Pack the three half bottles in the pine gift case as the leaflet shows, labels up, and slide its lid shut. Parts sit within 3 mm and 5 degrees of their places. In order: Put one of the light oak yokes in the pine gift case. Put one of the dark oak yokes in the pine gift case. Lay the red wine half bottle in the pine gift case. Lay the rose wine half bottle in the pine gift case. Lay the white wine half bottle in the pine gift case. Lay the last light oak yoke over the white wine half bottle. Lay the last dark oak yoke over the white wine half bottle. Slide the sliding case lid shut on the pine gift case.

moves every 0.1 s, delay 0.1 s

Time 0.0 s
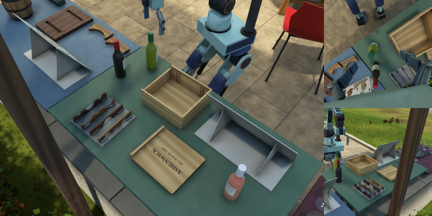C552 R492731555501600500549500413138e566646599

hold
R501498494497499498500
R504496485493498494500
R508493475489496491500
R512489466485494488500
R516487462483494486500
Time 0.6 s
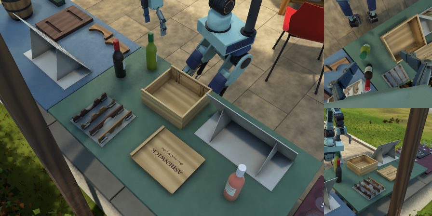C552 R495728547511599488553484417138e564646598

R518486462482494486500
R517487469484495488500
R514490478488496491500
R508494487492498494500
R503498495
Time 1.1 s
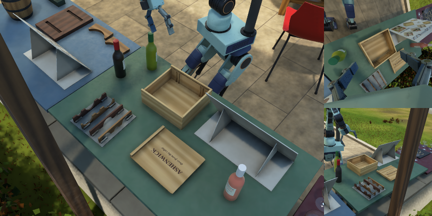C552 R503721530533587464553451431138e557648596

hold
hold
hold
B504499505
B516495518
B531490535
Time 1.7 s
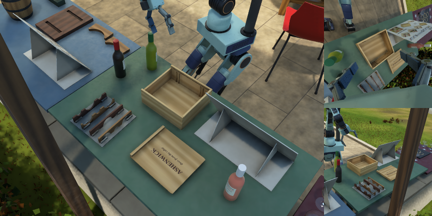C552 R504721529534586463553449432138e556648595

B544487550
B551486558
B551486559
B547486554
B538488544
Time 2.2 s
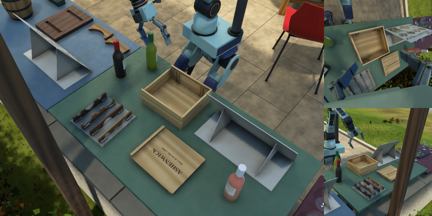C552 R497721508541586470564449442138e537648583

B525493529
B510498512
hold
hold
hold
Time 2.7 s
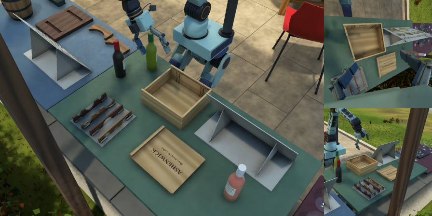C552 R496721497543586474569449449138e529649575

hold
hold
R488510497502500503460
R474521493503501505460
R462529488504502507460
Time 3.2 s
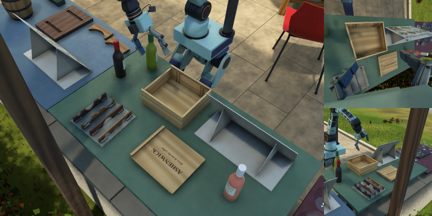C552 R493724497541588475571452448133e528649574

R454534487505502508460
R451537485506501509460
R450538485506501509460
R450538484505502509460
R451537485504502509460
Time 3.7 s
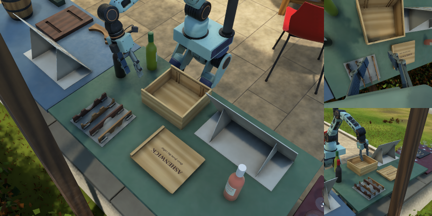C552 R467743489527595484575469442064e514660559

R451538485505502509470
R452538485505502509500
R452540484505502510500
R453540485504502510500
R455542485504502509500
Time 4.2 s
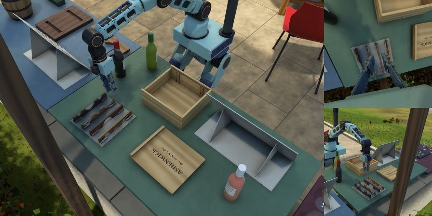C552 R441765481512599494577487437027e499680543

R458543487504502509500
R469538490503501507500
R481530494502500505500
R491516496
R497505498
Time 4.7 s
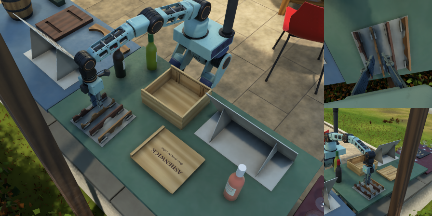C552 R424784476501600500576499436027e489708534

hold
R500500500
R500502500
R499511500500501500500
R498522500
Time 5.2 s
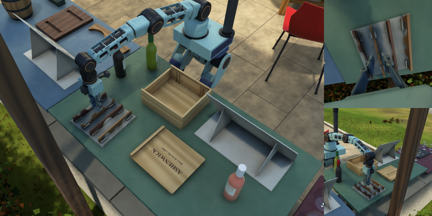C552 R424786476500600500576500435027e489708534

R498527500
R500524500500500501500
R500514500
hold
hold
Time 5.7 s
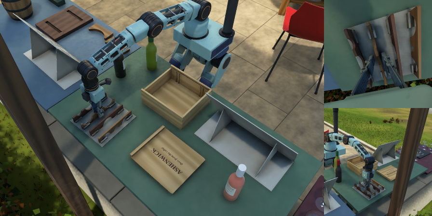C552 R423796476499600500576500435027e489712533

R500500500
R500500500500500500473
hold
hold
hold
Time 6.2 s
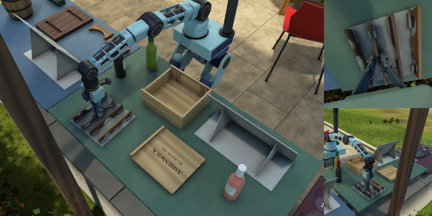C552 R423796476499600500576500435012e489712533

hold
hold
hold
hold
hold
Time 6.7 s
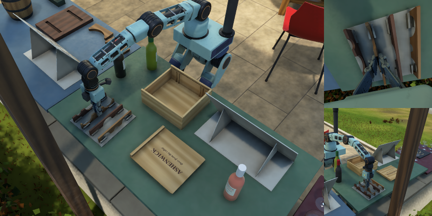C552 R423796476500600500576500435008e489712533

R500486500
R500471500
R503461500
R509462500
R526463499
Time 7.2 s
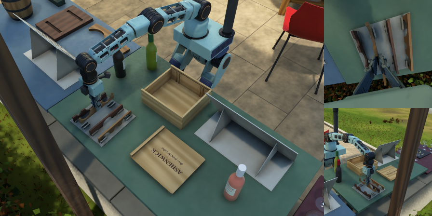C552 R424784476499600500576500435008e489708534

R543466500
R554470499
R557477500e542454505
R559484501501501499500e542461507
R561487502e539465510
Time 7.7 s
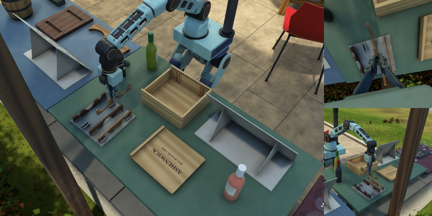C552 R450768475499600499576501435008e508680537

R560490503e536470512
R561493503
R563496504
R562498505
R561500506500501499500
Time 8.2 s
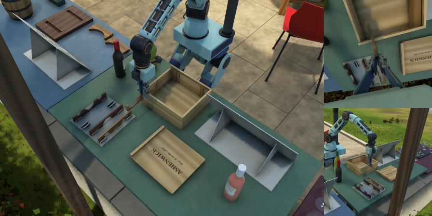C552 R484764477499600500575501434008e529663544

R561501507
R560501508
R561502508
R560504509
R558507511
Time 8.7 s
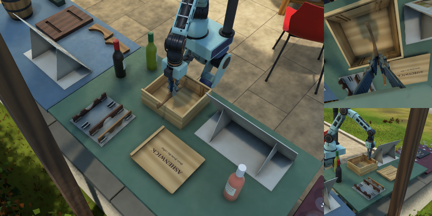C552 R518765481499600500575501433008e543655554

R544512509
R527515506
R512511503500500498500
R503503500
hold
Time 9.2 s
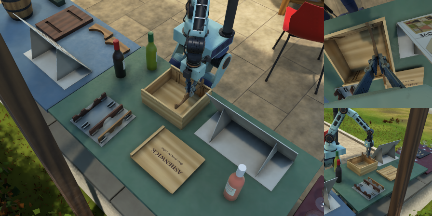C552 R535770485500600500575500433008e549653557

R500500500
hold
R500502501499500503500
R500504501497500505500
R500507500
R500510500499500501500
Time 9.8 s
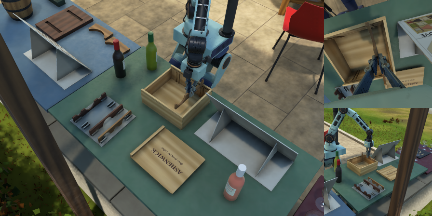C552 R535771485496600498575501433008e550652558

R500508501
R501505502
R501507501500500499500
R500512500501500499500
R500517499502500498500
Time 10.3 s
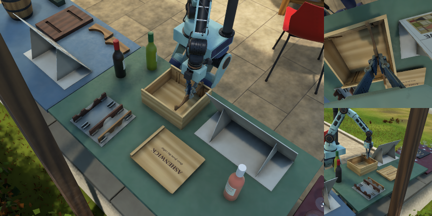C552 R535776485496600497574501433008e550653557

R500519499502500498500
R499521500502500499500
R499520500
R500521499
R500522500500500499500
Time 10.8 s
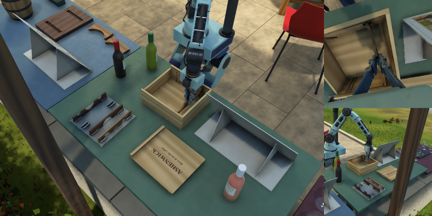C552 R534786485498600500575502433008e549657549

R500522500
R499518500
R500510500
R500503500
hold
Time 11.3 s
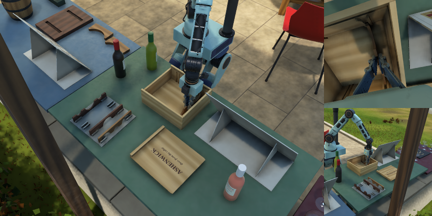C552 R534796485499600501575501433008e548661543

hold
R500502500500500500529
hold
hold
hold
hold
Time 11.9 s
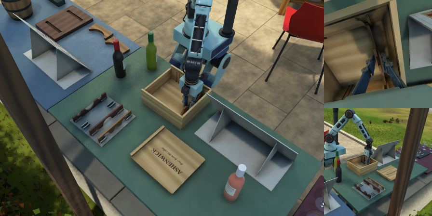C552 R534796485499600501575501433029e548662543

R500499500
hold
hold
hold
R500485500
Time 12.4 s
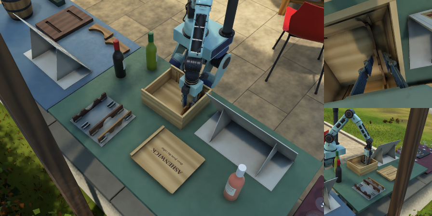C552 R534796485499600500575501433037e548662543

R500468500
R500457500
R499455500
R495459500
R486466500
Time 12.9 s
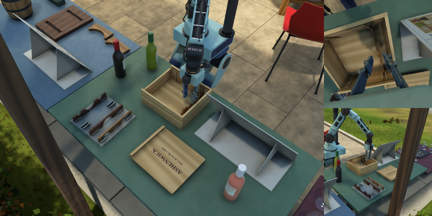C552 R534777485499600500575500434037e548655553

R467476499
R449485499e488501498
R439493500
R439498501
R437502502
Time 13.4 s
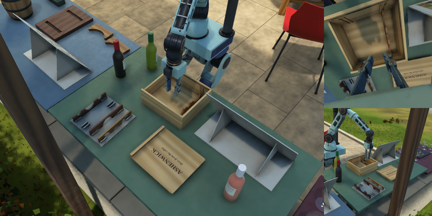C552 R511767485500600500575500434037e543654555

R437505502
R438508502
R439509503
R438510504
R439511504500499501500
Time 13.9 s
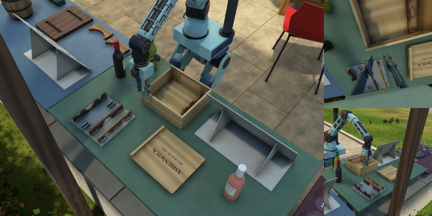C552 R476771486500600501575500434037e528661548

R440512505
R439513506
R440512507
R438511508
R440511509
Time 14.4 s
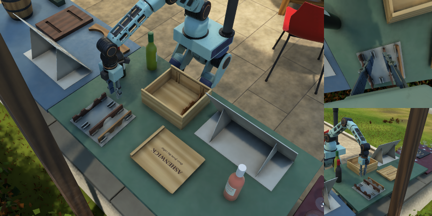C552 R442777490500600501575501434037e508675542

R444511510
R457514508
R474517505499499500500
R489511502
hold
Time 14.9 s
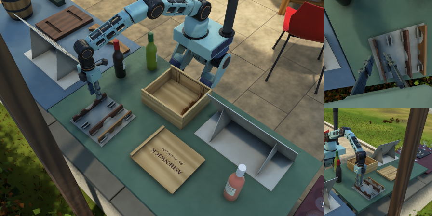C552 R419785494501600500576499435037e490693542

hold
hold
hold
R499512500500501501490
R498524499
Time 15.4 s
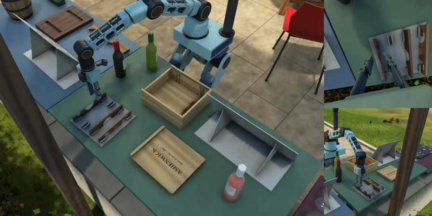C552 R419785494500600500576500435037e489693542

R499528499
R499523500
R500514501
R500505500
hold
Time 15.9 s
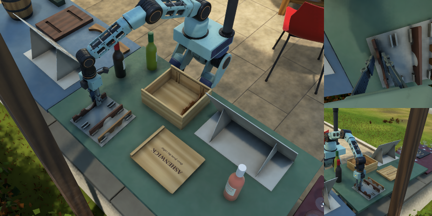C552 R419797494500600500575500434027e488698540

hold
R499500500500500500473
hold
R500500500
hold
hold
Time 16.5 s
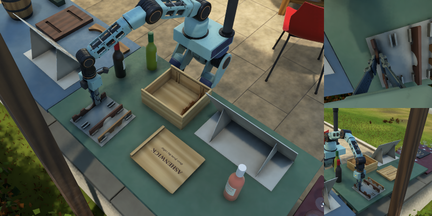C552 R419797494500600500575500434008e488698540

hold
hold
hold
R500485500
R500470500
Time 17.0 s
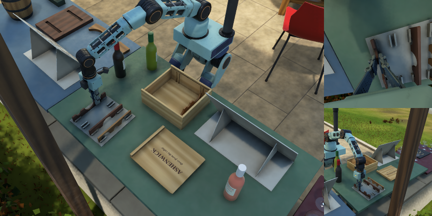C552 R419796494500600500575500434007e488698540

R501460502
R506461505
R520466512e522464507
R537474518
R549480520
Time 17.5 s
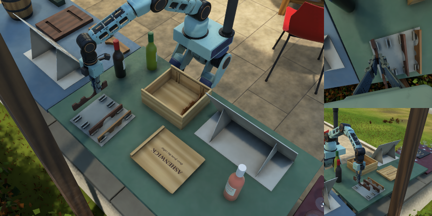C552 R425777498499600500575500434007e494686544

R555484520
R557487518
R558488516
R558489514
R559490514
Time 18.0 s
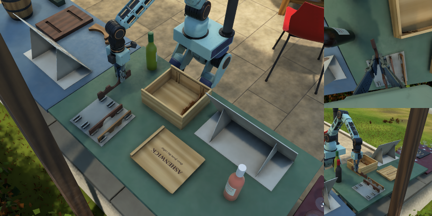C552 R456769508499600499575501434007e516661554

R559492513501501499500
R559493513
R559495512
R561497512500500499500
R560501511
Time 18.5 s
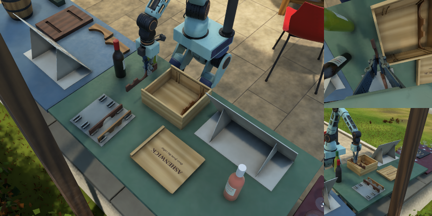C552 R488765515499600500575501434007e535648570

R557505510
R544511508
R529515505
R513510502500501498500
R504504500
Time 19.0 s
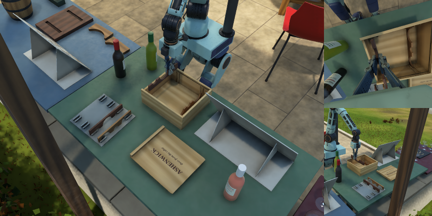C552 R512770519499600500575501434007e543645581

hold
hold
R501503499498500502500
R502507498496499504500
R502510499
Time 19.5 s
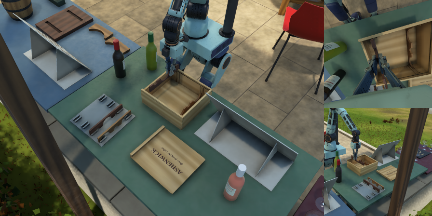C552 R512771519498600498574500433007e543645581

R501510500499500501500
R500508500
R501505502
R501506501
R500511500501500499500
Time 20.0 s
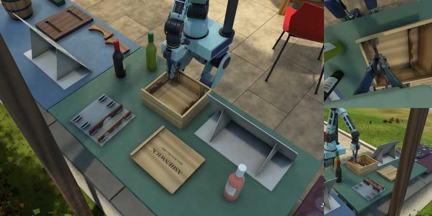C552 R513776519496600496575500433007e543645580

R499516499502500498500
R499518499502500498500
R500519499501500499500
R500520500
R500521500501500500500
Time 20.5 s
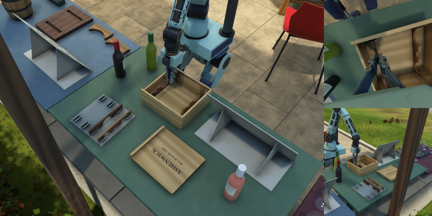C552 R513785519499600499575500433007e540648571

R500522500
R500521499
R500518500
R499510500
R499503500
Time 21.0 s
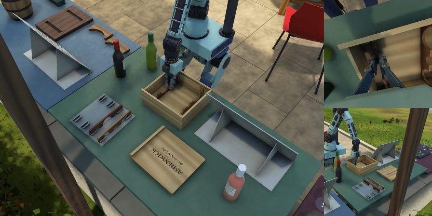C552 R513796519499600500575501433007e537652560

R500501500500500499500
hold
R500501500500500500500
R500501500500500500530
hold
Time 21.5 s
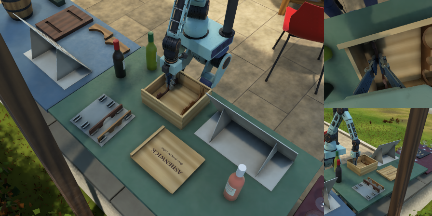C552 R513796519500600500575500433007e536652560

hold
hold
hold
hold
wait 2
R500485500
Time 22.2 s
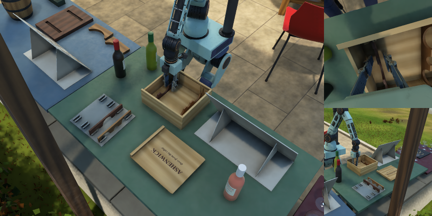C552 R513796519500600500575500433037e536652560

R500470500
R500460500
R500458500
R499461501501499500500
R498469503504497501500
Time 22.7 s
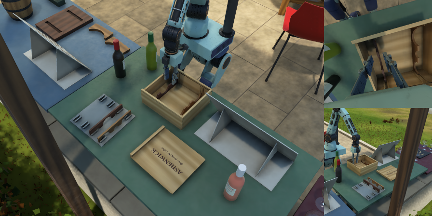C552 R513780519500600500575500433038e541647573

R494481508509491503500
R490491512514485504500
R486496515517482505500
R484498516517482505500
R484498516517482505500
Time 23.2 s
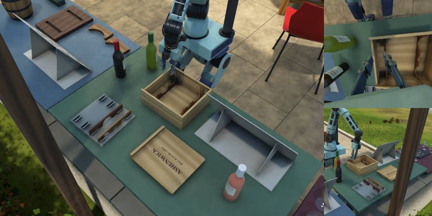C552 R508770524492598517586515452038e542647574

R483497515517481505500
R482497514517481505500e503507481
R481496513517482506500
R481496512517482506500
R480496512517481505500
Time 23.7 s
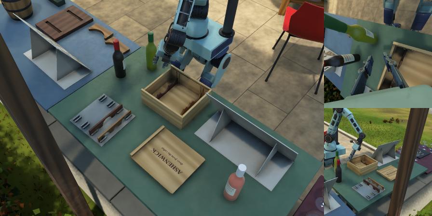C552 R499769532473587541594533492038e542650564

R480497511517481505500
R479498510516482506500
R479499509516482506500
R478500508517481505500
R478502507517481505500
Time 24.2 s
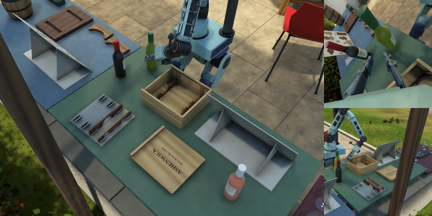C552 R487767538449568552586537536038e543654556

R478504506517481506500
R479506505516481506500
R479507504516482505500
R479509504517481505500
R481511503516481505500
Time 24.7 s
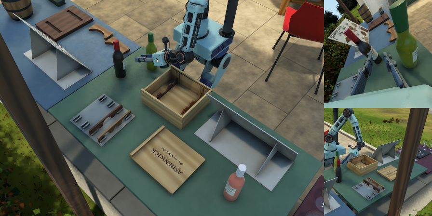C552 R475769541425545548563525574038e544660545

R482512502516481505500
R482512502516482505500
R482512503513485504500
R485510503509489502500
R491506502505494501500
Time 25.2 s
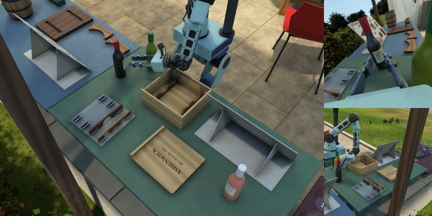C552 R464776543408526530532504594038e546672531

hold
hold
hold
hold
R493501502500500500540
R487502503500500500540
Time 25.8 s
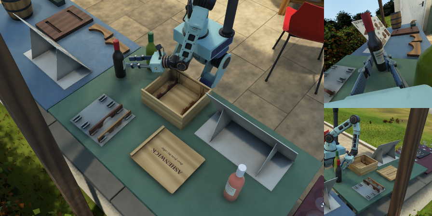C552 R462777543407524527527500596038e546675529

R485503503500500500540
R487503503500500500540
R487503504500500500533
R486503503
R486503503
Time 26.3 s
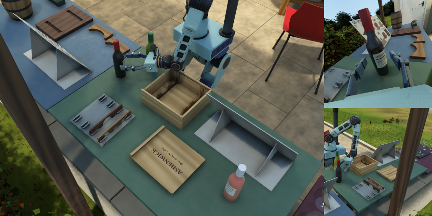C552 R455779545407524527528500596090e541677527

R487503504
R488503504
R488502503
R493501502
hold
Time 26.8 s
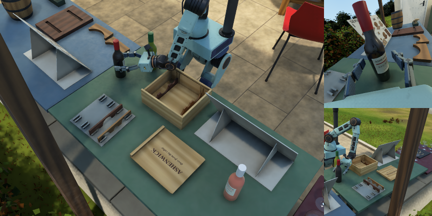C552 R447780547407524527528500596095e537679526

hold
hold
R500500500501500500460
R500500500501500500460
R500500500500500500460
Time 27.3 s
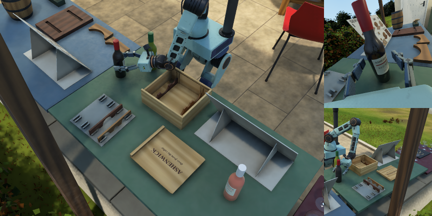C552 R447780547407523527528499596092e537679526

R500500500500500500460
R500500500500500500460
R500500500500500500460
R500500500500500500490
R500500500500500500490
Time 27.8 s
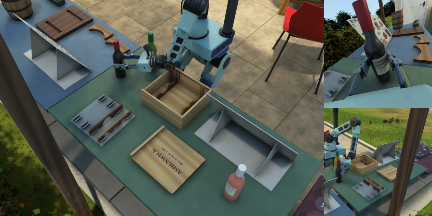C552 R447780547407523527527499596057e537679526

R500500500500500500490
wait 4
R500489500
R501477500499500499500
R505473499499502497500
R511475496499505494500
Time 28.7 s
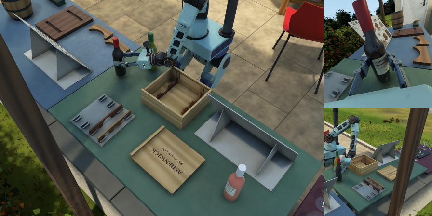C552 R447774547407526527528499596057e537674530

R522479491498508488500
R533481487497511483500
R538482484497512480500
R539481482497512479500
R540480481497512479500
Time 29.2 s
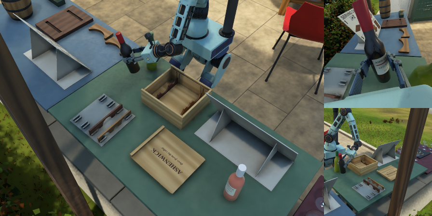C552 R463764541426553541544492589057e541656552

R541480481497512479500
R541482481497512479500
R541484481497512479500
R542485479497512479500
R544487478497512478500
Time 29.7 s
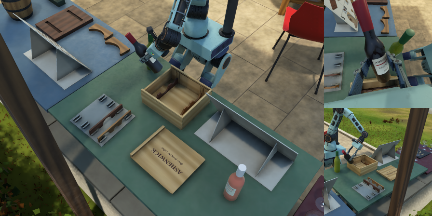C552 R486755530466580549557476579057e540651563

R544492479498512478500
R544495478498512478500
R544499478498513478500
R544503478497513478500
R543510478497513478500
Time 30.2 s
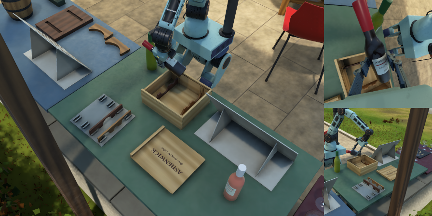C552 R510752518513587547559455567057e535653558

R542515479497513478500
R539521480497512478500e486515480
R534524483497512479500
R524525488499509484500
R514522493499505490500
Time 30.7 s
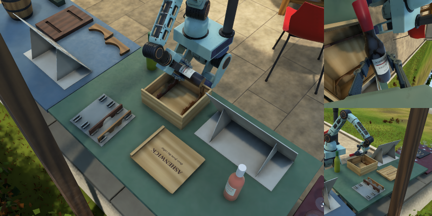C552 R530763508555576535552436557057e527660549

R507513496499503495500
R502504499
hold
hold
R501500500
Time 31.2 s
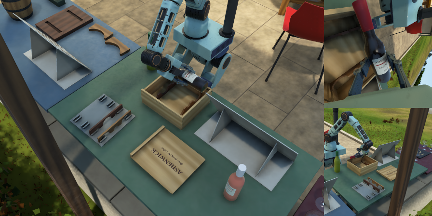C552 R533768506561573532550434556057e524664546

R502502500
R502503499501499499500
R501504499
R500508500
R499513501
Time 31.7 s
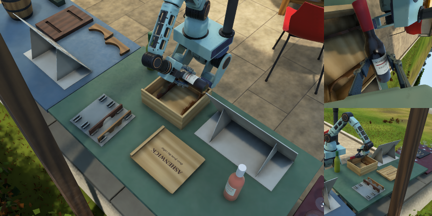C552 R534771506561572533549433556057e523665544

R499516500
R500516500
R500515500
R500515500
R499515500
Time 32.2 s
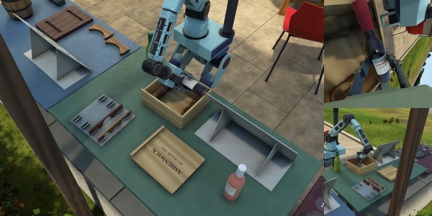C552 R534780506561572533549433556057e521669540

R499515500
R500516500
R500516500
R500515500
R500513500
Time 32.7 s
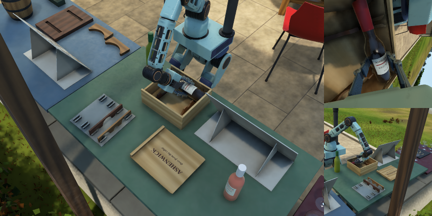C552 R534790506561572533549433556057e519674536

R500507500
hold
hold
R500501500500500500510
R500501500500500500507
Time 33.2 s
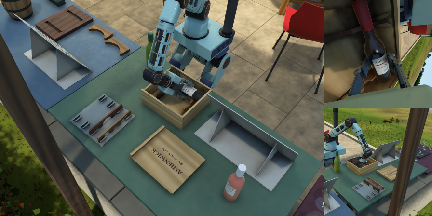C552 R534793506561572533548433556057e518676535

hold
hold
hold
hold
R494493497e503498500
R487485494
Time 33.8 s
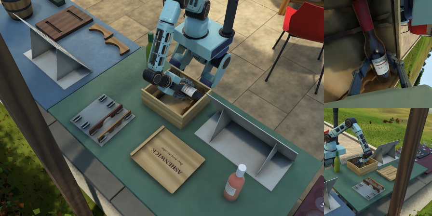C552 R534792506561572533548433556064e518677534

R485479492
R487475493
R493469496
R497463499
R501458501
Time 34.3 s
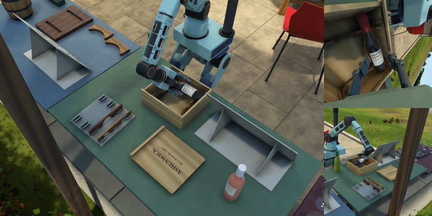C552 R528778503561572533549433556064e518673538

R504455504
R511452512
R519451519
R523450523
R523453523
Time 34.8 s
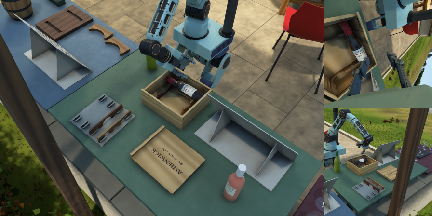C552 R534752509561572532549433556064e526659551

R518461518
R512471512
R505485505501500499500
R501496501
hold
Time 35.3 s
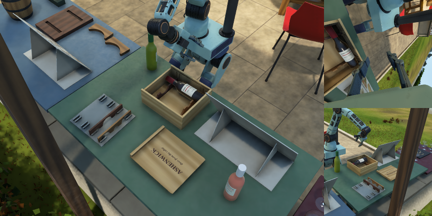C552 R540736516561572533549433556064e533651566

R500500500
hold
B500502500
B500505500
B500509500
B501512500
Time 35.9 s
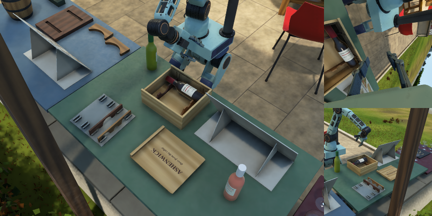C552 R541736516561572533549433556064e534651565

B502515500
B502518500
B502521501
B502524501
B503527501
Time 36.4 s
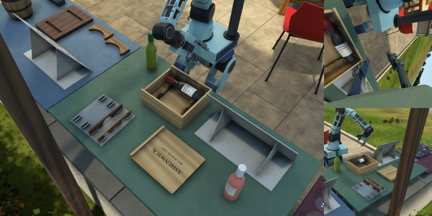C552 R547736509561572533549433556064e540651558

B503529500
B503531501
B503533501
B503535501
B504536501
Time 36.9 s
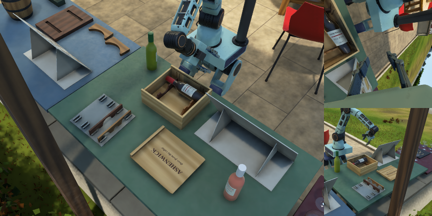C552 R558736496561572533548433556064e550651545

B504537501
B504538500
B503539500
B503538501
B504538501
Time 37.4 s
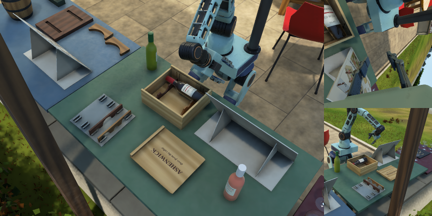C552 R572736480561572533548433556064e564651529

B504538501
B504537501
B503535501
B503535501
B503533501
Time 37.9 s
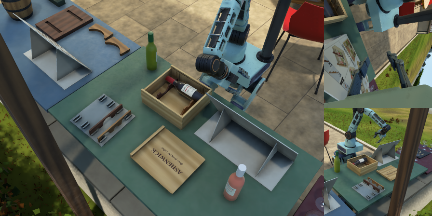C552 R585736465561572534548433556064e578651514

B503531501
B503529501
B503526500
B503523500
B502521500
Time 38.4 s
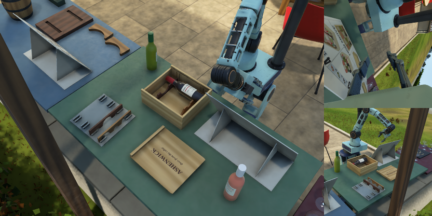C552 R597736452561572534548433556064e589651501

B501518501
B501515501
B501511500
B501507500
B501504500
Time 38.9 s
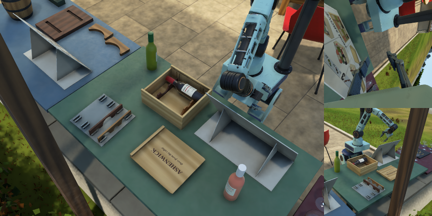C552 R603736445561572534548433556064e595651494

hold
hold
hold
R499490494500504503500
R498479486500509507500
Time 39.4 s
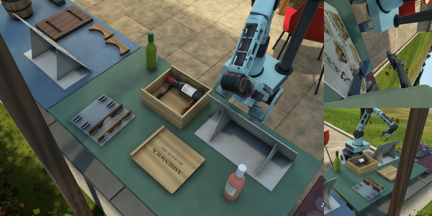C552 R603736444561572534548433557064e595651493

R494471476500513511500
R490469464500517514500
R485475455500518515500
R481483449500519516500
R478492446500519515500
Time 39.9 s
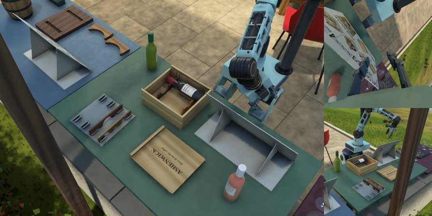C552 R599722429550584520574446540064e598650494

R477499446499519515500
R476505446499519516500
R475509447499519515500
R474514448499519515500
R474517450499519516500
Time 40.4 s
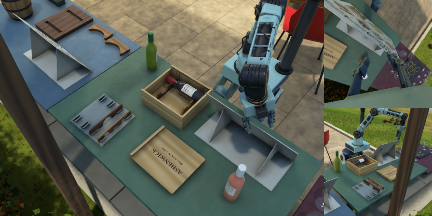C552 R586722399528596506595472509064e596658477

R476521452499518516500
R477524456499517515500
R483525469499513511500
R490522483499507506500
R495513493499503503500
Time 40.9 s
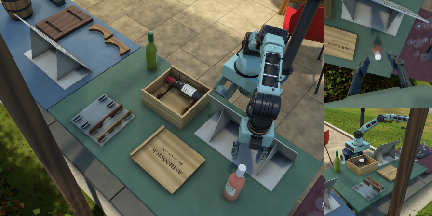C552 R573733376503600501598497478064e597674458

hold
hold
R500500500
R500502500
R500511500
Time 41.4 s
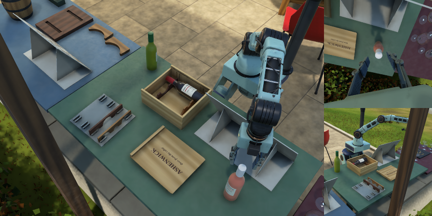C552 R572736374501600500597500475064e597675457

R500520501499500501500
R501525501
R501526500e506500499
R500525499
R500521500
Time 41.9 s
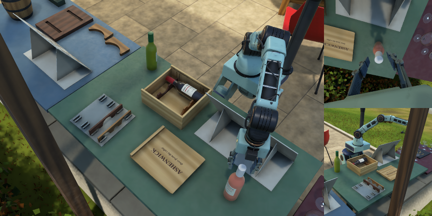C552 R572746374500600500597500475064e599674458

R500511501
R500503500
hold
hold
R500500500500500500460
R500500500500500500460
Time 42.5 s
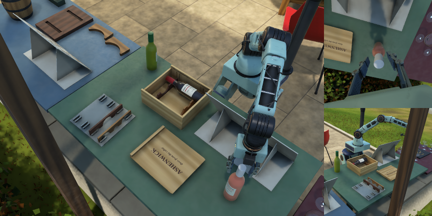C552 R572752374500600500597500475064e600674458

R500500500500500500460
R500500500500500500460
R500500500500500500460
R500500500500500500468
hold
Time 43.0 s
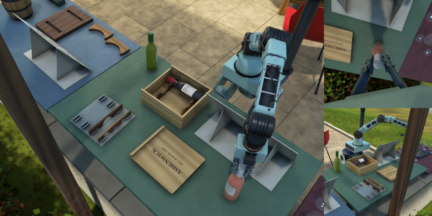C552 R572752374500600500597500475028e600674458

hold
hold
hold
R499493500500508500500
R499487500500516500500
R498485500500521500500
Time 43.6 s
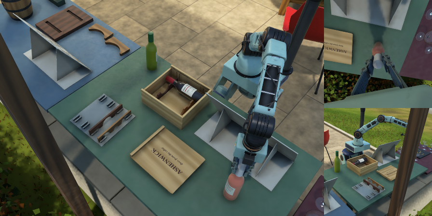C552 R572751374500600500594500467028e600675458

R498487500499524500500
R496494499499526500500
R496499500499526500500
R495502500500526500500
R495502500500527500500
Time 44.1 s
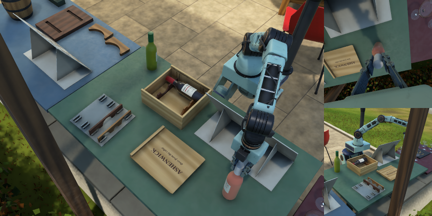C552 R570748374500600500569500427028e600675457

R495500501500526500500
R494497501500526501500
R495495501500526501500
R496495501499526500500
R496497502499526500500
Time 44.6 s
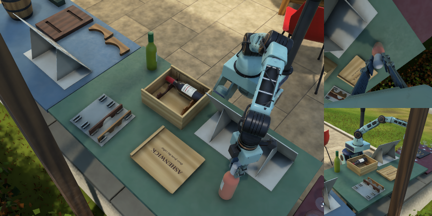C552 R567749374499600501525501403028e601677455

R496500502500525500500
R498505501500522500500
R499509500500517500500
R500505500500510501500
hold
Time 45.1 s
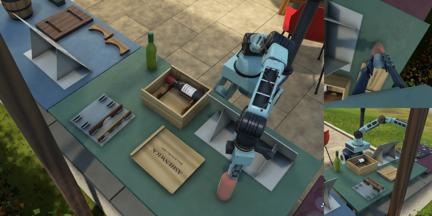C552 R566752374500600500484500401028e602678455

hold
hold
R499500501500500500540
R500500501500500500540
R500501501500500500540
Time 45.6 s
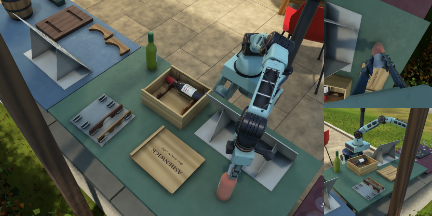C552 R566752374499600500483500401034e602678454

R500501500500500500540
R500501500500500500540
R500500500500500500528
hold
hold
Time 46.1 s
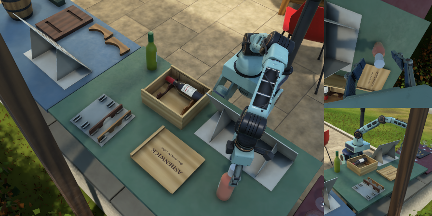C552 R566752375499600500483500401094e602678454

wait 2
R495504501498501493500
R489508502495503485500
R483512503493505480500
R483514504493505477500
R483516505493506476500
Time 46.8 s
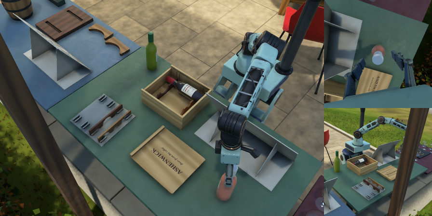C552 R562755375518598494479498402094e593679456

R483517505492506476500
R484518507492506477500e461517505
R485519508492506477500
R487519508492505477500
R488518509492505477500
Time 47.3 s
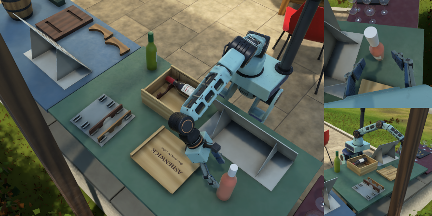C552 R553764378556579477467496406094e570687459

R490518509492506477500
R494518508493506477500
R501516504494504481500
R508512500495503486500
R507505499497502493500
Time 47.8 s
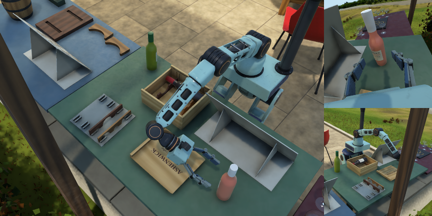C552 R549774382580546461457499410094e552704463

R502502500
hold
R500500500501500500500
hold
R500500500500500500500
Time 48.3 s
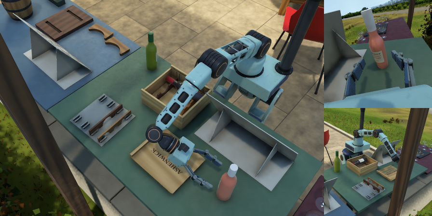C552 R551775382582540459455500411094e550706464

R502501499
R508503495
R514506491
R519508489
R519508489
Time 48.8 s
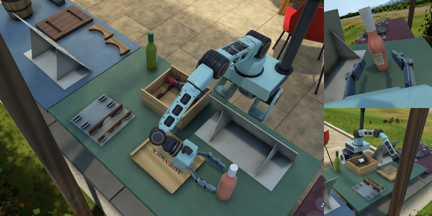C552 R555777379582540459455500411094e552706462

R518507490
R515507491
R509505495
R503502499
hold
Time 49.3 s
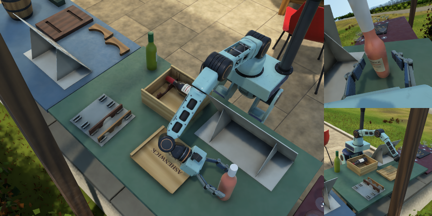C552 R563781375582540459455500411094e555706460

hold
R500500500500500499460
R500500500500500499460
R500500500500500500460
R500500500500500500460
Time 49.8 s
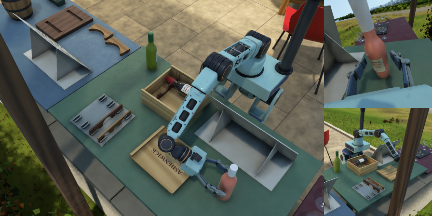C552 R563781375582539459455500411079e555706460

R500500500500500500460
R500501501500500500460
R500501501500500500490
R500501501500500500490
R500501501501500500490
hold
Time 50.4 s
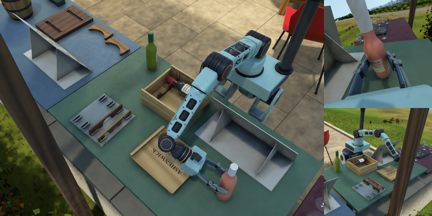C552 R563780375582539458455500411058e555706460

hold
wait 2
R500488501
R499476502
R496467505501503497500e504479507
R490467511504508493500e501476512
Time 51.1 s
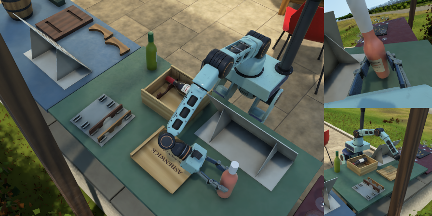C552 R563774376582540458454501411058e555703461

R484470519507513489500
R479472526509516486500
R477476529510517484500
R477478530510517484500
R477479532510518485500
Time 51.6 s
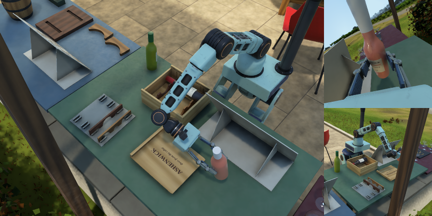C552 R552761388575529441434528430058e554688471

R477480533511518485500
R478483533511517484500
R478485533510517484500
R478486535510517485500e507480521
R478486537511517485500
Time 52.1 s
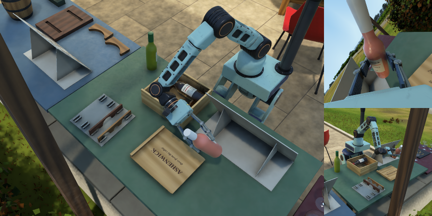C552 R540751406558523422429560464058e555674486

R479488537511518485500
R480490537510518485500
R481492538510517485500
R482493538510517485500
R482495539510518485500
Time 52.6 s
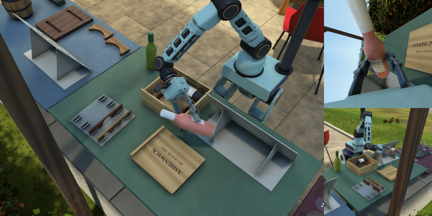C552 R529746427536526410444583502058e561663498

R483497540510518485500
R484500541511518484500
R485502542511518484500
R486504541510517485500
R487506541510517485500
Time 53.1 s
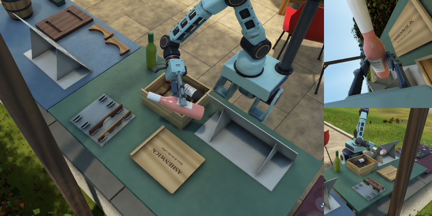C552 R520747449512538408478591535058e569655508

R489510540511518485500
R492513540511518485500
R493515539510518485500
R494519538510518485500
R496523534511517485500
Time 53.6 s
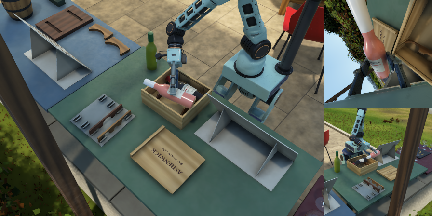C552 R514754471495555417520582553058e575651514

R497525530511517486500
R499525522508513489500
R500522514505508493500
R500513508503504497500
R500503503
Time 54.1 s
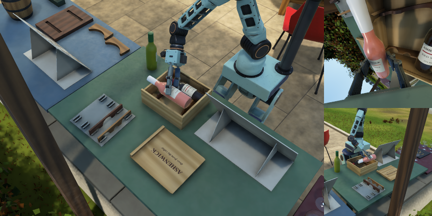C552 R513768484489569428549567556058e574652514

hold
R500498500499500500500
hold
hold
R501499499
R501501497499500499500
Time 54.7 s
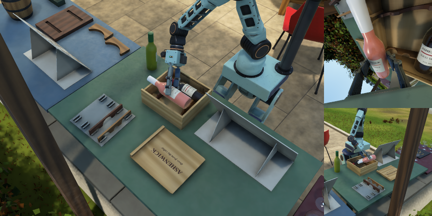C552 R513768484489569428549567556058e573652514

R501502496498500499500
R500503497
R501508499
R501513500e487507493
R500515501
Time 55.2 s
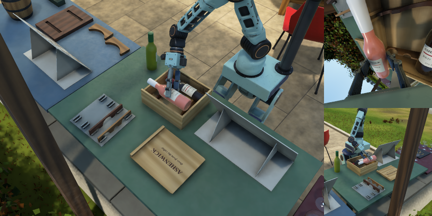C552 R514771482489568427550567555058e570654513

R500515501
R500516501500501500500
R501516501
R501516501
R500515501
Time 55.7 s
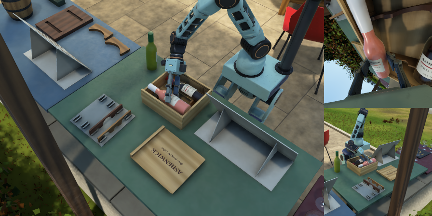C552 R514781482489568427551567555058e562659510

R500515501
R501515500
R501515500
R500513501
R500508501
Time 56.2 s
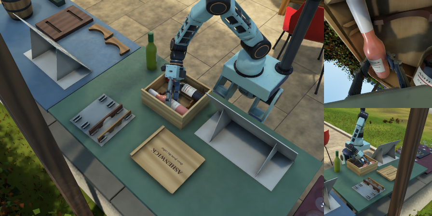C552 R514790482489568427550567555058e554665508

hold
hold
R501501500500500499510
R501501500500500499507
hold
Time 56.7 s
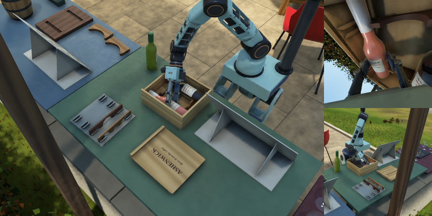C552 R514792482489568427550567555060e552667508

hold
hold
hold
R501493508
R502485515
R503478518
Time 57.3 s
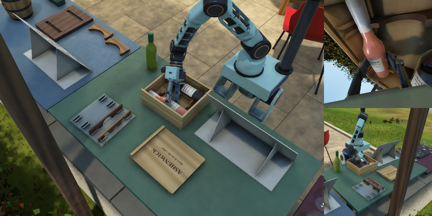C552 R514791484489568427551567555065e553666509

R502474515
R501467509500500500500
R500461504
R500462502
R499468505500499502500
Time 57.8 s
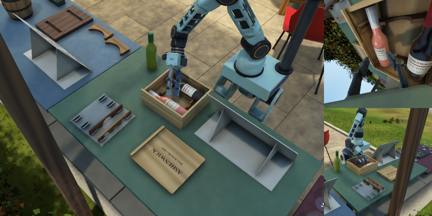C552 R515775490489568427551567555065e566656514

R497479520502498507500
R495488536505497514500
R494494550507497520500
R494497557507496523500
R493497560508495524500
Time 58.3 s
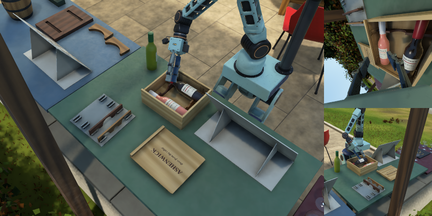C552 R513765505477570432535571561065e577650520

R493497562509496524500
R494496561509496525500
R494494560509496525500
R493494560509496525500
R493494560509495525500
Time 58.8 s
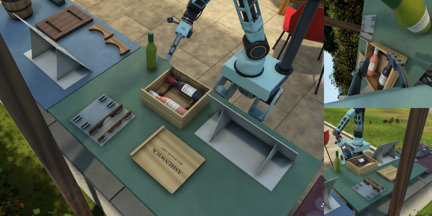C552 R510762538451563440496567574065e573652531

R493495559509495524500
R494497558508496524500
R495502556508496525500
R495510552508496525500
R496525534508496524500e477544547
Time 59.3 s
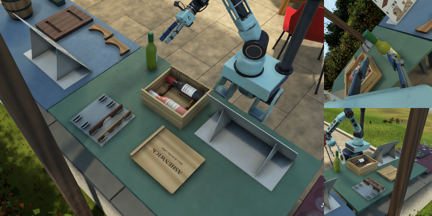C552 R506760571430544443462544581065e560664553

R497540514508497524500e479550545
R495549496508497524500e490549547
R495549486508497523500e501546547
R494538483506498517500e501538532
R493525484504498510500
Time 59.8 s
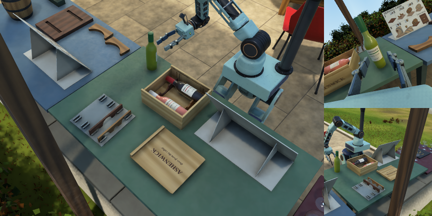C552 R504781578420518443443509582065e553690579

R495512489503499505500
R498504496501500501500
hold
hold
R492500493500500499529
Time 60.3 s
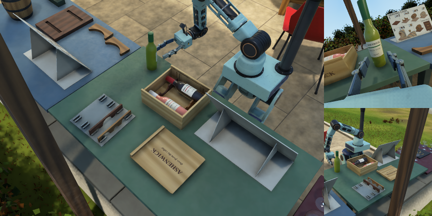C552 R502788574419511442442500581065e552698583

R484501486
R481501483500499500500
R480502483
R480502484
R483502487500500499500
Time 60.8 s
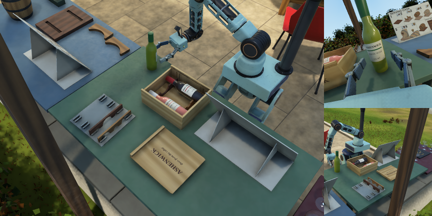C552 R494788567420512441441500581094e548697579

R491501493
hold
R500500500
hold
R500500500500500500460
R500500500500500500460
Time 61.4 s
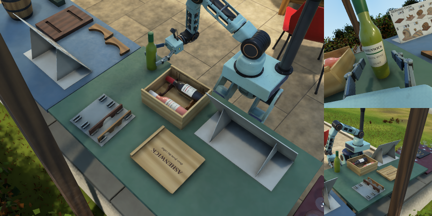C552 R489789563420512441441501581094e546697577

R500500500500500500460
R500500500500500500460
R500500500500500500460
R500500500500500500460
R500500501500500500490
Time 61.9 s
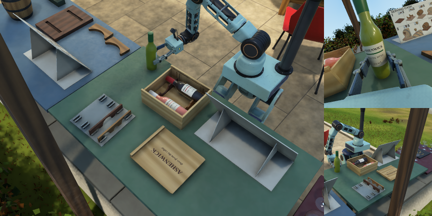C552 R489789563420512441441501580059e546697577

R500500501500500500490
R500500501500500500490
hold
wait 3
R500488501
R500476500501500500500
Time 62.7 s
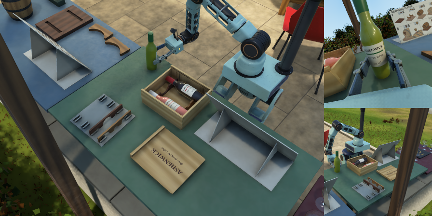C552 R489789563420513441441501580058e546697577

R502468495505496500500
R504467491510491500500
R505470486515487500500
R506474483518485500500
R507477480519484499500
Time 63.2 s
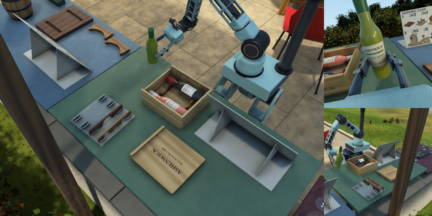C552 R491773559430526434429487570058e551680567

R508478479519483499500
R509480478519483499500
R509481477519484499500
R509483476520484499500
R509485475519484499500
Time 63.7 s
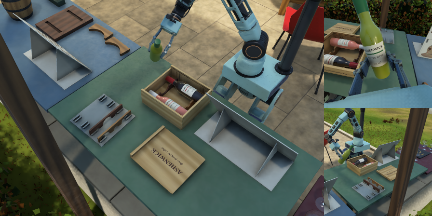C552 R495763546453556431412469535058e561662547

R510486474519483499500
R510488474519483499500
R510490474519484499500
R509492474519484499500
R510493473519484498500
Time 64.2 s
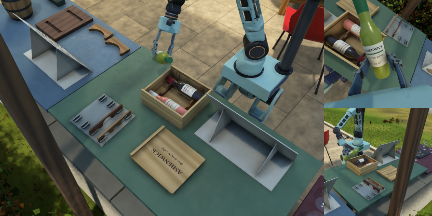C552 R501758532475582448406466492058e577650531

R509495473519484498500
R509497473519483498500
R509499473518484498500
R509502473518484499500
R509505474519483498500
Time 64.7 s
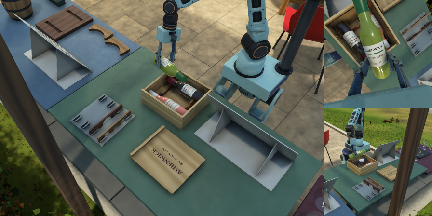C552 R506758517490597478414481453058e588647522

R507508476519484498500
R505511480518485498500
R504514486515487498500
R503516492510490499500
R502510497504495499500
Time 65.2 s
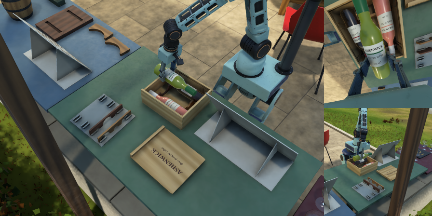C552 R509765506495599511431504428058e586648513

hold
R500497500
hold
R501499500
R502501500500500499500
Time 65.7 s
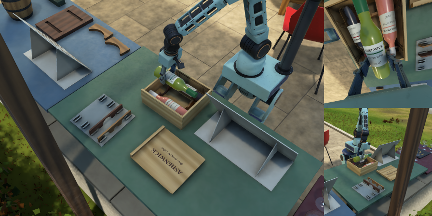C552 R509767506495599513433506426058e584649512

R503503500
R502504500501499499500
R502505500
R502509500
R501513500
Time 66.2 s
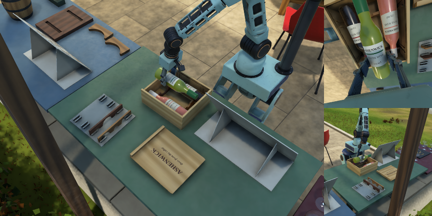C552 R510770506496599514433508426058e583649510

R500515500
R500515500
R501515500
R501515500
R501515500
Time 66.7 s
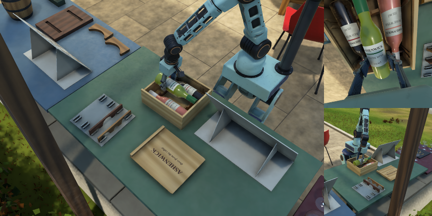C552 R510780506496599514433508426058e578651507

R500515500
R500514500
R501515500
R501515499
R500513499
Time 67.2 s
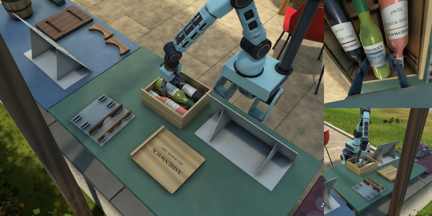C552 R510790506496599514433508426058e572655504

R501506500
hold
hold
R500502500500500500510
R500502500500500500506
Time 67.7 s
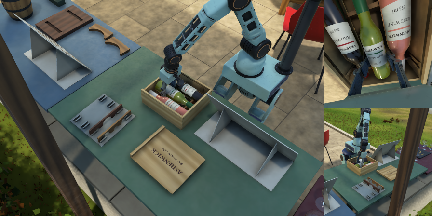C552 R510792506496599514433508426058e570656503

hold
hold
hold
hold
R501489499
R501479498
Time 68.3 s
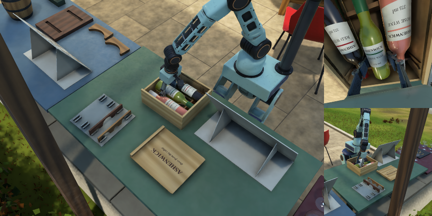C552 R510792506496599514433508426065e570656503

R501473497
R501471497
R501467498
R499467499500501499500
R491475496500506500500
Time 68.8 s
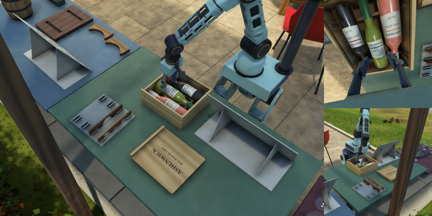C552 R511776505495599514433507426065e579651507

R481485491499513501500
R470490484498519501500
R462491479498523502500
R458490475498525503500
R459489473498525503500
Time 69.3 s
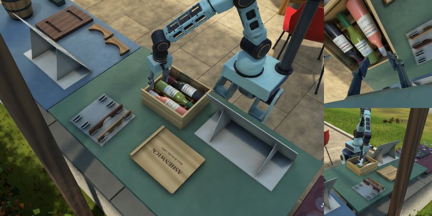C552 R496768497497599512413504451065e574654504

R460490472497525503500
R460491471497525503500
R459494469497525503500
R459497467497525504500
R461503467497525504500
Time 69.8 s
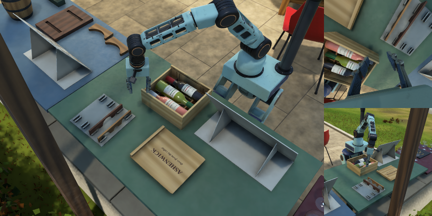C552 R473763481499600509400499497065e559667492

R461508467497526504500
R463515468497526503500
R464521468497526504500
R468528471497525504500
R474532476497523504500
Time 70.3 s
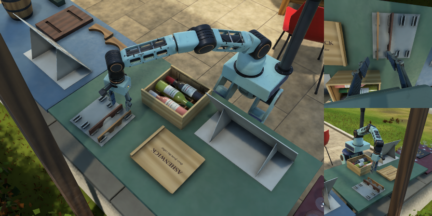C552 R453770463497600506411494546065e541693484

R482532484497517503500
R489526490498511502500
R494514495
hold
hold
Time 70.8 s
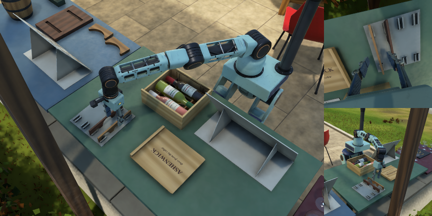C552 R447783456496600505424493565065e532716485

hold
hold
hold
R498511500500500500463
R498523500
R498528500
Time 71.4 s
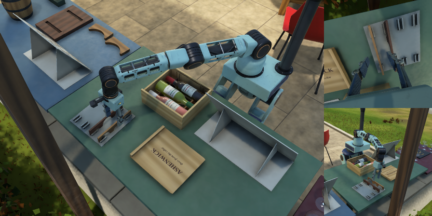C552 R446784456495600505424493565063e531717485

R499523499500500501500
R499513500
hold
hold
hold
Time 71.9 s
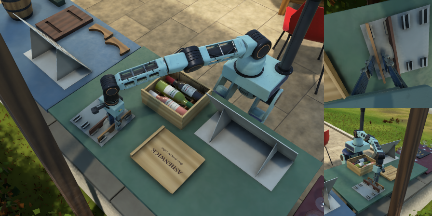C552 R446794456495600505424493565028e531719484

R500500499500500500472
hold
hold
hold
R500500501
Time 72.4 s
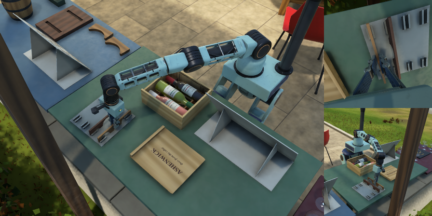C552 R446794456495600505424493565008e531719484

hold
hold
hold
hold
hold
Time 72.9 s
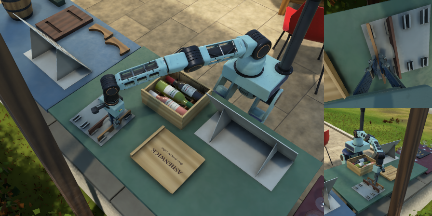C552 R446794456495600505424493565008e532719484

hold
R500485500
R501470500
R503463501
R506465503
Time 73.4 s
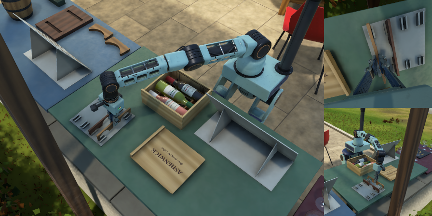C552 R446788456494600505424493565008e532716484

R515471506500500499500
R523477509
R526480510
R531479512500501499500
R542478516
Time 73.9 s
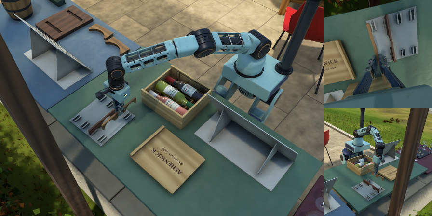C552 R455773460494600504424493565008e542694482

R552477520500500498500
R556479521500500498500
R557483522500501498500
R558487522500501498500
R558490521500500497500
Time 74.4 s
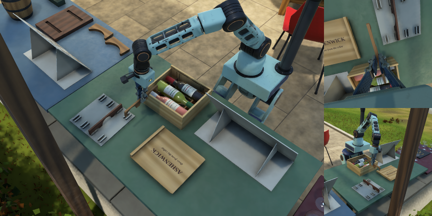C552 R482761470495600502425495566008e567665487

R559492521500501497500
R560496520500501497500
R559500519
R559505517500500498500
R557509514500501498500
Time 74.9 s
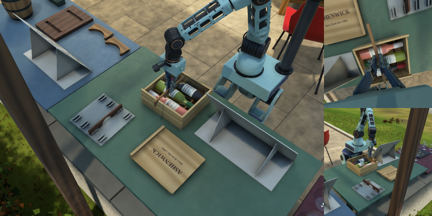C552 R515758481498600501425498566008e591648504

R545515510500501498500
R526521504
R510520500500500498500
R503511499
hold
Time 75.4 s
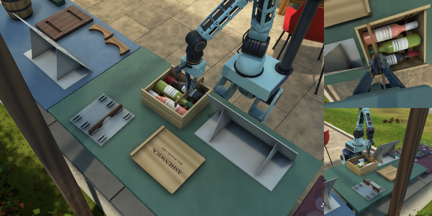C552 R535767485500600500426500567008e599645514

hold
hold
R499503498502500498500
R499507497504500497500
R499510497503500498500
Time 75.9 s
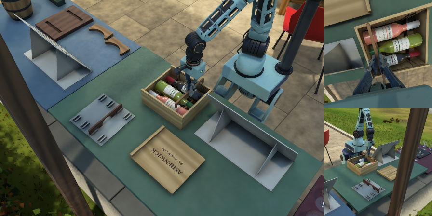C552 R535768485501600501426500567008e598645512

R500511499
R499508500
R499505499
R499507499499500501500
R500511500
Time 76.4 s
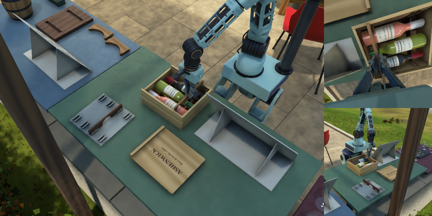C552 R534772484503600504426500567008e595647507

R500516500498500502500
R500519501498500502500
R500520501
R500519500499500501500
R501512500
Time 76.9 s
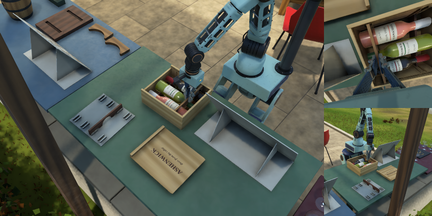C552 R534781484500600501426500567008e592648503

hold
hold
R500501500500500500519
hold
hold
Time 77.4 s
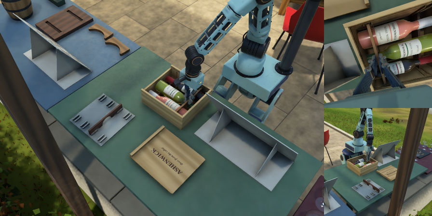C552 R535784484499600500426500567008e591649502

hold
hold
hold
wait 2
R500485500
R499471500
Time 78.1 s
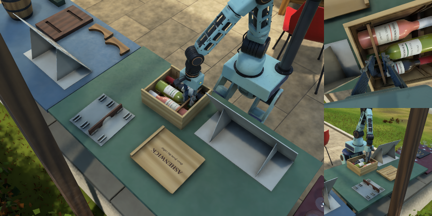C552 R535784484500600500426500567027e591649502

R496469498
R488475496
R471484491501500500500
R455492487
R445495485501499500500
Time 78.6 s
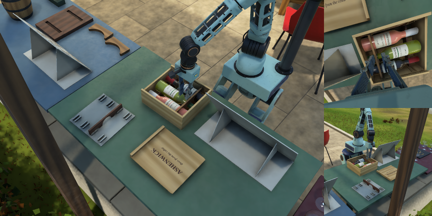C552 R526770481499600500426499567027e594647506

R443494487501499501500
R443493490
R442493492501500502500
R441494493
R442496494500499502500
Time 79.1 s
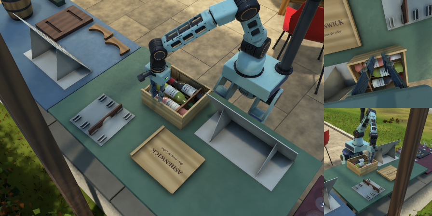C552 R493767475499600503425497566027e575659490

R441500496500499502500
R441503497
R440509498501500502500
R442514499
R448520500500500502500
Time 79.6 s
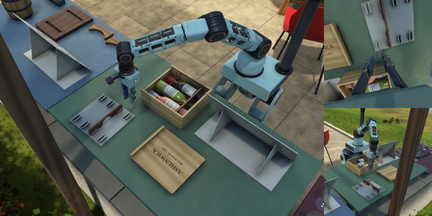C552 R461769473498600504424495565027e550679485

R453525501500500503500
R465527500
R478527500
R488518500
R495507500
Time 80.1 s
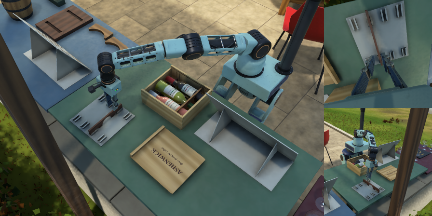C552 R442782474496600505424494565027e531708491

R498501500
hold
R500500500500499500500
R499508500
R498519500
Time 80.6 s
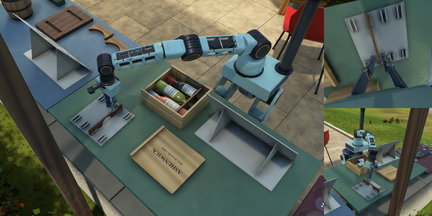C552 R441783474495600504424493565027e530710491

R498526500500500501500
R500525500
R500517500
hold
hold
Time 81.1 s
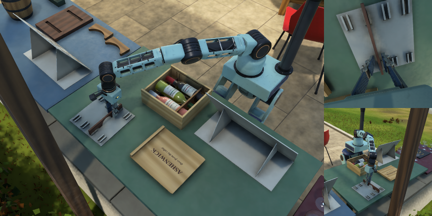C552 R441795474495600505424493565027e530713490

R500499500
R500500500500500500473
hold
hold
hold
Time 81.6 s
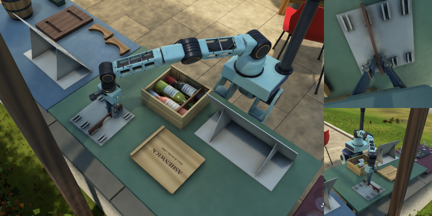C552 R441794474494600504424493565012e530713490

hold
R500500500
hold
hold
R500485500
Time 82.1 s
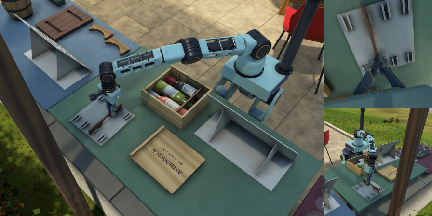C552 R441794474494600504424493565007e530713490

R500470500
R503462502
R506461506
R516464515500500499500
R527469524
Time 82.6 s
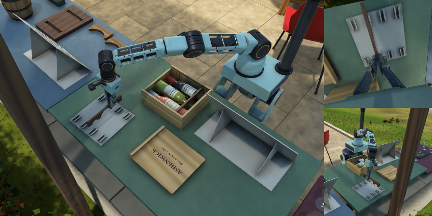C552 R443777476494600504424493565007e532705491

R535473530499500499500
R541477534499501498500
R546483537
R549487536500500498500
R552491536500500497500
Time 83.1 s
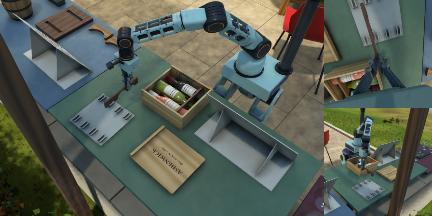C552 R465765494495600502424495565007e550674493

R552494534500501497500
R553497533500501497500
R555499531
R556502529500501498500
R556503525
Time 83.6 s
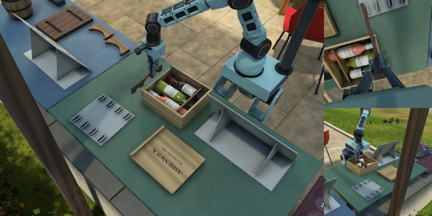C552 R494763511497600501425498566007e572655503

R547508519500501497500
R530515510
R515515505500500498500
hold
hold
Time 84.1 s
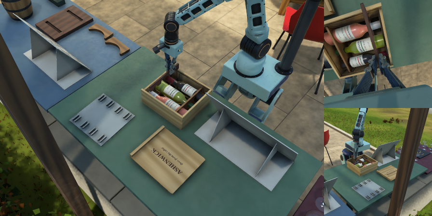C552 R513768518500600500425500566007e585649511

R500500500
hold
R500502499499500501500
R500505499496500503500
R501508499496501504500
R501510500
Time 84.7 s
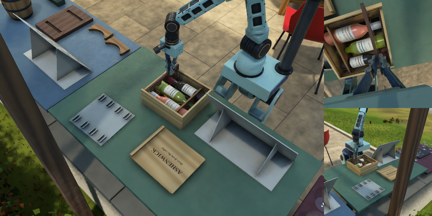C552 R513769518498600498425500566007e585648512

R501509500
R500506501
R501506502
R501509501501499499500
R500514499502500498500
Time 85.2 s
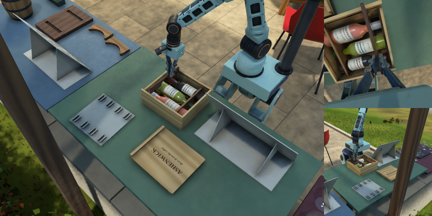C552 R513774518496600496426500567007e584649512

R500518499503500497500
R499519499
R499520499501500499500
R500514500
R500506500
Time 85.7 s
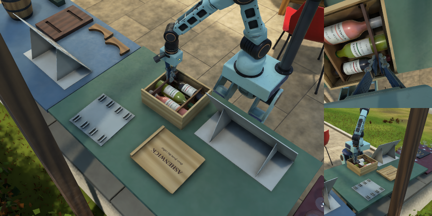C552 R513783518500600499426500567007e575653507

hold
hold
R500501500500500500520
hold
hold
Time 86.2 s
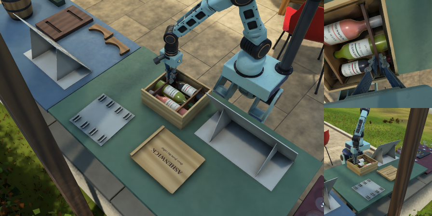C552 R513784518500600500426500567007e575653506

hold
hold
hold
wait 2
R500486500
R500473500
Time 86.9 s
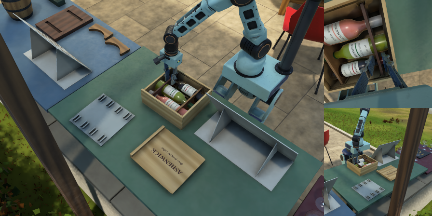C552 R513785518500600500426500567027e574653506

R500468498
R499472494
R495483480
R491493465
R487497453e493505485
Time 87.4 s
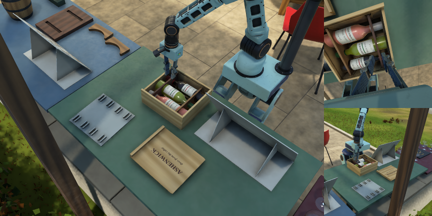C552 R512771514499600499426500567028e583649509

R484496448500501500500
R482496445
R482497445
R483499446
R482501447500501500500
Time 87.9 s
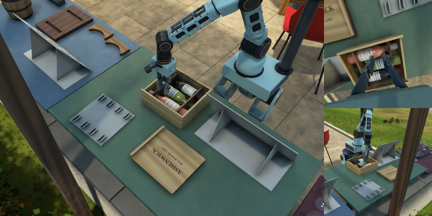C552 R503769486500600500426500567028e578654497

R482505447
R482508447
R482512449499501501500
R481516448
R482522452
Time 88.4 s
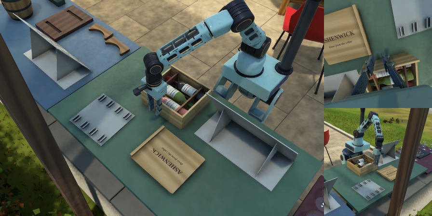C552 R493772457501600501427500569028e569667481

R484527456
R489527469
R493523483
R496514493
hold
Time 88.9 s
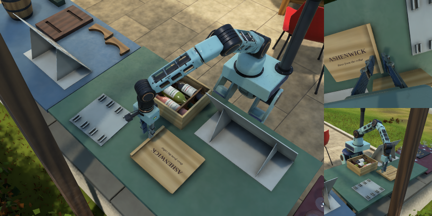C552 R486785437501600501427500569028e560683470

hold
hold
R501510499499501500503
R501520497
R501524498
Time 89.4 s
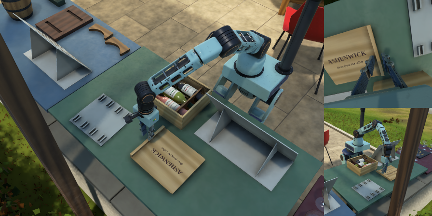C552 R485787436500600500428500569028e559684469

R500521499499500500500
R500513500
hold
hold
hold
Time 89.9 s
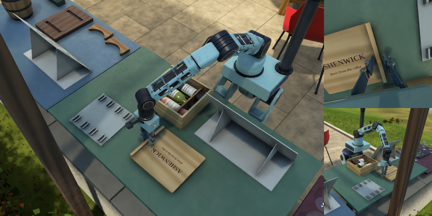C552 R486796435500600499428501569030e557688468

hold
R500501500500500500470
hold
hold
hold
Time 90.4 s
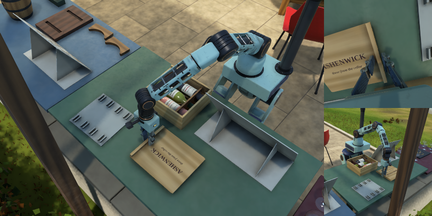C552 R486796435501600499428501569022e557688468

hold
hold
hold
hold
R500488500
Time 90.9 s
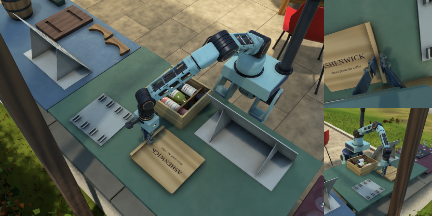C552 R486796435500600499428501570012e558688468

R500475500
R499466500
R496466503
R485466515
R473469529
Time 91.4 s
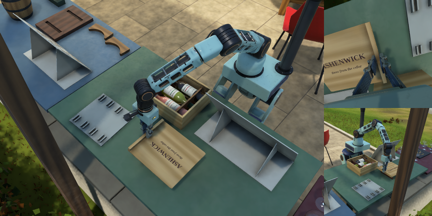C552 R484782436500600499428501569012e560683470

R467474542
R467480549500501500500
R471483552
R473485555
R476488557
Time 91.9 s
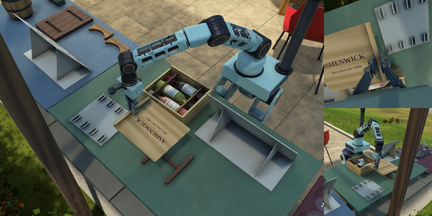C552 R467769462500600499428501570012e552681482

R478490558
R479492560
R481493560500501500500
R484495560
R485496561
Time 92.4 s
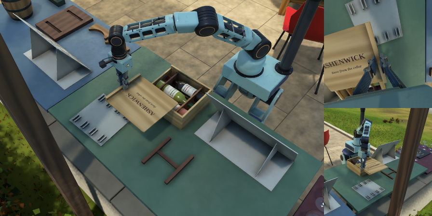C552 R456764494500600499429501570012e543681496

R486498562
R488500561
R489501562
R490503562
R491505562501501500500
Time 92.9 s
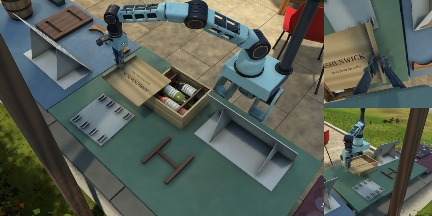C552 R449764529500600499429501570012e536685512

R493508562
R495512562500501501500
R497516558
R500519544
R502520526
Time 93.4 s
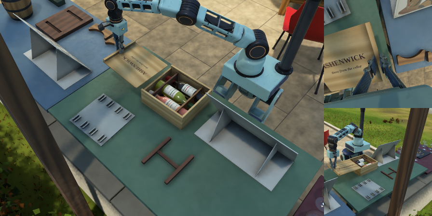C552 R446771562499600499430500571012e530694531

R503512511
hold
hold
hold
R502500496
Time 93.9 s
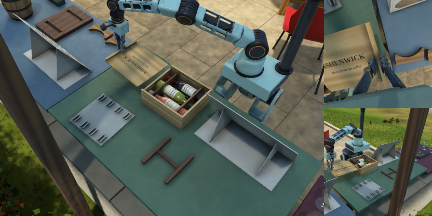C552 R447775566499600500430499571012e529696534

R505500493
R507499491500499499500
R507500492
R505505496499499499500
R502508500
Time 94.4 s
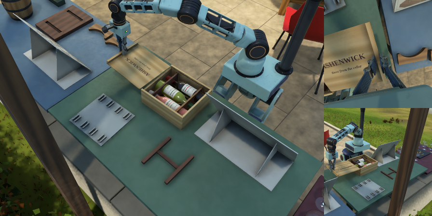C552 R450776562499600500429499570012e531692531

R503506502
R504502502
R504500500
R503500496501499499500
R502501491501498499500
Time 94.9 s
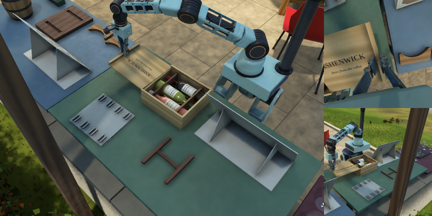C552 R451778563500600499429501570012e531691531

R502501488501497499500
R503500488501497500500
R503499489500497500500
R502499494
hold
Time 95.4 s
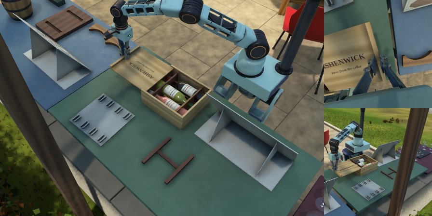C552 R453778557501600499425501566012e532689527

hold
R508499494499500500500
R516499487
R520497483499501500500
R521498482
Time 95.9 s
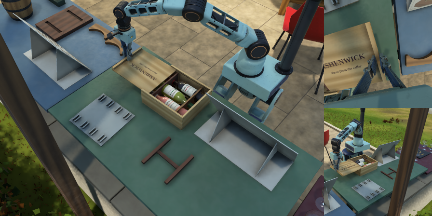C552 R457778553500600499425501566012e535684524

R525499478
R529499474
R530499473
R531499473499500499500
R531499473e523479491
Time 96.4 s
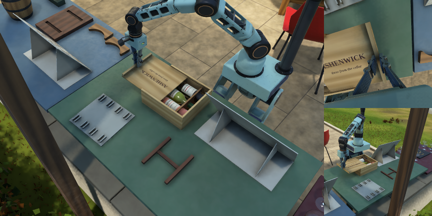C552 R472778540499600499426501567012e546672515

R530499473e523481493
R530499473
R530499474
R526499477
R520499482
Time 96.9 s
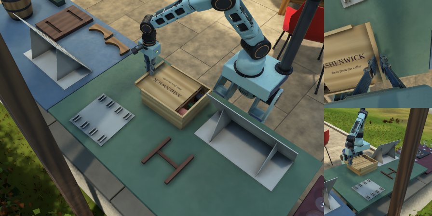C552 R488778526500600499426500567012e559661510

R512499490
R504499497
hold
R500499500499500499500
hold
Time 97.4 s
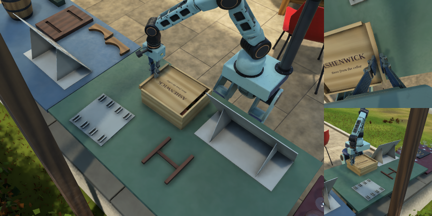C552 R493778522500600498426501567012e564658508

R500500499500500500510
R503500497500500500508
R507500494
R509500493
R509500493
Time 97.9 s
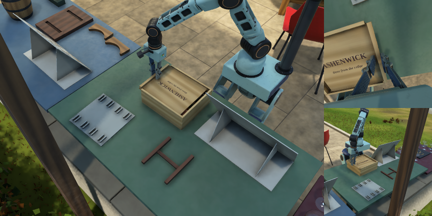C552 R494778520500600498426501567021e565658508

R508500493
R507500493
R505500496
hold
hold
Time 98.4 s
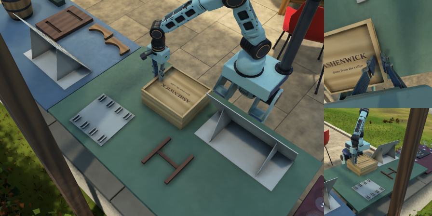C552 R498778517500600498426501567021e568656507

R500494501499500500540
R499484502499500500540
R502469502500500500540
R507456501500500500540
R514451500500500500538
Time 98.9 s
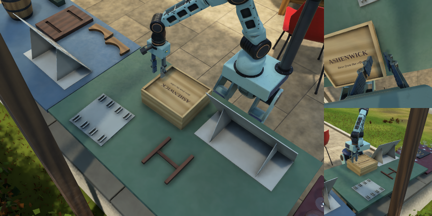C552 R498768518500600498425501567049e572654509

R517452501
R514459501
R510468500
R505482500
hold
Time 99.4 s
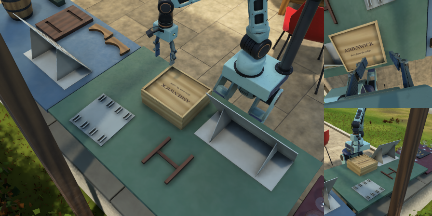C552 R505746518499600497425501567080e588647516

hold
hold
hold
hold
hold
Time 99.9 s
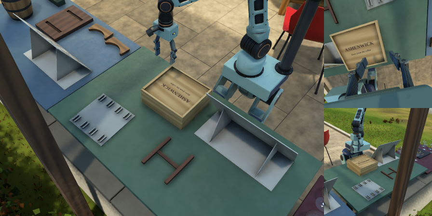C552 R506745518500600498425502567080e589647516

hold
hold
hold
hold
hold
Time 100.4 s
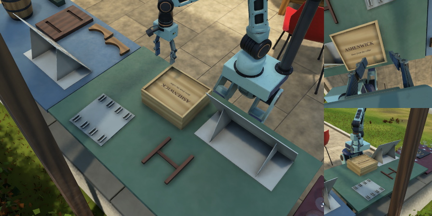C552 R506745518500600498425502567080e589647516

done
